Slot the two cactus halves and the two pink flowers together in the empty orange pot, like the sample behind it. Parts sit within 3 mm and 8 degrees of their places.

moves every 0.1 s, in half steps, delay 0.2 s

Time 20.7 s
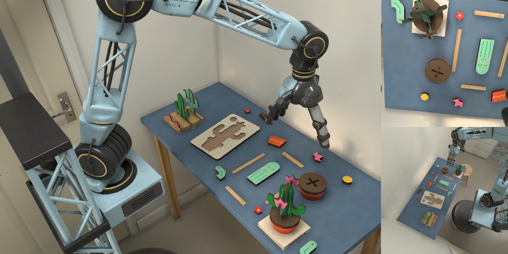C539 R561674454500600500440500580152t500408676i530590678m500590678r470590678e460554434

hold
Ri500503499r500503499
Ri500513494r500513494
Ri500520490r500520490
Ri500528482r500528482
Ri500522485r500522485
Ri500515489r500515489
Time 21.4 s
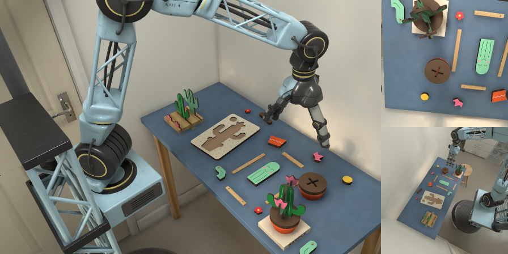C539 R561674454500600500440500580152t500408676i530605671m500590678r470605671e460554434

Ri500507494r500507494
hold
hold
R494502508500502500500t500504500m500497500
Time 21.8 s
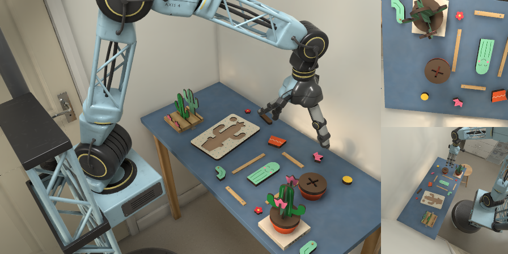C539 R561674454500600500440500580152t500407676i530623659m500590678r470623659e460554434

R486504524500504500500t500507500m500493500
R471508549500508500500t500510500m500490500
R458514571500514500500t500511500m500490500
R448518584500520500500t500510499m500490499
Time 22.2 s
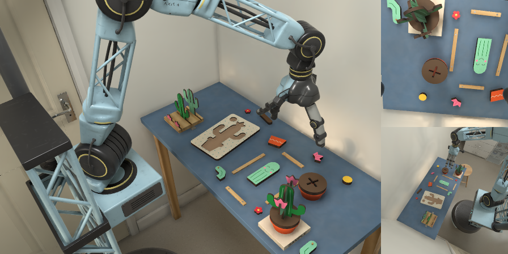C539 R559675458500600500441500581149t500413676i530620661m500585679r470620661e459554434

R445518590500524500500t500508499m500490499
R445518590500526500500t500506499m500489499
R445518590500526500500t500506500m500489500
R445518590502528501500t500507500m500489500
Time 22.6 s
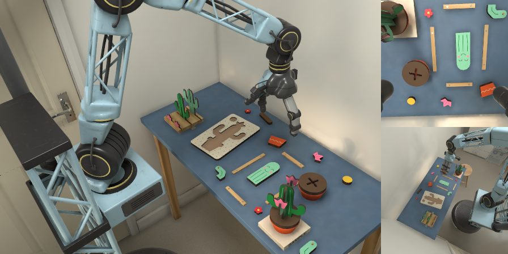C539 R548679476500600499455501589124t500424676i530620661m500571678r470620661e455552440

R445518590502530501500t500508500m500489500
R445520590502532501500t500508500m500489500
R445518590502534501500t500509500m500489500
R446518588502534501500t500509500m500488500
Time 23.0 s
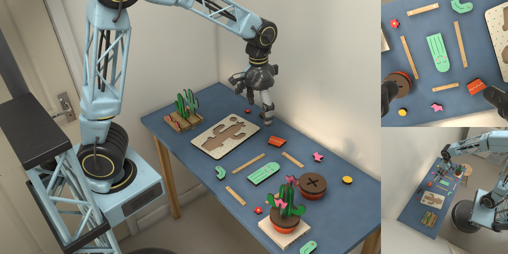C539 R536683496501600499476501597104t500431676i530620661m500558678r470620661e452551447

R450518585502532501500t500509500m500488500
R450518583502532501500t500509500m500488500
R450518583502534501500t500509500m500488500
R448516584502534501500t500509500m500488500
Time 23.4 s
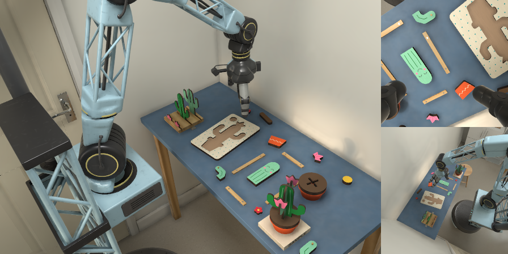C539 R525687515500600500502500600081t500440676i530620661m500545678r470620661e452551453

R450516583500534500500t500509500m500488500
R450516583500534500500t500510500m500488500e517510533
R450518585502532501500t500512500m500489500e518512536
R450518585502532501500t500512500m500496500
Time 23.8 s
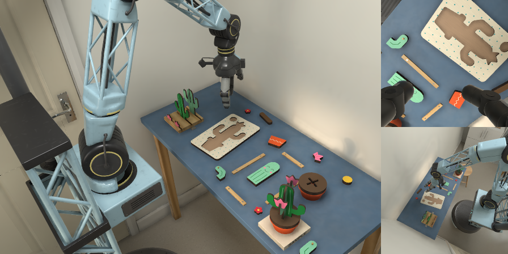C539 R514691533501600499528501596057t500450676i530620661m500530678r470620661e453553461

R444518587502534501500t500512500m500495500
R445518590502534501500t500512500
R446520588502532501500t500512500
R445520590502530501500t500513500
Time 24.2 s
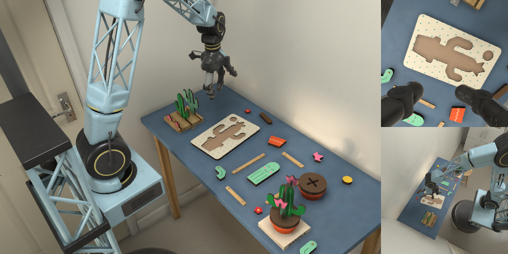C539 R502695552500600499551500586036t500463676i530620661m500523678r470620661e457556470

R445518590500530500500t500503499i500504496m500494499r500504496
R445518590501528498500t500509496i500501499m500483494r500501499
R445520590503526499500t500502500i500505496m500501501r500505496
R445522590503524499500t500503500i500505496m500499500r500505496
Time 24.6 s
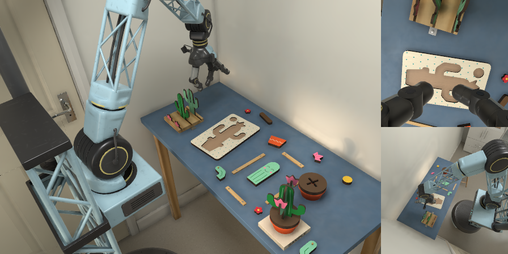C539 R490699571500600499570501571021t500474676i530620661m500518677r470620661e458560483

R447524586502520501500t500500502m500510503
R454526574502516501500i500503497r500503497
R465528557503512499500
R479524535i500501499r500501499
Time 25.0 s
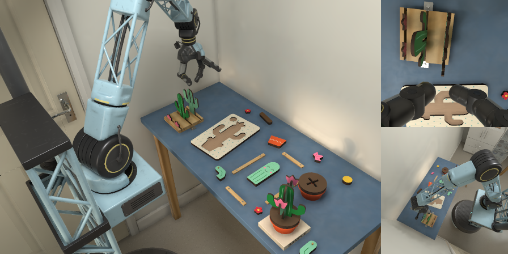C539 R479704590500600499581501558017t500477676i530623658m500517677r470623658e457566498

R489518517
R498510506500500500500
R500506500
hold
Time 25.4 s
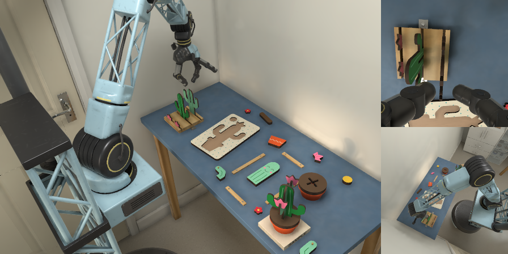C539 R475709597500600500583500555020t500477676i530625657m500520678r470625657e456571506

hold
hold
hold
R498516499
R497536497e513512510
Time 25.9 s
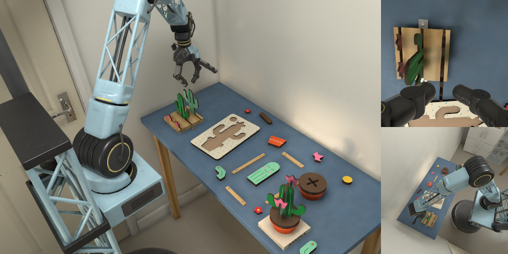C539 R475709597500600500584500555020t500477676i530625657m500520678r470625657e456571507

R497552497
R499556497
R498544499
R498528499t500502500m500499500
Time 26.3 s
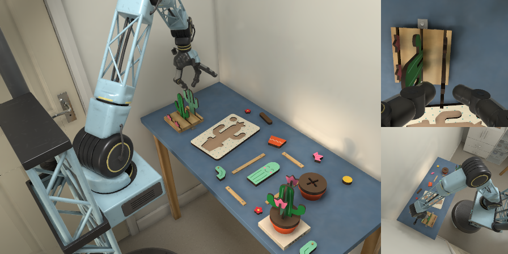C539 R474716597500600500583500555020t500477676i530625657m500520678r470625657e458574509

R500514500t500506500m500495500
R501506498
Rt500506500m500495500
Rt500506500m500495500
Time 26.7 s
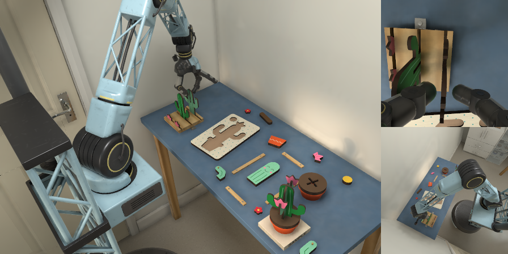C539 R474723597500600500583500555018t500478676i530625657m500519678r470625657e459577512

R500500500t500505500m500495500
Rt500506500m500495500
Rt500506500m500495500
Rt500505498i500499501m500493497r500499501
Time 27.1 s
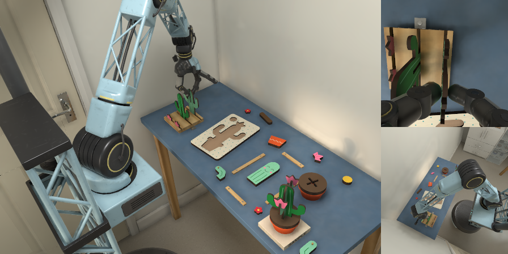C539 R474723597500600500583500555005t500485676i530625657m500513678r470625657e459577512

R500498500t500512493i500495505m500479489r500495505
R500488500t500520488i500493506m500467480r500493506
R501470498t500522487i500492506m500465479r500492506
R506446492t500522488i500491507r500491507
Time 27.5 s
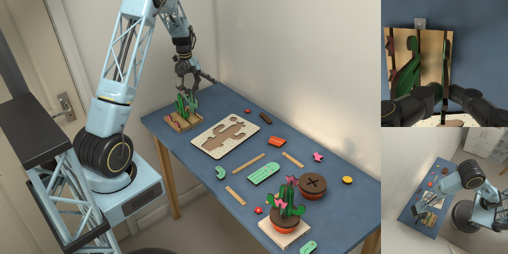C539 R474723597500600500583500555000t500488676i530623659m500511678r470623659e459577512

R514430482500502500500i500494505r500494505
R531432461500504500500i500497502r500497502
R545446443i500499501r500499501
R546468441500502500500
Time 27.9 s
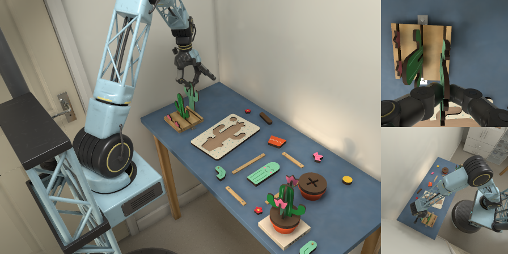C539 R476711594500600500584499554000t500489675i530610669m500511677r470610669e457572506

R538484451500502500500t500521489i500497502r500497502
R523494471
R512498486i500498501r500498501
hold
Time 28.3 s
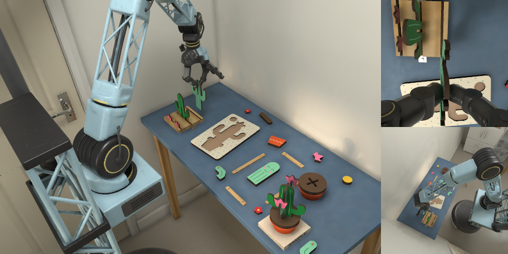C539 R485705583501600501585499553000t500489675i530608670m500511677r470608670e457565496

Ri500499500r500499500
Ri500497501r500497501
Ri500496502r500496502
R501500498i500494503r500494503
R511500485500502500500i500494503r500494503
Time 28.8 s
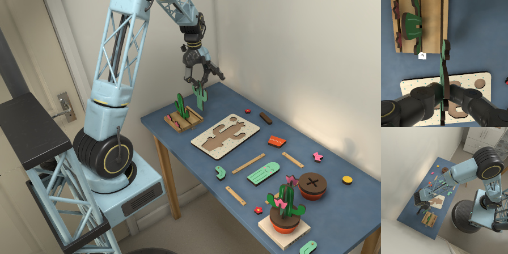C539 R486705582501600500585499553000t500489675i530604672m500511677r470604672e457565495

R524500469
R545498445500502500500i500496502r500496502
R559498425500502500500
R567498417500504500500i500497501r500497501
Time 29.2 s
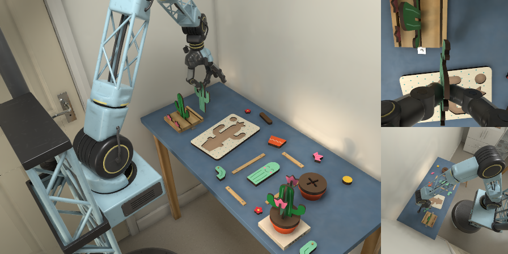C539 R489705577501600500585499552000t500489675i530598675m500511677r470598675e458564493

R568500414500504500500e516488450
R568500414501504498500
R568500414501504498500
R566500415499504497500
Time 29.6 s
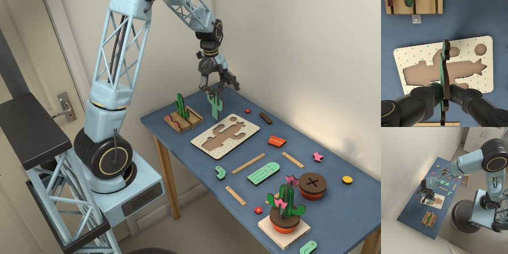C539 R504705559501600501587499550000t500489675i530595676m500511677r470595676e460561483

R568500415499506497500
R566500413500506500500
R568500414500506500500
R568500414499506497500
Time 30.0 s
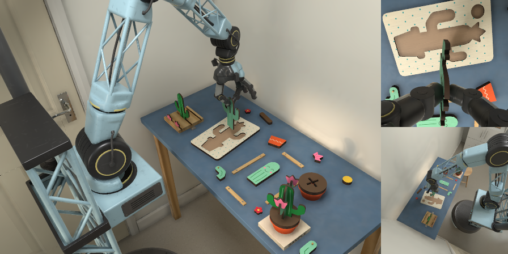C539 R519705541502600501588497547000t500489675i530595676m500511677r470595676e462559474

R568498414499506497500
R566498415499504497500
R568500414499504497500
R568500414501506498500
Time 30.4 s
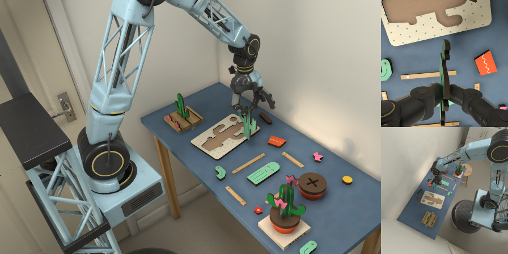C539 R534705522503600501590497543000t500489675i530595676m500511677r470595676e465559467

R568500415501506498500e526506463
R568500414499506497500
R568500414499506497500
R568500415
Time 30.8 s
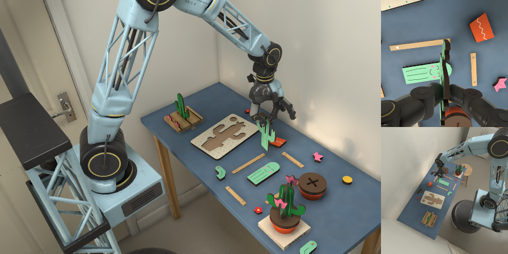C539 R548705503504600502592496539000t500489675i530595676m500510677r470595676e470559459

R566500415501504498500
R568500414501506498500
R566500415
R563502420499502497500
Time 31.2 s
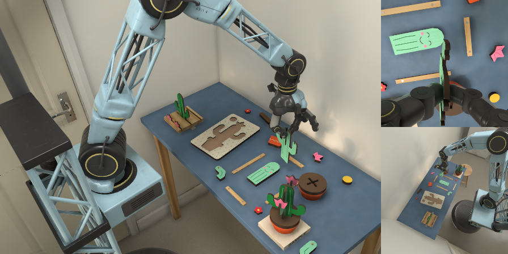C539 R563705484505600502593495536000t500489675i530595676m500510677r470595676e476562452

R559506425499504497500
R546506441
R529508460
R518508477
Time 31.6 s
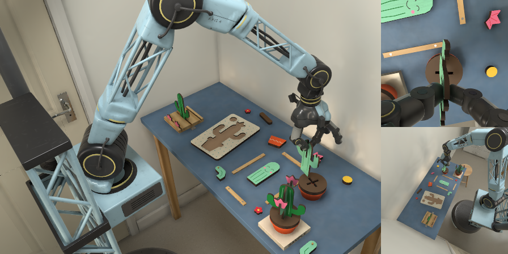C539 R577706467506600502594494534000t500489675i530595676m500511677r470595676e483566446

R512508488
R508506492
R502504496
R501504498
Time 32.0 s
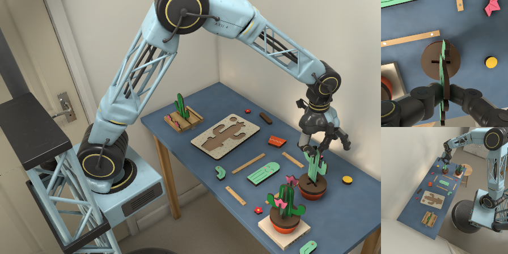C539 R581708463506600501594494534000t500489675i530595676m500511677r470595676e487568444

hold
R500502500
hold
hold
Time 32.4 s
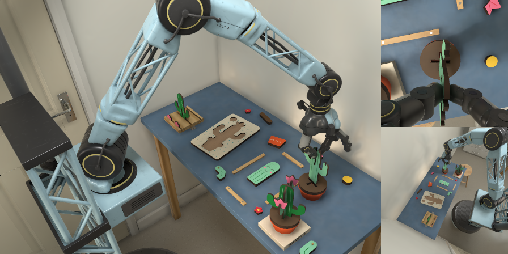C539 R581709462506600501594494534000t500489675i530595676m500510677r470595676e487568443

hold
R500502500
R501506498
R501510498
R500510500500502500500
R500510500
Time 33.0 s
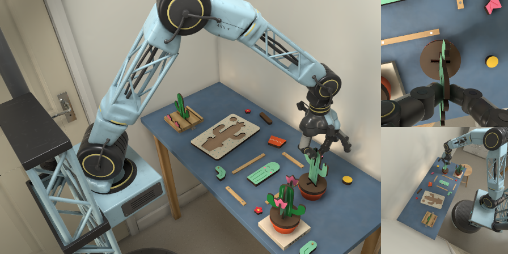C539 R581710462506600501594494534000t500489675i530595676m500511677r470595676e488569444

R500512500
R500512500
R500500500
hold
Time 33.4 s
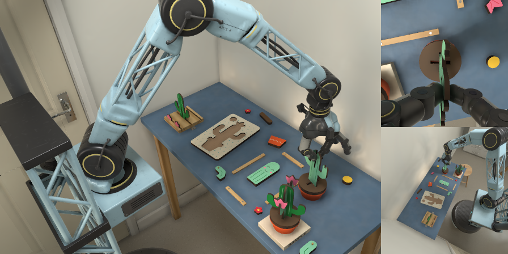C539 R581712462506600501594493533000t500489675i530595676m500511677r470595676e489569444

Rt500521490m500465479
R498500499
hold
hold
hold
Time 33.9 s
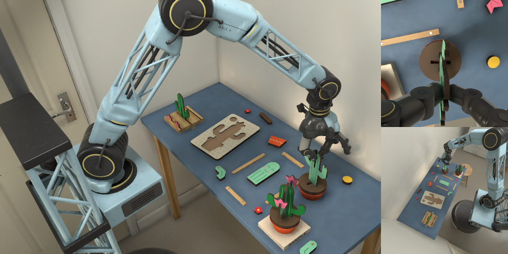C539 R581711462506600501594494533000t500489675i530595676m500510677r470595676e489569444

R500500500
R500498500
R498498499
hold
R501502498
R501508498
R500512500
R499512502
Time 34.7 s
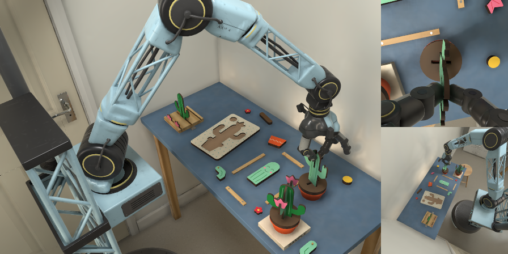C539 R581711462506600501594494533000t500489675i530595676m500510677r470595676e489569444

R500510500
R498510499
R498510499
R500500500
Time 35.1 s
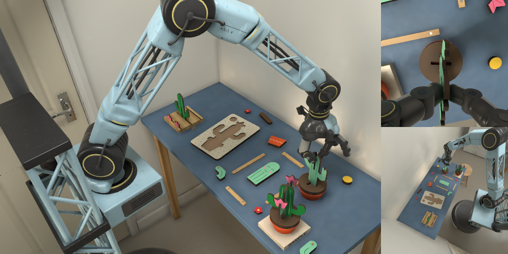C539 R581714462506600501594494533000t500489675i530595676m500510677r470595676e490570444

hold
R500500500
hold
hold
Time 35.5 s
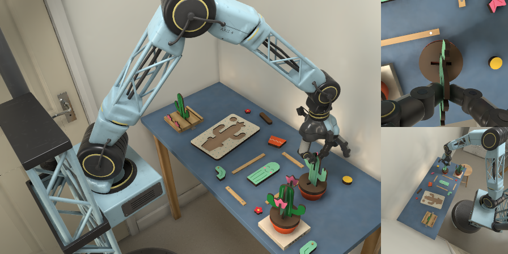C539 R581714462506600501594494533000t500489675i530595676m500510677r470595676e490570444

hold
Rt500520490m500466480
Rt500510496m500483492
R500498500t500499500m500499500
Rm500501500
hold
Rt500500499m500500499
Rt500499499m500500499
Rt500494500i500504498m500504500r500504498
Rt500490500i500516492m500508500r500516492
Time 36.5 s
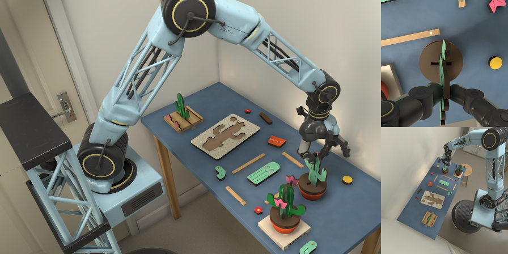C539 R581714462506600501594494533003t500487675i530595676m500513678r470595676e490570444

Ri500517491r500517491
Rt500497501i500516490m500502501r500516490
R500486500t500497501i500513490m500502501r500513490
R500470500t500495500i500513490m500504500r500513490
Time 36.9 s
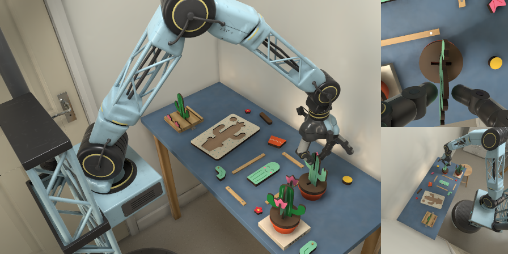C539 R581714462506600501594494533018t500478675i530609669m500520678r470609669e490570444

R490448509t500492500m500508500
R480430522500502500500t500489500m500511500
R460438544500508500500t500488500i500501498m500512500r500501498
R441464564499514502500t500488500m500512500
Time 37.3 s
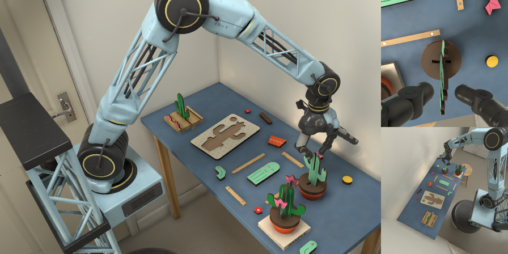C539 R580706463507600501594493533028t500473676i530624658m500525678r470624658e486568444

R429490577501516503500t500490500i500501499m500509500r500501499
R426500580501518503500i500503497r500503497
R426502580499520502500i500503497r500503497
R428504580499522502500i500505496r500505496
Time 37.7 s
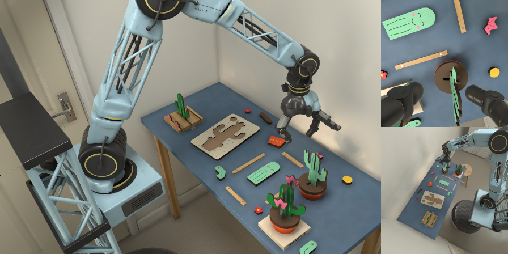C539 R567699477506600501597494522054t500461676i530621661m500538678r470621661e475561450

R427506578501522503500i500503497r500503497
R427504576501524503500
R428504579501526503500i500504496r500504496
R428506580501526503500i500503497r500503497
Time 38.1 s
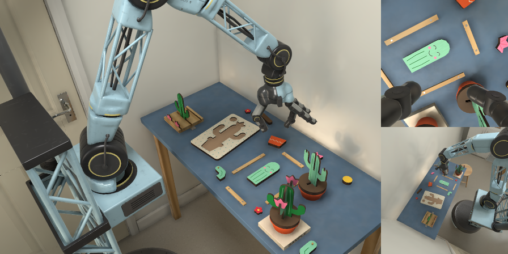C539 R551700494506600500600494506057t500459676i530621660m500539678r470621660e467557457

R428504579501526503500i500503497r500503497
R427504576501528503500i500503497r500503497
R427504578501528503500i500503497r500503497e479498526
R426506580501528503500i500503497r500503497e481498525
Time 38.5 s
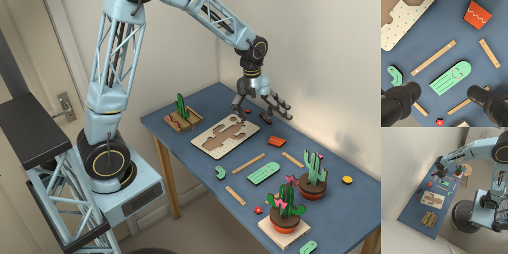C539 R535701511504600499599496485057t500459676i530619662m500539678r470619662e460556465

R428506579501528503500i500503497r500503497
R428504579501528503500i500503497r500503497
R427504578501528503500i500504497r500504497
R427504578502528501500
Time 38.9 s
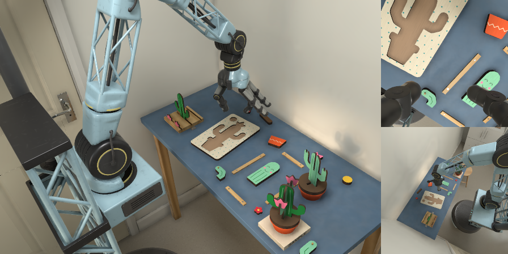C539 R519703528503600499593497464057t500459676i530617664m500539678r470617664e455555471

R428506579502528501500
R428506579501528503500i500505496r500505496
R428506579501526503500i500505496r500505496
R427504578502526501500i500504496r500504496
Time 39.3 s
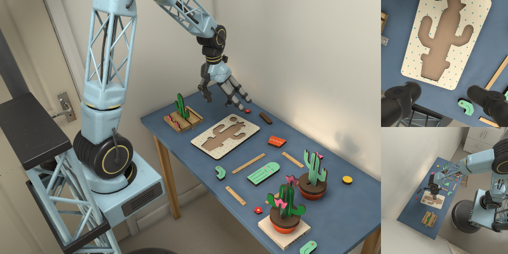C539 R503704545502600499583498444057t500459676i530620661m500539678r470620661e450556478

R427504578502524501500
R427504578502522501500i500503497r500503497
R429506577502522501500i500503497r500503497
R429506577502520501500e487514538
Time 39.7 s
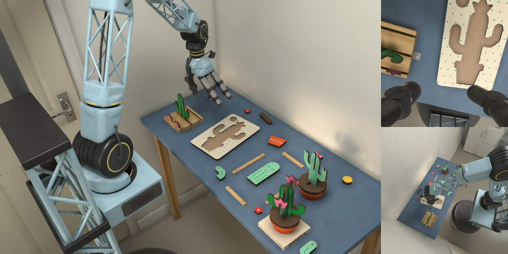C539 R487705562501600499571498429057t500459676i530621660m500539678r470621660e445558487

R427508576502518501500
R430512575502516501500
R438516565502512501500i500503497r500503497
R454520548502508501500
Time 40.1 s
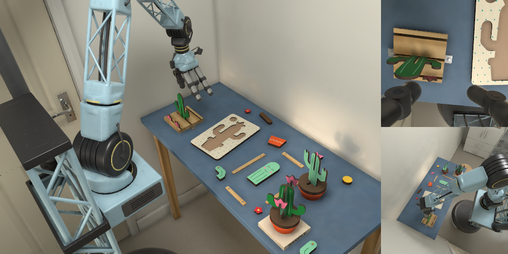C539 R471706579501600499559499419057t500459676i530621661m500539678r470621661e441561496

R475518529
R488516512i500503497r500503497
R496510505502500501500
R499506502i500503497r500503497
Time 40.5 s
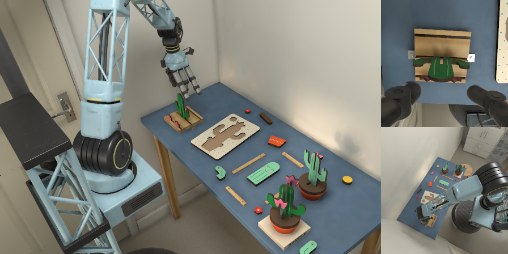C539 R463710588501600499555499417057t500459676i530619662m500539678r470619662e438565505

Ri500503497r500506494
Ri500503497
Ri500503497
Ri500504496
hold
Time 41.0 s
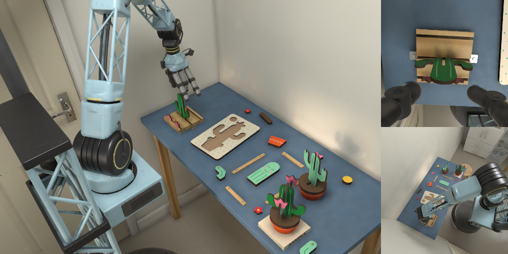C539 R462711589500600500555500417057t500459676i530616664m500539678r470619662e439565506

R498512499i500506495
R498530499
R498550499
R498560499i500505496
R499552497i500505496
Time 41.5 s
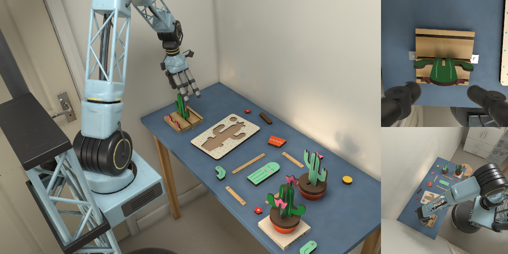C539 R462715589500600500555500417057t500459676i530617664m500539678r470619662e439566508

R501534498t500501500i500506494m500499500
R500518500t500504500m500496500
R500508500t500505500m500495500
R500504500t500505500m500495500
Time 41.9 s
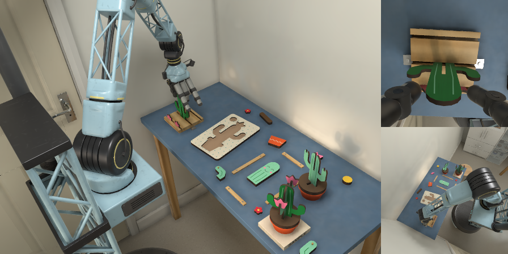C539 R462725589500600500555500417057t500459676i530621660m500539678r470619662e441571514

Rt500505500m500495500
Rt500505500m500495500
Rt500505500m500495500
Rt500505500m500495500
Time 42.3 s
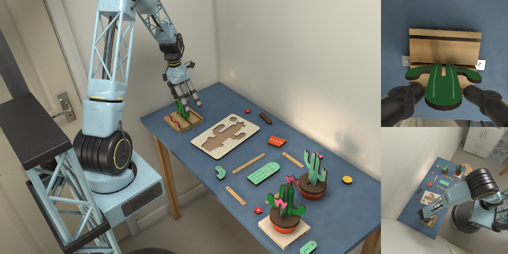C539 R462727589500600500555500417047t500463676i530619662m500534678r470619662e441571514

Rt500502500m500496499
R500498500t500511497i500503498m500482494r500503497
R500490500t500520493i500499501m500469487r500499500
R500476500t500525491i500495504m500463484r500496503
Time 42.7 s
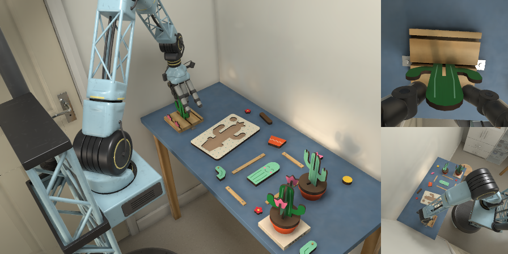C539 R462727589500600500555500417041t500467676i530619662m500531678r470619662e441571514

R504454495i500492506r500495504
R509432489500498500500t500525491i500491506m500463485r500496503
R523424475499494502500i500493505r500498502
R539426458499490502500i500492505r500498501
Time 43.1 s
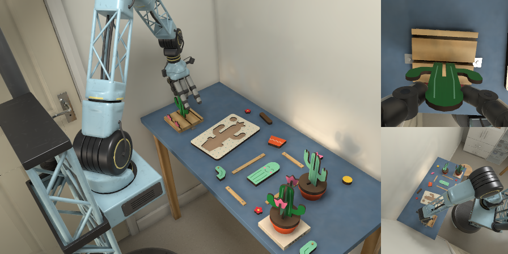C539 R462719588501600500555500417037t500468675i530614666m500529677r470611668e440569511

R546444452500490500500i500492505r500498501
R540462456500492500500
R525482471i500495503
R514492486497498501500
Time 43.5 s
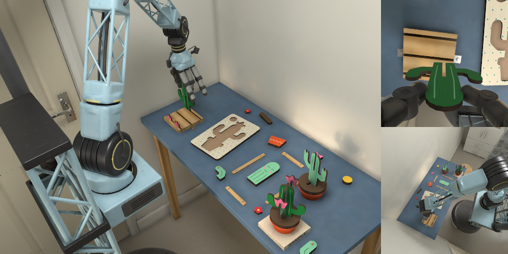C539 R470705580500600501561500420037t500468675i530605672m500529677r470605672e440561498

R507498494
hold
hold
hold
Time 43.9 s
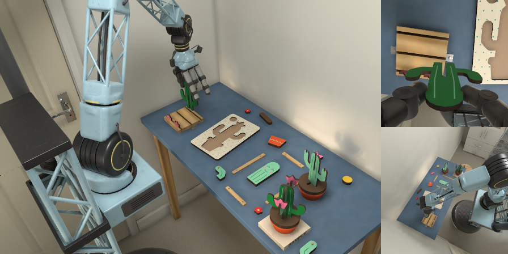C539 R473704577500600500562500421037t500468675i530601674m500529677r470603673e441560495

R512494488500498500500e508496486
R525490471500496500500e510490476
R544484451500490500500e511486463
R559480436500486500500
R569476427500484500500
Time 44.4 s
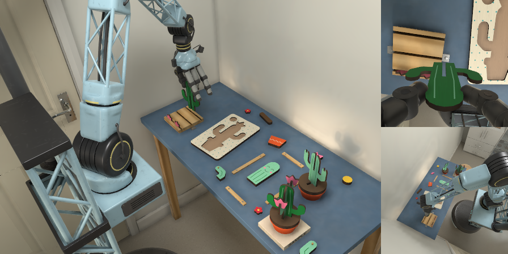C539 R476703574500600500563500422037t500468675i530601674m500529677r470603673e442559492

R571474423500482500500
R570474425500478500500
R570476425500478500500
R571476423498476499500
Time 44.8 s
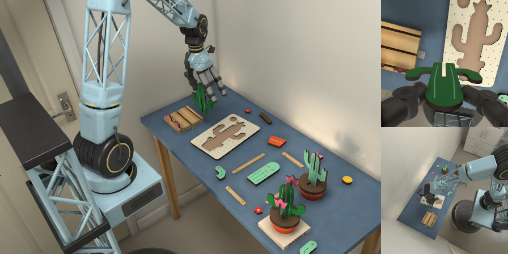C539 R490698559500600500572500431037t500468675i530601674m500529677r470603673e444555482

R571476423498474499500
R572476426498474499500
R572476426500474500500
R570476425500472500500
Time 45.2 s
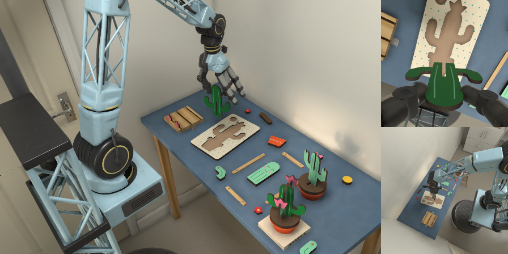C539 R505693542500600500584500445037t500468675i530601674m500529677r470603673e445553473

R569476422498472499500
R570476425498472499500
R572476426499472497500
R573476424501470498500
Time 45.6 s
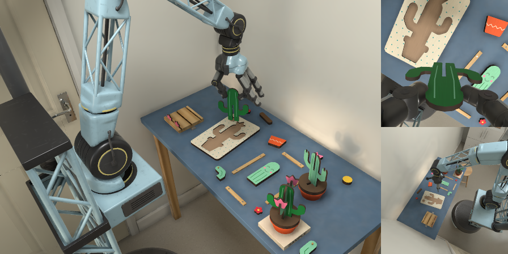C539 R520687526500600501593500464037t500468675i530601674m500529677r470603673e447552466

R571476423500470500500
R570478425498472499500
R570478425498474499500
R570478425500474500500
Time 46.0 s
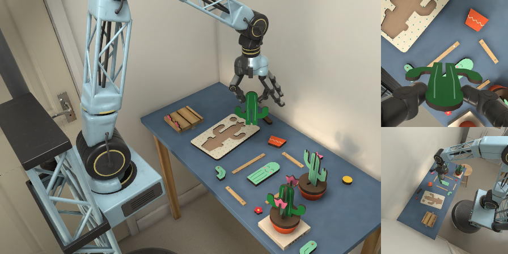C539 R536682510500600501599500486037t500468675i530601674m500529677r470603673e451552461

R571480423500474500500
R573482424498476499500
R571482423498476499500
R571484423501478498500
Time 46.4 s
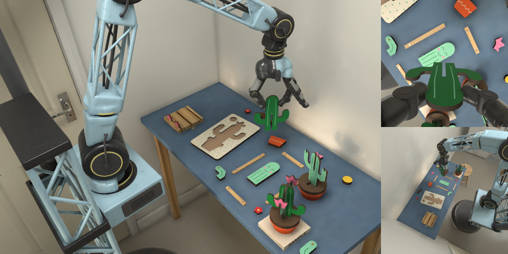C539 R552678493500600501600500506037t500468675i530601674m500529677r470603673e456553457

R572488421501480498500
R573494424498482499500
R569502427498484499500e551520476
R558508439501488498500
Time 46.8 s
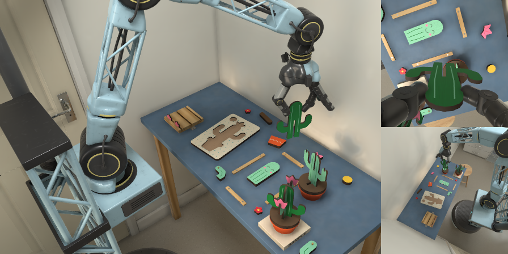C539 R567674477500600501597500523037t500468675i530601674m500529677r470603673e465556453

R541512454501492498500
R523512477
R510510491
R502506494
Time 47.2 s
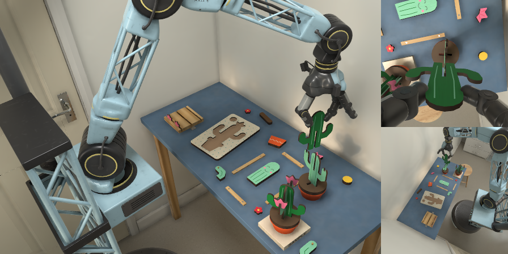C539 R580676463500600502595500533037t500468675i530601674m500529677r470603673e475560448

R501504498
R500502500
hold
hold
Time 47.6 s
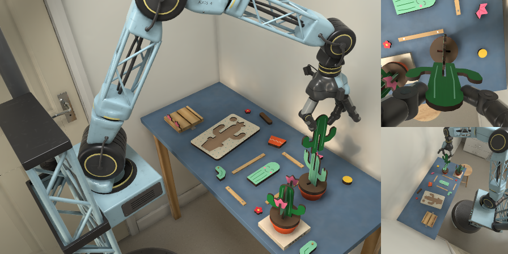C539 R581677462500600501594499533037t500468675i530601674m500529677r470603673e476561448

hold
R500506500
R501514498
R501518498
R500518500
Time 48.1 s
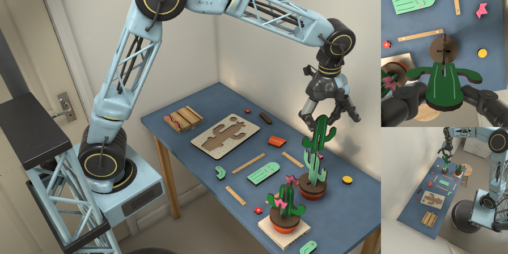C539 R581678462501600501594499533037t500468675i530601674m500529677r470603673e476561448

R498524499
R498534499
R500548500
R500554500
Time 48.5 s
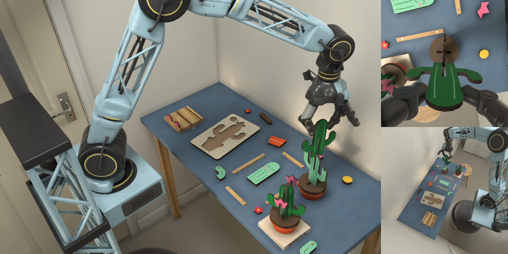C539 R581682462500600501594499533037t500468675i530601674m500529677r470603673e478562448

R500548500
R500536500
R500520500
R500510500
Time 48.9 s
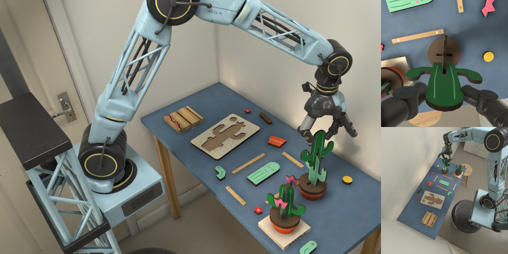C539 R581693462500600501594499533037t500468675i530601674m500529677r470603673e482565449

hold
hold
hold
R499502502
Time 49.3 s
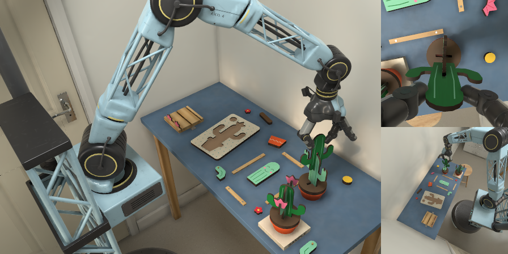C539 R581696462501600501594499533037t500468675i530601674m500529677r470603673e484566449

R499508502
R499512502
R500512500
R498510499
R498510499
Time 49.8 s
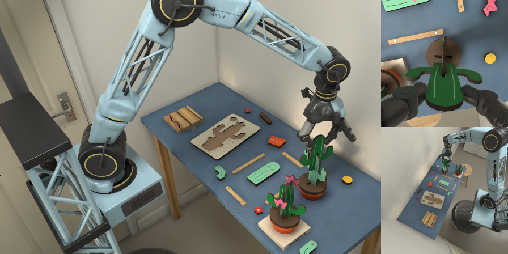C539 R581698462500600501594499533037t500468675i530601674m500529677r470603673e484566449

R500510500
R500510500
R500512500
R500512500
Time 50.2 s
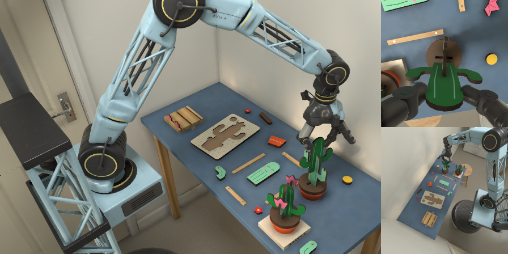C539 R581700462500600501594499533037t500468675i530601674m500529677r470603673e485567449

R500512500
R500510500
R500510500
R500510500
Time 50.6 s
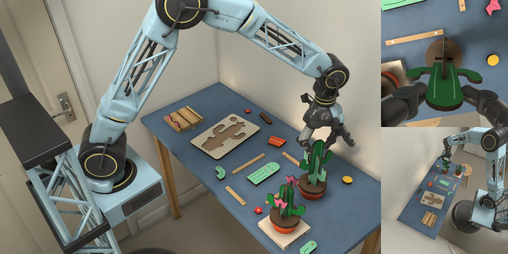C539 R581703462500600501594499533037t500468675i530601674m500529677r470603673e487568449

R500510500
R500510500
R500510500
R500512500
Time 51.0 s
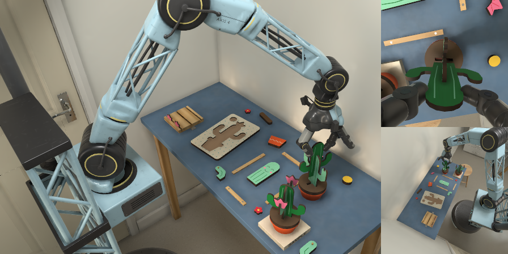C539 R581705462500600501594499533037t500468675i530601674m500529677r470603673e488569450

R500512500
R500512500
R500510500
R498510499
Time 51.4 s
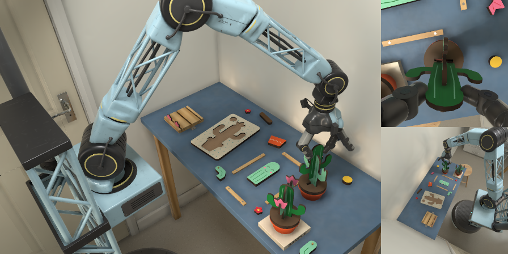C539 R581708462500600501594499533037t500468675i530601674m500529677r470603673e489570450

R498512499
R500512500
R500510500
R500510500
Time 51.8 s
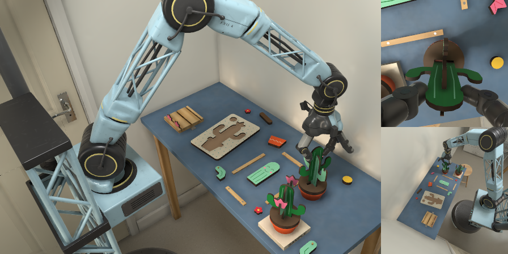C539 R581710462501600501594499533037t500468675i530601674m500529677r470603673e490570450

R500510500
R500510500
R499512502
R499512502
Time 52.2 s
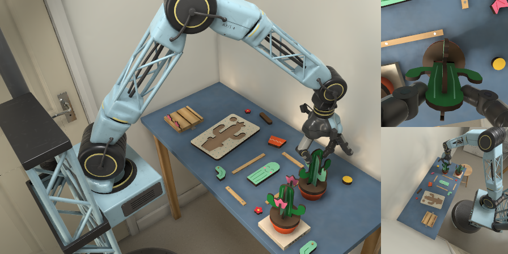C539 R581713462500600501594499533037t500468675i530601674m500529677r470603673e491571450

R500512500
R498510499
R498510499
R500510500
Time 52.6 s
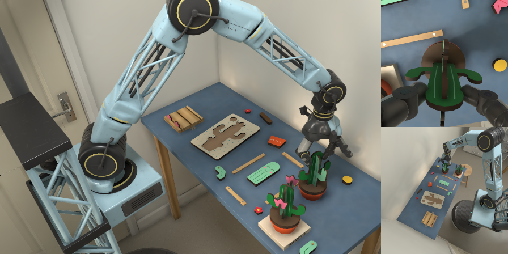C539 R581715462500600501594499533037t500468675i530601674m500529677r470603673e493572450

R500510500
R500510500
R500500500
hold
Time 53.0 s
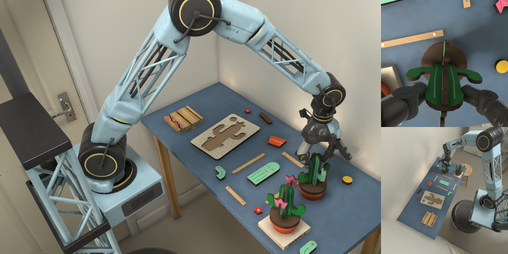C539 R581718462500600501594499533037t500468675i530601674m500529677r470603673e494573450

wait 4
R500498500t500522492i500499500m500467487
Rt500510497m500484496r500502499
Rt500499500i500501500m500499500r500501500
Ri500501500m500501500
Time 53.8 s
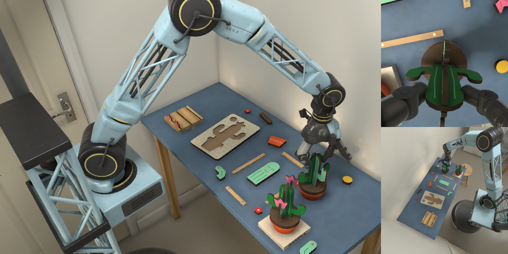C539 R581717462501600501594499533037t500468675i530600674m500529677r470603673e494573450

Rt500499500
Rr500499501
Rt500498500i500503498m500501500r500501499
Rt500494500i500507496m500506500r500506496
Rt500490500i500512492m500509500r500513491
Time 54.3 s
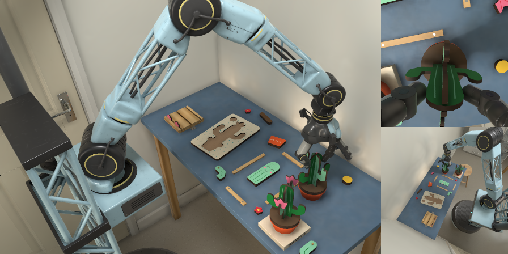C539 R581717462501600501594499533042t500466675i530601674m500532678r470603673e493573450

Rt500492500i500516488r500514490
Rt500496500i500514489m500504500r500512491
R500494500i500512491m500501500r500510492
R500480500i500507494r500507494
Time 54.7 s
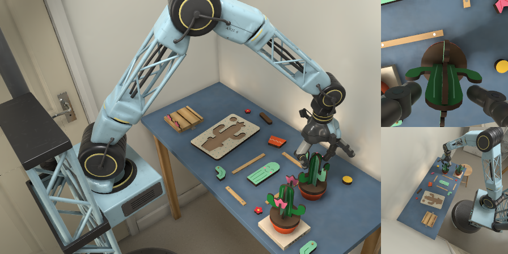C539 R581717462501600501594499533058t500458675i530614665m500540678r470615665e494573450

R499458502t500501500i500505496m500498500r500505496
R494432510t500505500i500502498m500495500
R483420525t500508500m500491500
R467438553499498502500t500511500m500489500
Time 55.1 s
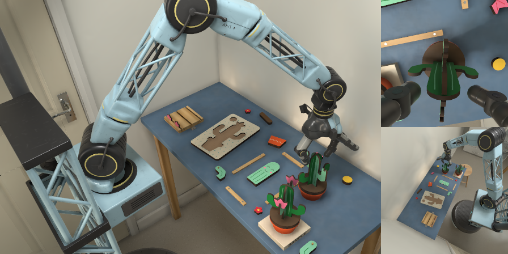C539 R581711462501600501594499533058t500458675i530624657m500539678r470623658e491571450

R450468579499496502500t500511500m500488500
R441492590t500511500m500488500
R435502588500496500500t500510500m500495500
R432508585500496500500t500504500m500495500
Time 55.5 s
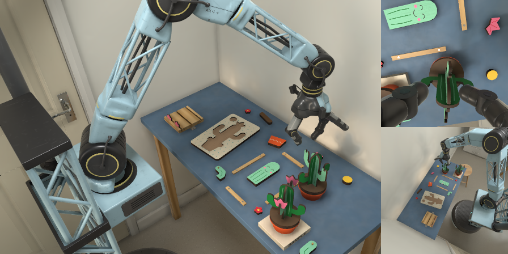C539 R573700475501600501594499534034t500469675i530624657m500527678r470625657e481565453

R428512580499496502500t500504500
R425514577499496502500t500502499i500499501m500492498r500499501
R423514576502494501500t500500501i500501500m500499500r500500499
R423516576502494501500t500501500i500500501m500497499r500499500
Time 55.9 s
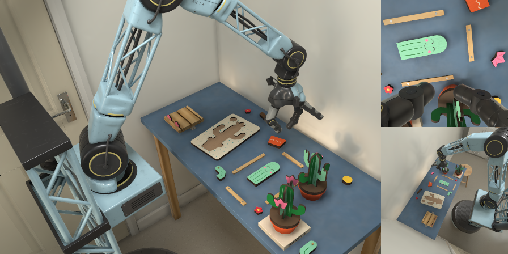C539 R558702493501600500593499537022t500476675i530624657m500521678r470625657e473561460

R422516574500494500500t500501501i500500499m500503501r500501499
R420516573i500499500
R420516573499496502500i500501499
R421516571501494503500
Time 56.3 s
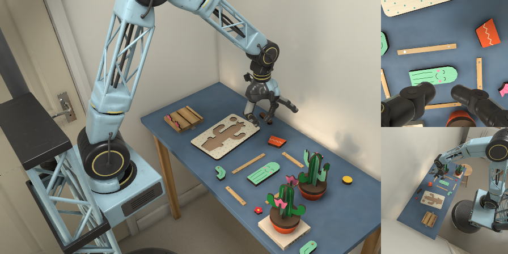C539 R541705509501600500591499541019t500477676i530623658m500519678r470625657e467559466

R421518571502494501500
R421518571500494500500
R419518570500494500500
R421518571500494500500
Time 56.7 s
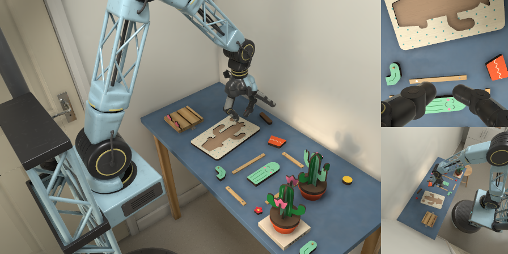C539 R523709525501600501590499544020t500477676i530625656m500520678r470625657e461558472

R419518570501494503500
R418518572501494503500
R421518571500496500500
R421518571500496500500
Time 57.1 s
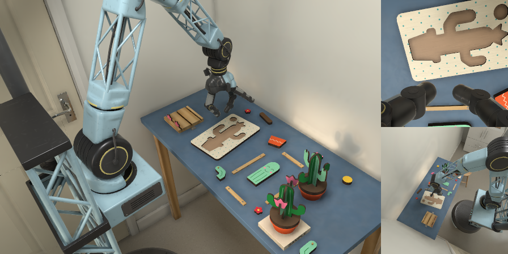C539 R506713540500600500588500548020t500477676i530625657m500520678r470625657e457558479

R419518570502494501500
R419518570502494501500
R419518570500496500500e487514542
R421520571500496500500
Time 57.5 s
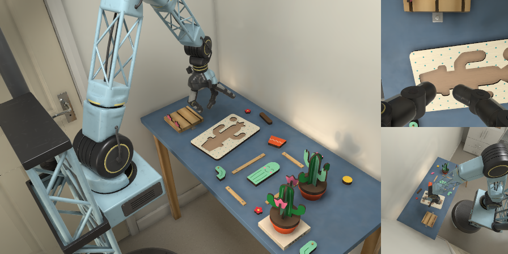C539 R488717556500600500586500551020t500477676i530625657m500520678r470625657e453560488

R424526568
R426536564502496501500
R433550557
R455556540502498501500
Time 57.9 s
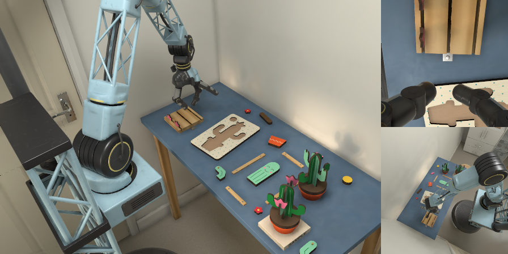C539 R471722571500600500585500553020t500478676i530625657m500520678r470625657e449564499

R476552522502498501500
R490536509
R497520501
R501508498
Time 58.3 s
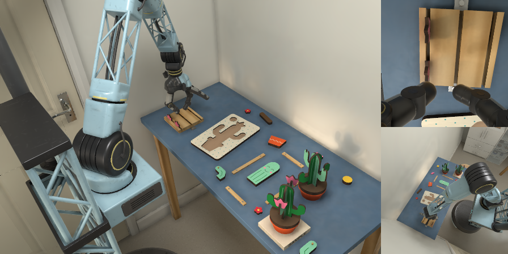C539 R462734579500600500584500555020t500477676i530625657m500520678r470625657e448571511

R501504498500500500500
hold
hold
R499500497
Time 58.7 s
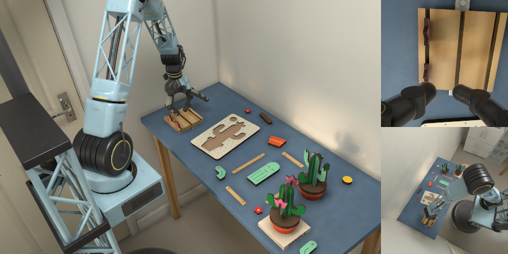C539 R462736579500600500584500555020t500477676i530625657m500520678r470625657e448572513

R492506492
R484514487
R475526481
R472534480
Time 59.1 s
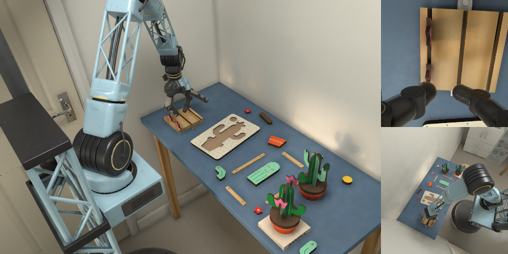C539 R461737578500600500584500555020t500478676i530625657m500520678r470625657e448572513

R480540485
R490538494
R497530497
R499516497t500502500m500498500
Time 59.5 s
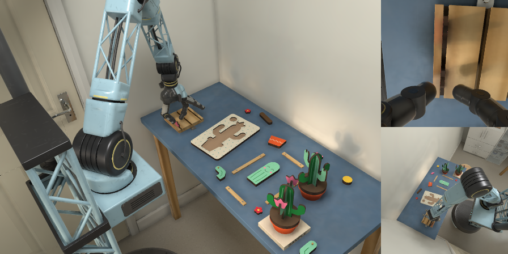C539 R456744574500600500584500555020t500478676i530625657m500520678r470625657e446574517

R501508498t500505500m500495500
Rt500505500
R500502500t500505500m500495500
Rt500505500m500495500
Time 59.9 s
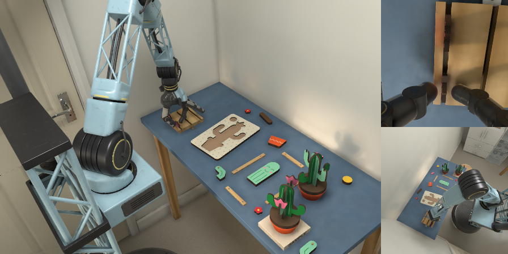C539 R456748574500600500584500555015t500480676i530625657m500518678r470625657e447577520

Rt500505500m500495500
Rt500505500m500495500
Rt500505500m500495500
Rt500503499i500499501m500495498r500499501
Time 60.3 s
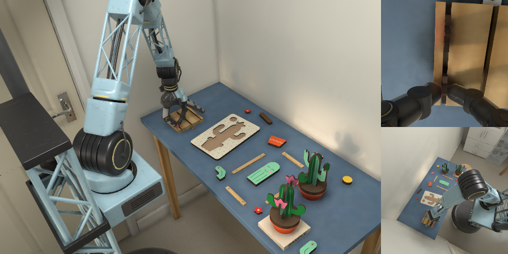C539 R456748574500600500584500555004t500485676i530625657m500513678r470625657e447577520

R500498500t500506497i500494505m500489495r500494505
R500488500t500510495i500493506m500482491r500493506
R501472498t500511494i500492506r500493506
R507446494500496500500t500512495i500492506m500482492r500492506
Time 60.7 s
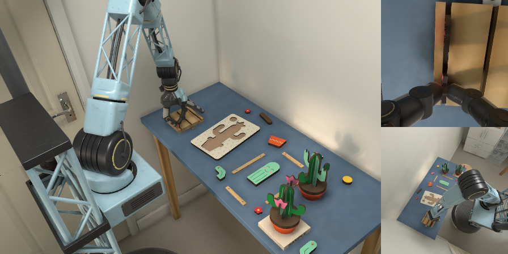C539 R456748574500600500584500555001t500487676i530622659m500511678r470622659e447577520

R514428488500492500500i500492506r500492506
R531424472500484500500i500492505r500492506
R547432459500480500500i500492505r500492505
R552450459500482500500i500492505r500492505
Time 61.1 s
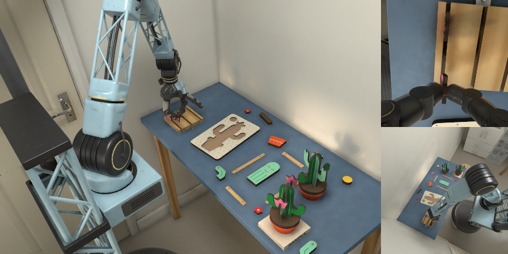C539 R458735572500600500581499559000t500487676i530613666m500511678r470613666e446571512

R542470466500486500500i500492505r500493504
R526486480i500492505r500493504
R513494490i500491504r500494503
hold
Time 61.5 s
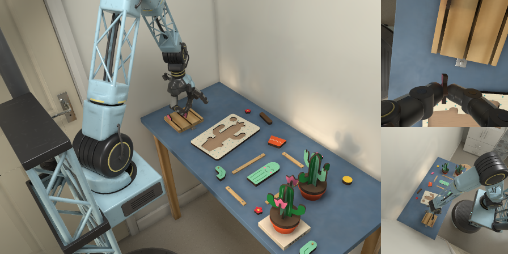C539 R468726564501600501573499568000t500487676i530603672m500511678r470604672e449564498

R503500499i500495502r500496502
Rr500496502
hold
R501500498500498500500
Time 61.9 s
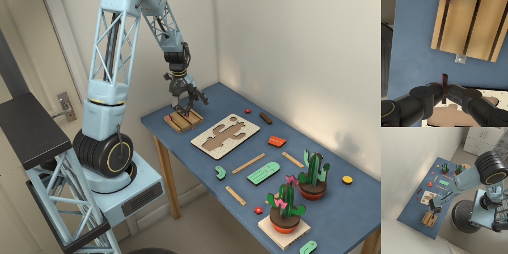C539 R469725563501600501573499568000t500487676i530595676m500511678r470598675e449563497

R514496488500496500500
R530490475500496500500
R553484457500490500500
R570480440500484500500
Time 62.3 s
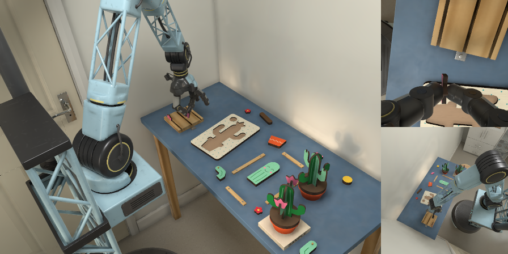C539 R471725562501600501572499569000t500487676i530594676m500511678r470596676e450563496

R580478432501482498500
R582478432501480498500
R582476432500476500500
R583478430500474500500
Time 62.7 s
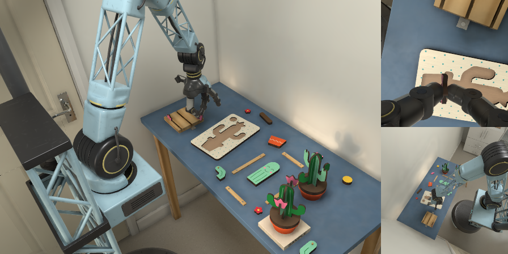C539 R486721549501600502563498577000t500488676i530594676m500511678r470596676e454560486

R583478430501472498500
R580476432501472498500
R580476432501470498500
R583478430501470498500
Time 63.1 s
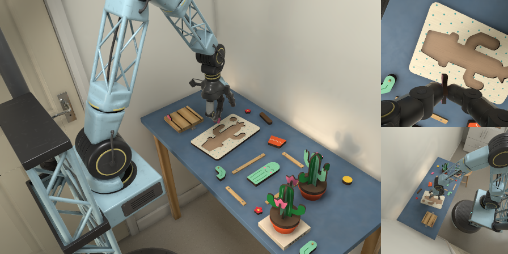C539 R504716534501600503546497589000t500488676i530594676m500511678r470596676e460558474

R582478432500470500500
R582478432500470500500
R583478430503468499500e529504447
R583478430503468499500e529506447
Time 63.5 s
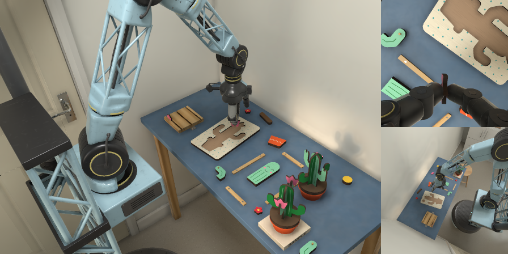C539 R522711519501600504525496597000t500488676i530594676m500511678r470596676e464557463

R583478430500470500500
R582478432500472500500
R582476432501472498500
R583478430501474498500
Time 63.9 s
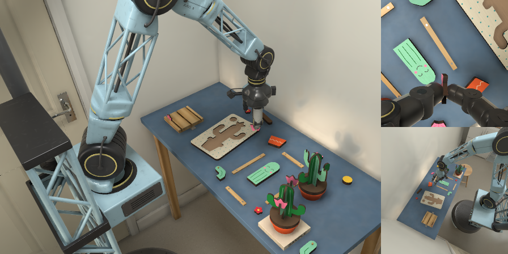C539 R540706505500600505501495600000t500488676i530594676m500511678r470596676e470558452

R582478432500474500500
R582478432500476500500
R582480432501480498500
R580482433501482498500
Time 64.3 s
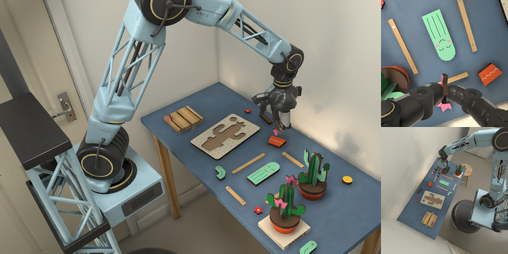C539 R558701490498600506481494598000t500488676i530594676m500511678r470596676e476561443

R569490444500486500500
R553498457500492500500
R530504474500496500500
R514506486
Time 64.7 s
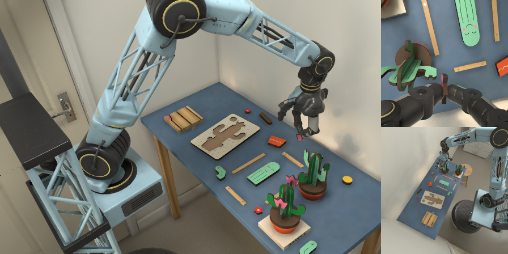C539 R574698476497600507469493595000t500488676i530594676m500511678r470596676e484566435

R506506496
hold
R500502500
hold
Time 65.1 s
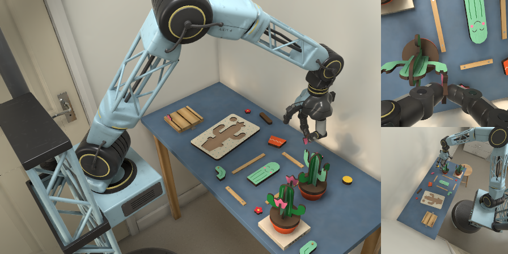C539 R577699474497600507468493594000t500488676i530594676m500511678r470596676e487569433

hold
hold
R502512501
R504524502
R504528502
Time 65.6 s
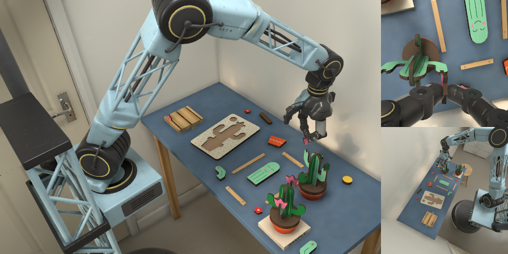C539 R577699474498600507468493594000t500488676i530594676m500511678r470596676e487569434

R500522500t500510496m500481491r500499500
R499514502
R499508502501500498500
R500506500
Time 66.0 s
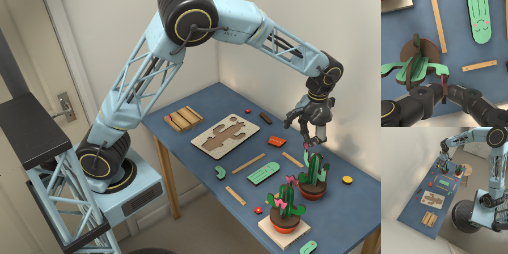C539 R577705474497600507468493594000t500487676i530594676m500511678r470595676e490571434

hold
R500502500
hold
hold
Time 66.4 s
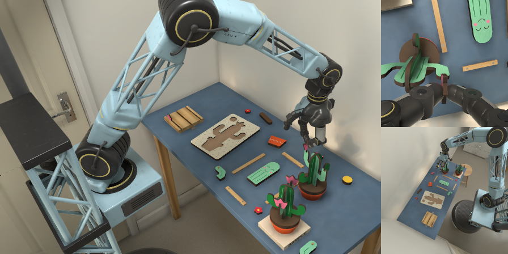C539 R578706474498600507468493594000t500487676i530594676m500511678r470595676e491571434

hold
R498502499
R496504498
R496506498
R498510499
R500512500
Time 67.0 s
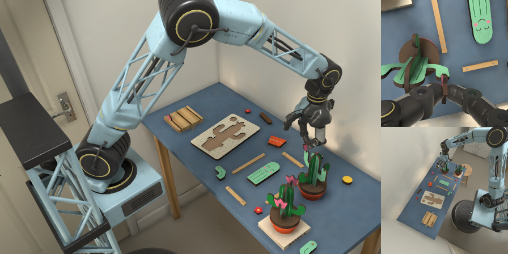C539 R577706474498600507468493594000t500487676i530594676m500511678r470595676e491571434

R502512501
R499510502
R499510502
R500510500
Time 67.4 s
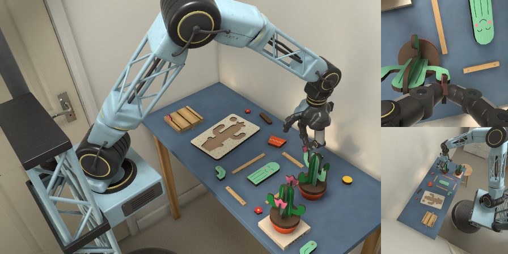C539 R577709474498600507468493594000t500487676i530594676m500511678r470595676e492572433

R500512500
R500510500
R500510500
R500508500
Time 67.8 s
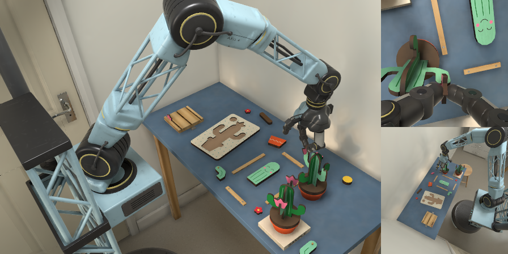C539 R577711474498600507468493594000t500487676i530594676m500511678r470595676e493573434

hold
R500500500
hold
hold
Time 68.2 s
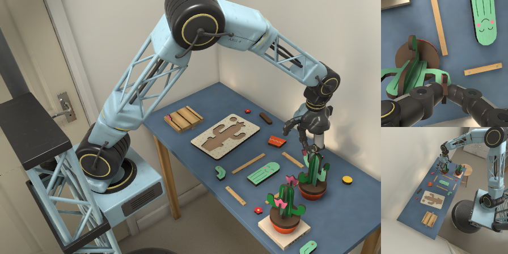C539 R577712474498600507468493594000t500487676i530594676m500511678r470595676e494573434

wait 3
R498498499t500509496m500485493
Rt500503499m500494498
R500498500t500499500m500501500
hold
R499498502t500499500
R499496502t500499500m500500499
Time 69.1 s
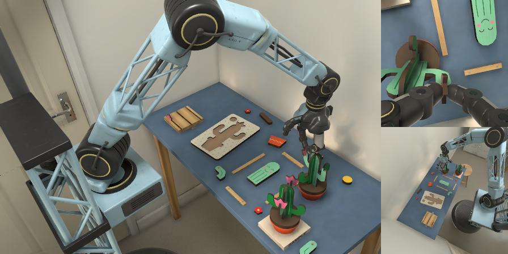C539 R577712474498600507468493594003t500486676i530594676m500513679r470595676e493573434

R499496502t500497500m500502500
Rt500495500i500509496m500505500r500509496
Ri500519490r500518490
Ri500520489m500502500r500519489
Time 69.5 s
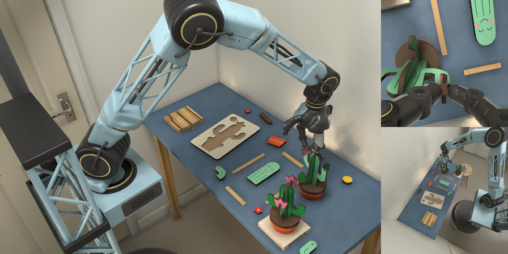C539 R577712474498600507468493594006t500484676i530594676m500514678r470595676e493573434

Rt500499500i500516489r500516489
R500498500i500512491r500514490
R500486500i500509493r500510492
R499468502t500499500i500507494
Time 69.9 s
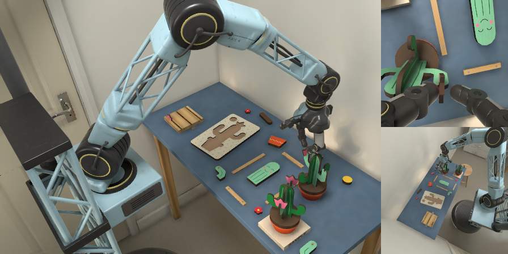C539 R577712474498600507468493594013t500481676i530616664m500517678r470616664e493573434

R489446511500502500500t500496500m500504500r500503497
R473434523499504502500i500503497
R453452545500508500500m500503500
R434484566498512499500
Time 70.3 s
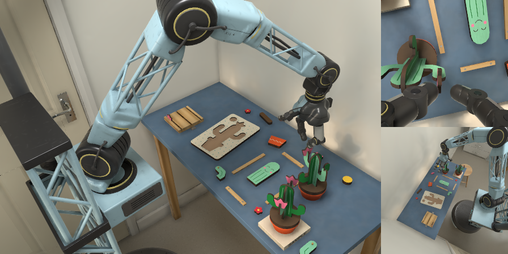C539 R575703476498600507469493595016t500479676i530622660m500518678r470624658e489570434

R424508574497516501500
R422516574499518502500
R423520572500520500500
R424522573500522500500
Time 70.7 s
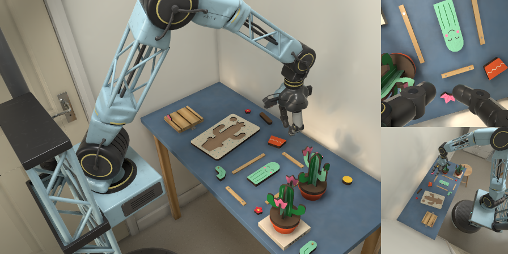C539 R561700490499600506478494597020t500477676i530622660m500520678r470624657e480563441

R424520574499522502500
R424520573499524502500
R424520573500526500500
R424520574500526500500
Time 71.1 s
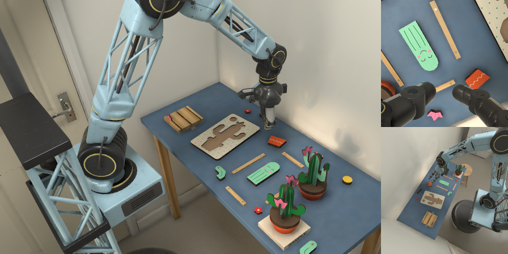C539 R544705505500600505495495600020t500477676i530622660m500520678r470624657e474560450

R424522574499526502500
R424522573499528502500
R424522573497528501500
R424520574498528499500
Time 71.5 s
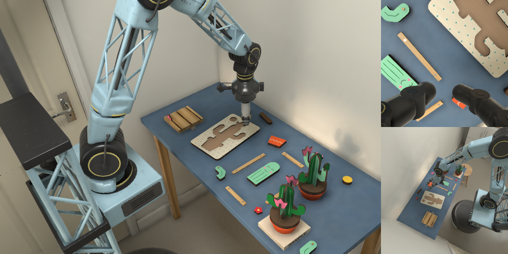C539 R528710521501600504516495599020t500477676i530622660m500520678r470624657e469559460

R424522574500528500500
R423520572499528502500
R424520573499528502500
R424522574500528500500
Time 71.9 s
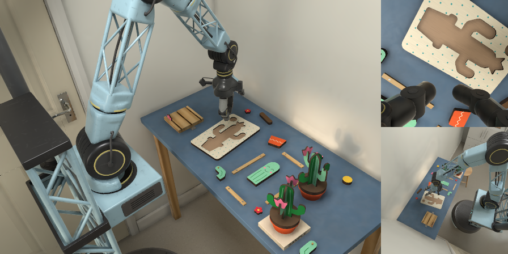C539 R511714537501600503537497593020t500477676i530622660m500520678r470624657e464559472

R424522573500528500500
R424520573499526502500
R424520573499526502500
R424522573500526500500
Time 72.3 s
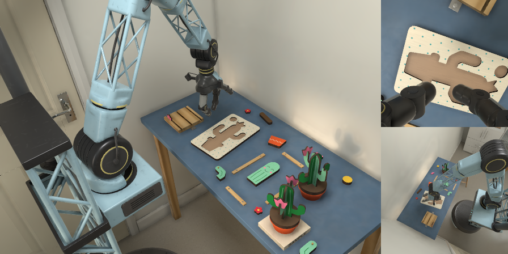C539 R495719553502600502556498583020t500477676i530622660m500520678r470624657e459561485

R424522573500524500500e479520556
R424520574499522502500
R424522573499520502500
R424522573502520501500
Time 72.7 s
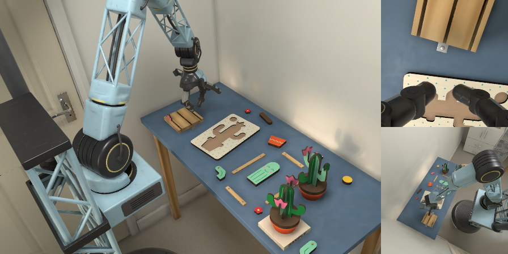C539 R478724569501600500571499570020t500477676i530622660m500520678r470624657e454565498

R425524571502518501500
R428526570500516500500
R439530559500512500500
R456530543502508501500
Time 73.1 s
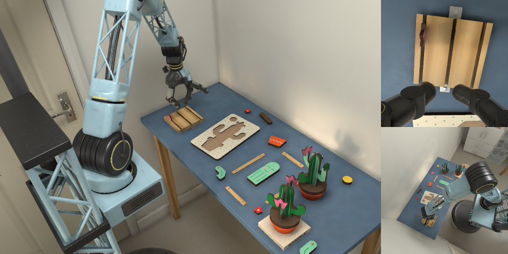C539 R462729585500600500581500559020t500477676i530622660m500520678r470624657e447570511

R476524522
R489516511
R496510505
R500506500
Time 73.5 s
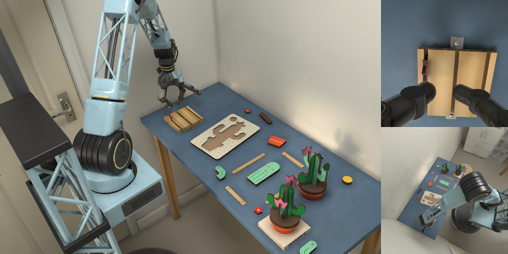C539 R453735593500600500584500555020t500477676i530622660m500520678r470624657e443576520

hold
hold
hold
R490506494
R479514487
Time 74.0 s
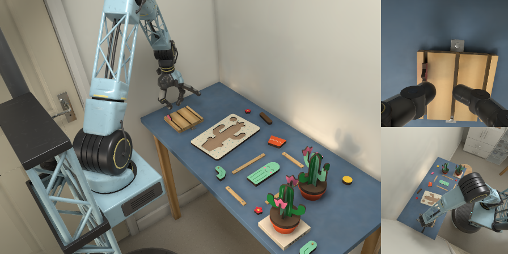C539 R453736593500600500583500555020t500477676i530622660m500520678r470624657e443577521

R471524481
R470532479
R476538484
R488538493
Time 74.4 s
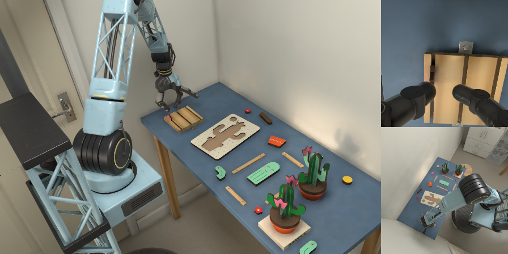C539 R449739591500600500583500555020t500477676i530622660m500520678r470624657e441577522

R497528497
R499518497t500502500i500503497m500498500
R499508497t500506500m500494500
R500504500
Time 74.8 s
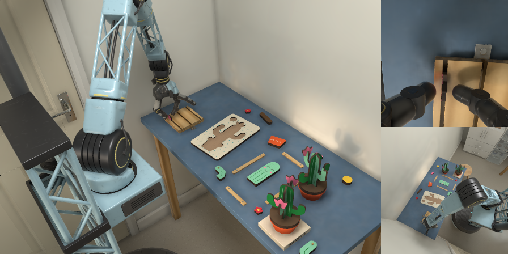C539 R446747589500600500583500555020t500477676i530622660m500520678r470624657e440580526

Rt500506500i500503497m500494500
Rt500506500m500494500
Rt500506500m500494500
Rt500506500m500494500
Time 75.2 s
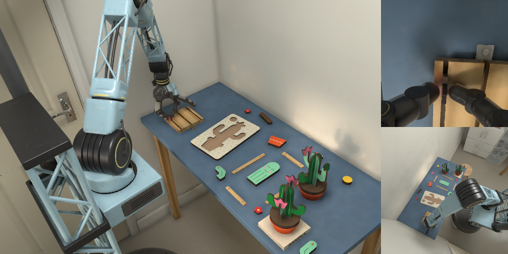C539 R446748589500600500583500555009t500482676i530621660m500515678r470624657e440581527

Rt500502499m500496498
Rt500506497i500501499m500489495r500496504
R500498500t500510495i500497502m500483491r500493506
R500486500t500511494i500494505m500482491r500493506
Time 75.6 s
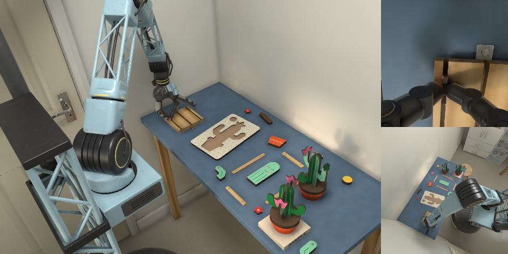C539 R446748589500600500583500555002t500486677i530621661m500512679r470624657e440581527

R501470498t500512495i500493505m500481492r500492506
R505448493500502500500i500495504m500482492r500492506
R512430486500504500500i500496503r500492506
R532424470500510500500i500494504r500492505
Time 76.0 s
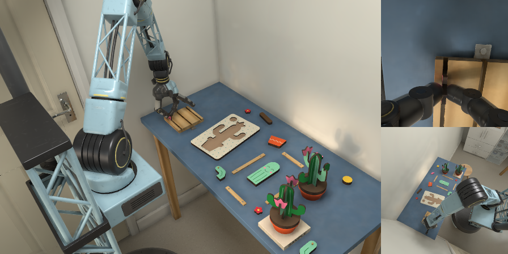C539 R446745589500600500583500555000t500487675i530613666m500510678r470617663e440579525

R546430456500514500500i500497502r500492505
R547452455498512499500r500492505
R538472460498506499500i500499501r500492505
R523488475
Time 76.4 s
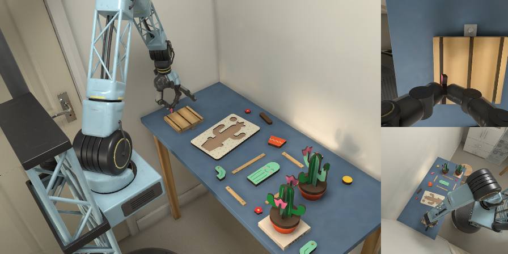C539 R452730583500600501587499549000t500487676i530607671m500511678r470607670e439569512

R514494488500502500500
Ri500500499m500481491r500498501
hold
hold
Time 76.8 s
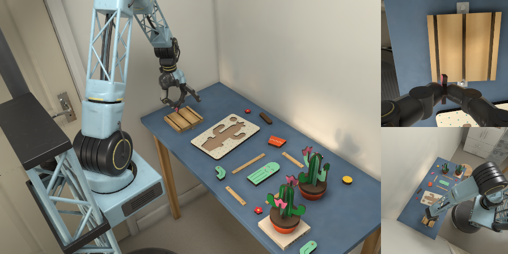C539 R458726577501600501589499546000t500487676i530606672m500511678r470600675e441566506

R512496488498502499500
R527490472500506500500
R549484451500512500500
R566482434500516500500
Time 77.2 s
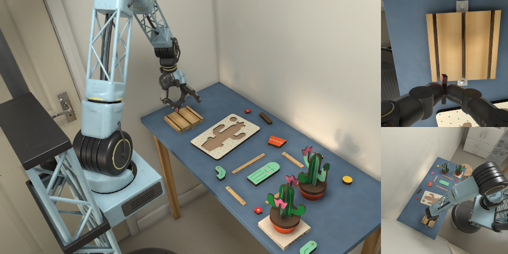C539 R459725576501600500589499546000t500487676i530602674m500511678r470599675e441566506

R573480428500520500500
R574480425500524500500
R574478425500526500500
R574478425499528497500
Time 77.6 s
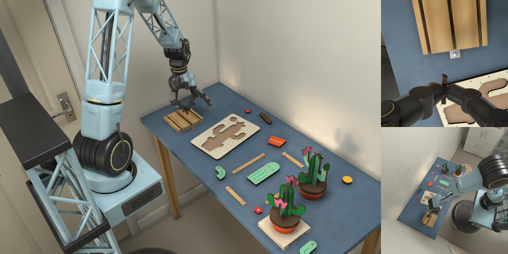C539 R472722563501600501594499535000t500487676i530602674m500511678r470599675e444561497

R574478425499528497500
R574478427498530499500
R574480425498532499500
R576480427499532497500
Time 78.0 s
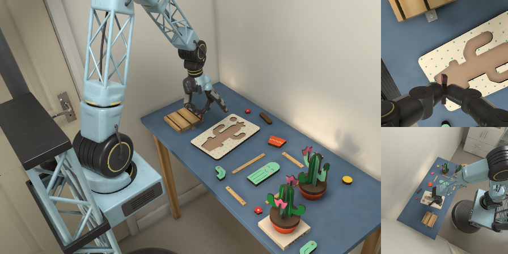C539 R488717547502600501599498515000t500487676i530602674m500511678r470599675e446557487

R573478428499532497500
R570480430499534497500
R570482431499534497500
R569480433498532499500
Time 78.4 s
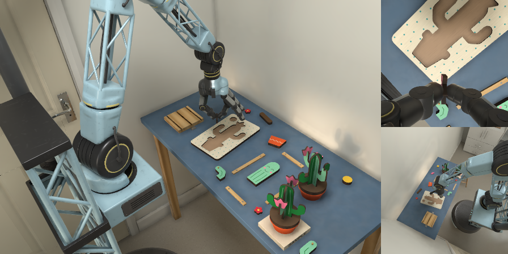C539 R504712531502600500600498491000t500487676i530602674m500511678r470599675e448555479

R567480432498532499500
R567482432499534497500
R569480433499534497500
R567480432498532499500
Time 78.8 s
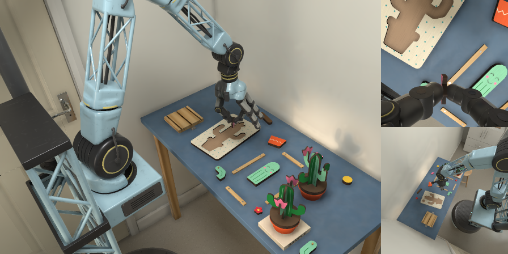C539 R519708516503600499594497466000t500487676i530602674m500511678r470599675e450555475

R568482431498532499500
R570482430497532497500
R573480428497532497500
R573482428498532499500e531508487
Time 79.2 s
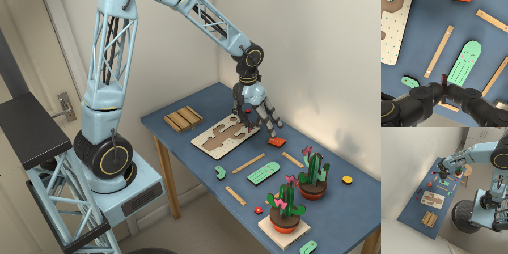C539 R534704501503600498583496444000t500487676i530602674m500511678r470599675e454555472

R574482427498532499500
R576482426499532497500
R576482427499530497500
R574486425498528499500
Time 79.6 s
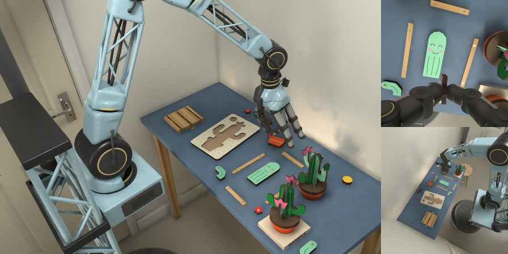C539 R550700485503600496566495425000t500487676i530602674m500511678r470599675e461557470

R577488424498526499500
R576490426498526499500
R574494425499524497500
R574500427499520497500
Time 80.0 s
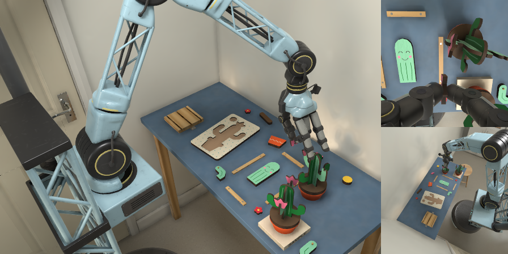C539 R566697469502600495548494413000t500487676i530602674m500511678r470599675e470561468

R560506438498514499500
R544512456498510499500
R525512476
R512510488
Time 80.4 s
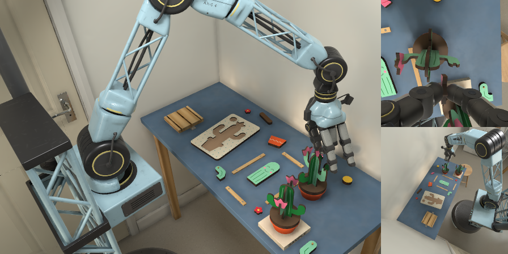C539 R582696454502600494535494406000t500487676i530602674m500511678r470599675e482567467

R504508495
R500506500
hold
hold
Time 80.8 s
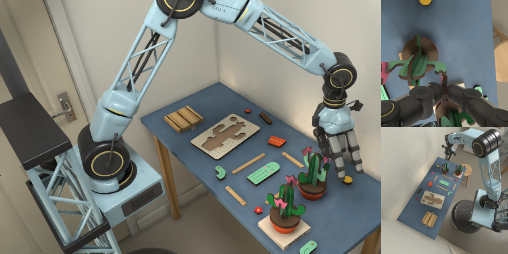C539 R585699450502600493533493406000t500487676i530602674m500511678r470599675e486570466

hold
R500512500
R498522499
R497526501
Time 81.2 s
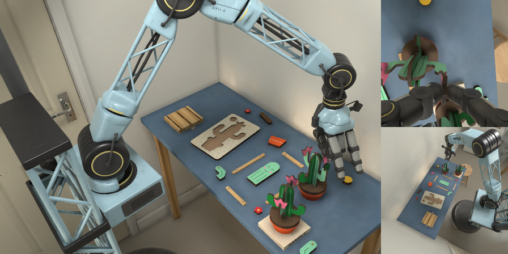C539 R585699450502600493533493406000t500487676i530602674m500511678r470599675e486570466

R497522501
R498516499
R500510500
R500504500
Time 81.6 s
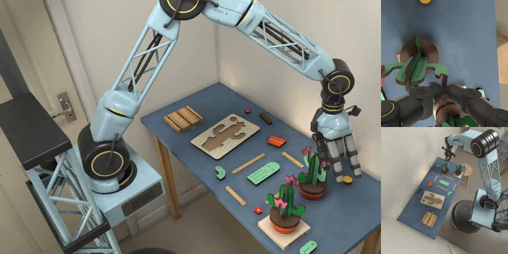C539 R585704450502600493533493406000t500487676i530602674m500511678r470599675e488572467

R500502500
hold
hold
hold
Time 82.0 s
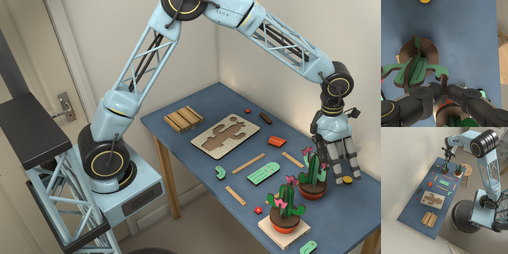C539 R585706450502600493533493406000t500487676i530602674m500511678r470599675e488572467

R498502499
R498504499
R500508500
R500510500
R500510500
R498510499
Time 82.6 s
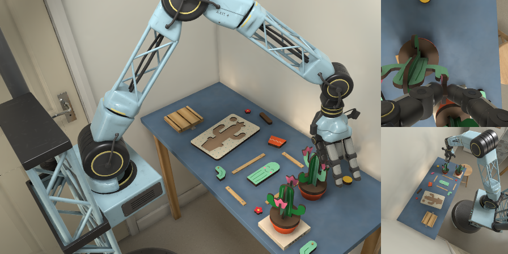C539 R585707450502600493533493406000t500487676i530602674m500511678r470599675e489572467

R500510500
R500512500
R500512500
R500512500
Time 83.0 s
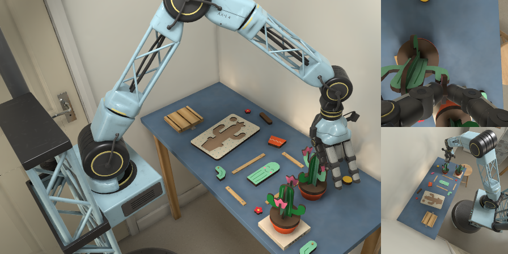C539 R585709450502600493533493406000t500487676i530602674m500511678r470599675e490573467

R500510500
R500510500
R500510500
R500508500
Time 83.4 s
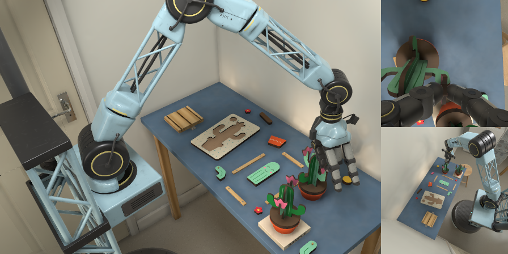C539 R585711450502600493533493406000t500487676i530602674m500511678r470599675e491574468

R500500500
hold
hold
hold
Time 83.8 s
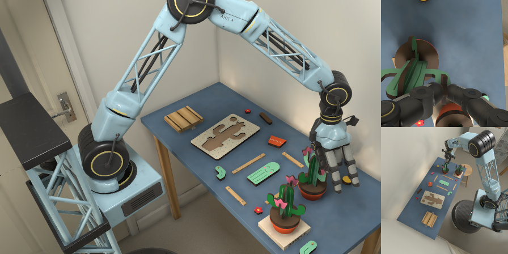C539 R585712450502600493533493406000t500487676i530602674m500511678r470599675e492575468

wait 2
Rt500510496i500506497m500482491r500499500
R499500502t500505498i500503498m500491496
R499498502t500499500i500499500m500499500r500501500
Ri500496502m500501500r500501500
Rt500499500i500495503
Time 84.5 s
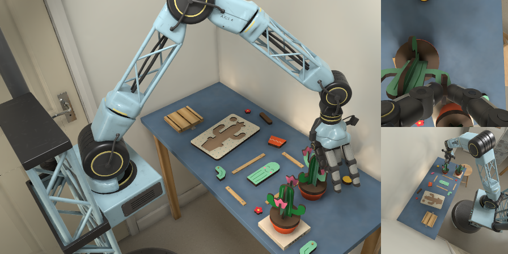C539 R585712450502600493533493406001t500487676i530604673m500511678r470598675e492575468

R501498498t500499500i500497502m500501500
R502496496t500498500i500500501m500502500r500503498
Rt500495499i500507496m500505499r500507496
Rt500495500i500513492r500514491
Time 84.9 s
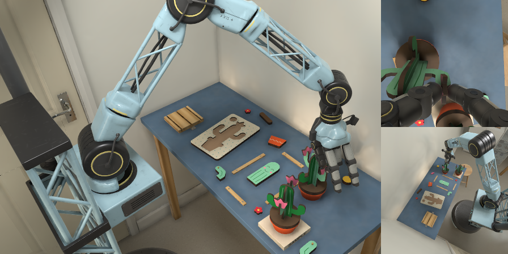C539 R585712450502600493533493406005t500485676i530600675m500513679r470599675e491574468

Ri500517488m500503500r500515490
Rt500499500i500512491m500501500r500514490
Rr500513490
R498490499i500507494
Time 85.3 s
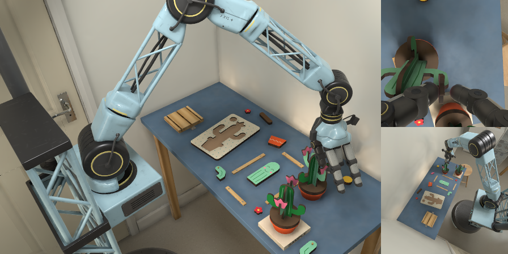C539 R585712450502600493533493406013t500481676i530613667m500517678r470613666e491574468

R498476499t500499500i500508493r500506495
R498452504t500496500i500507494m500504500
R498430510t500492500m500508500
R492424518t500489500m500510500
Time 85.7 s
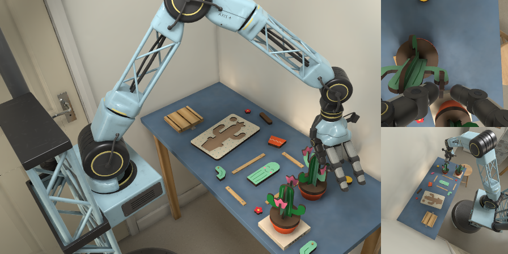C539 R585708450502600493533493406013t500481676i530622660m500517678r470624658e490573467

R488434530500500500500t500488500i500501499m500511500
R490454530t500488500m500512500
R493472521t500491500
R498486510
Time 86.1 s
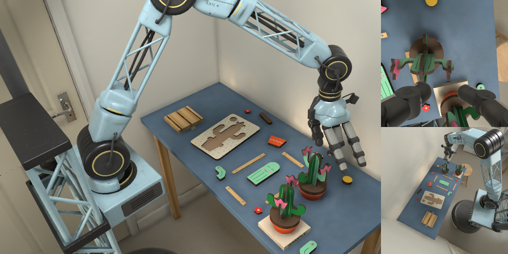C539 R583693455503600493532493406035t500470676i530624657m500528678r470624657e482568467

R498494504
R499498502
hold
hold
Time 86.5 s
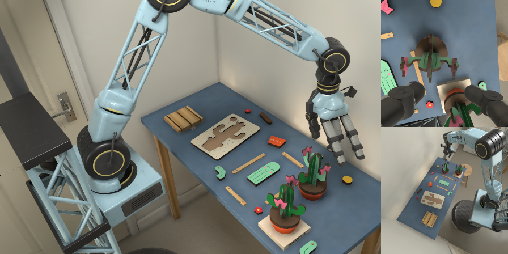C539 R582691457503600493532493406049t500463676i530624657m500535678r470624657e479566468

hold
hold
hold
hold
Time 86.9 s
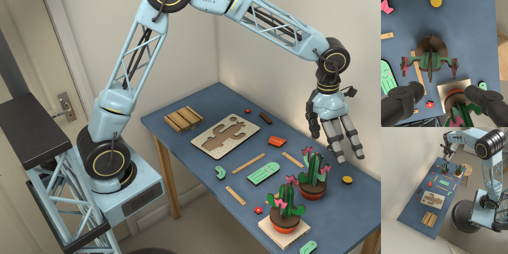C539 R582691457503600493532493406050t500463676i530624657m500536678r470624657e479566468

hold
hold
hold
hold
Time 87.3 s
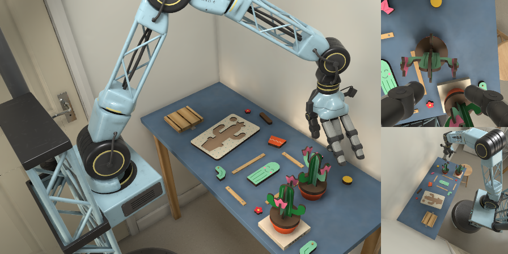C539 R582691457503600493532493406050t500463676i530624657m500536678r470624657e480566468

done
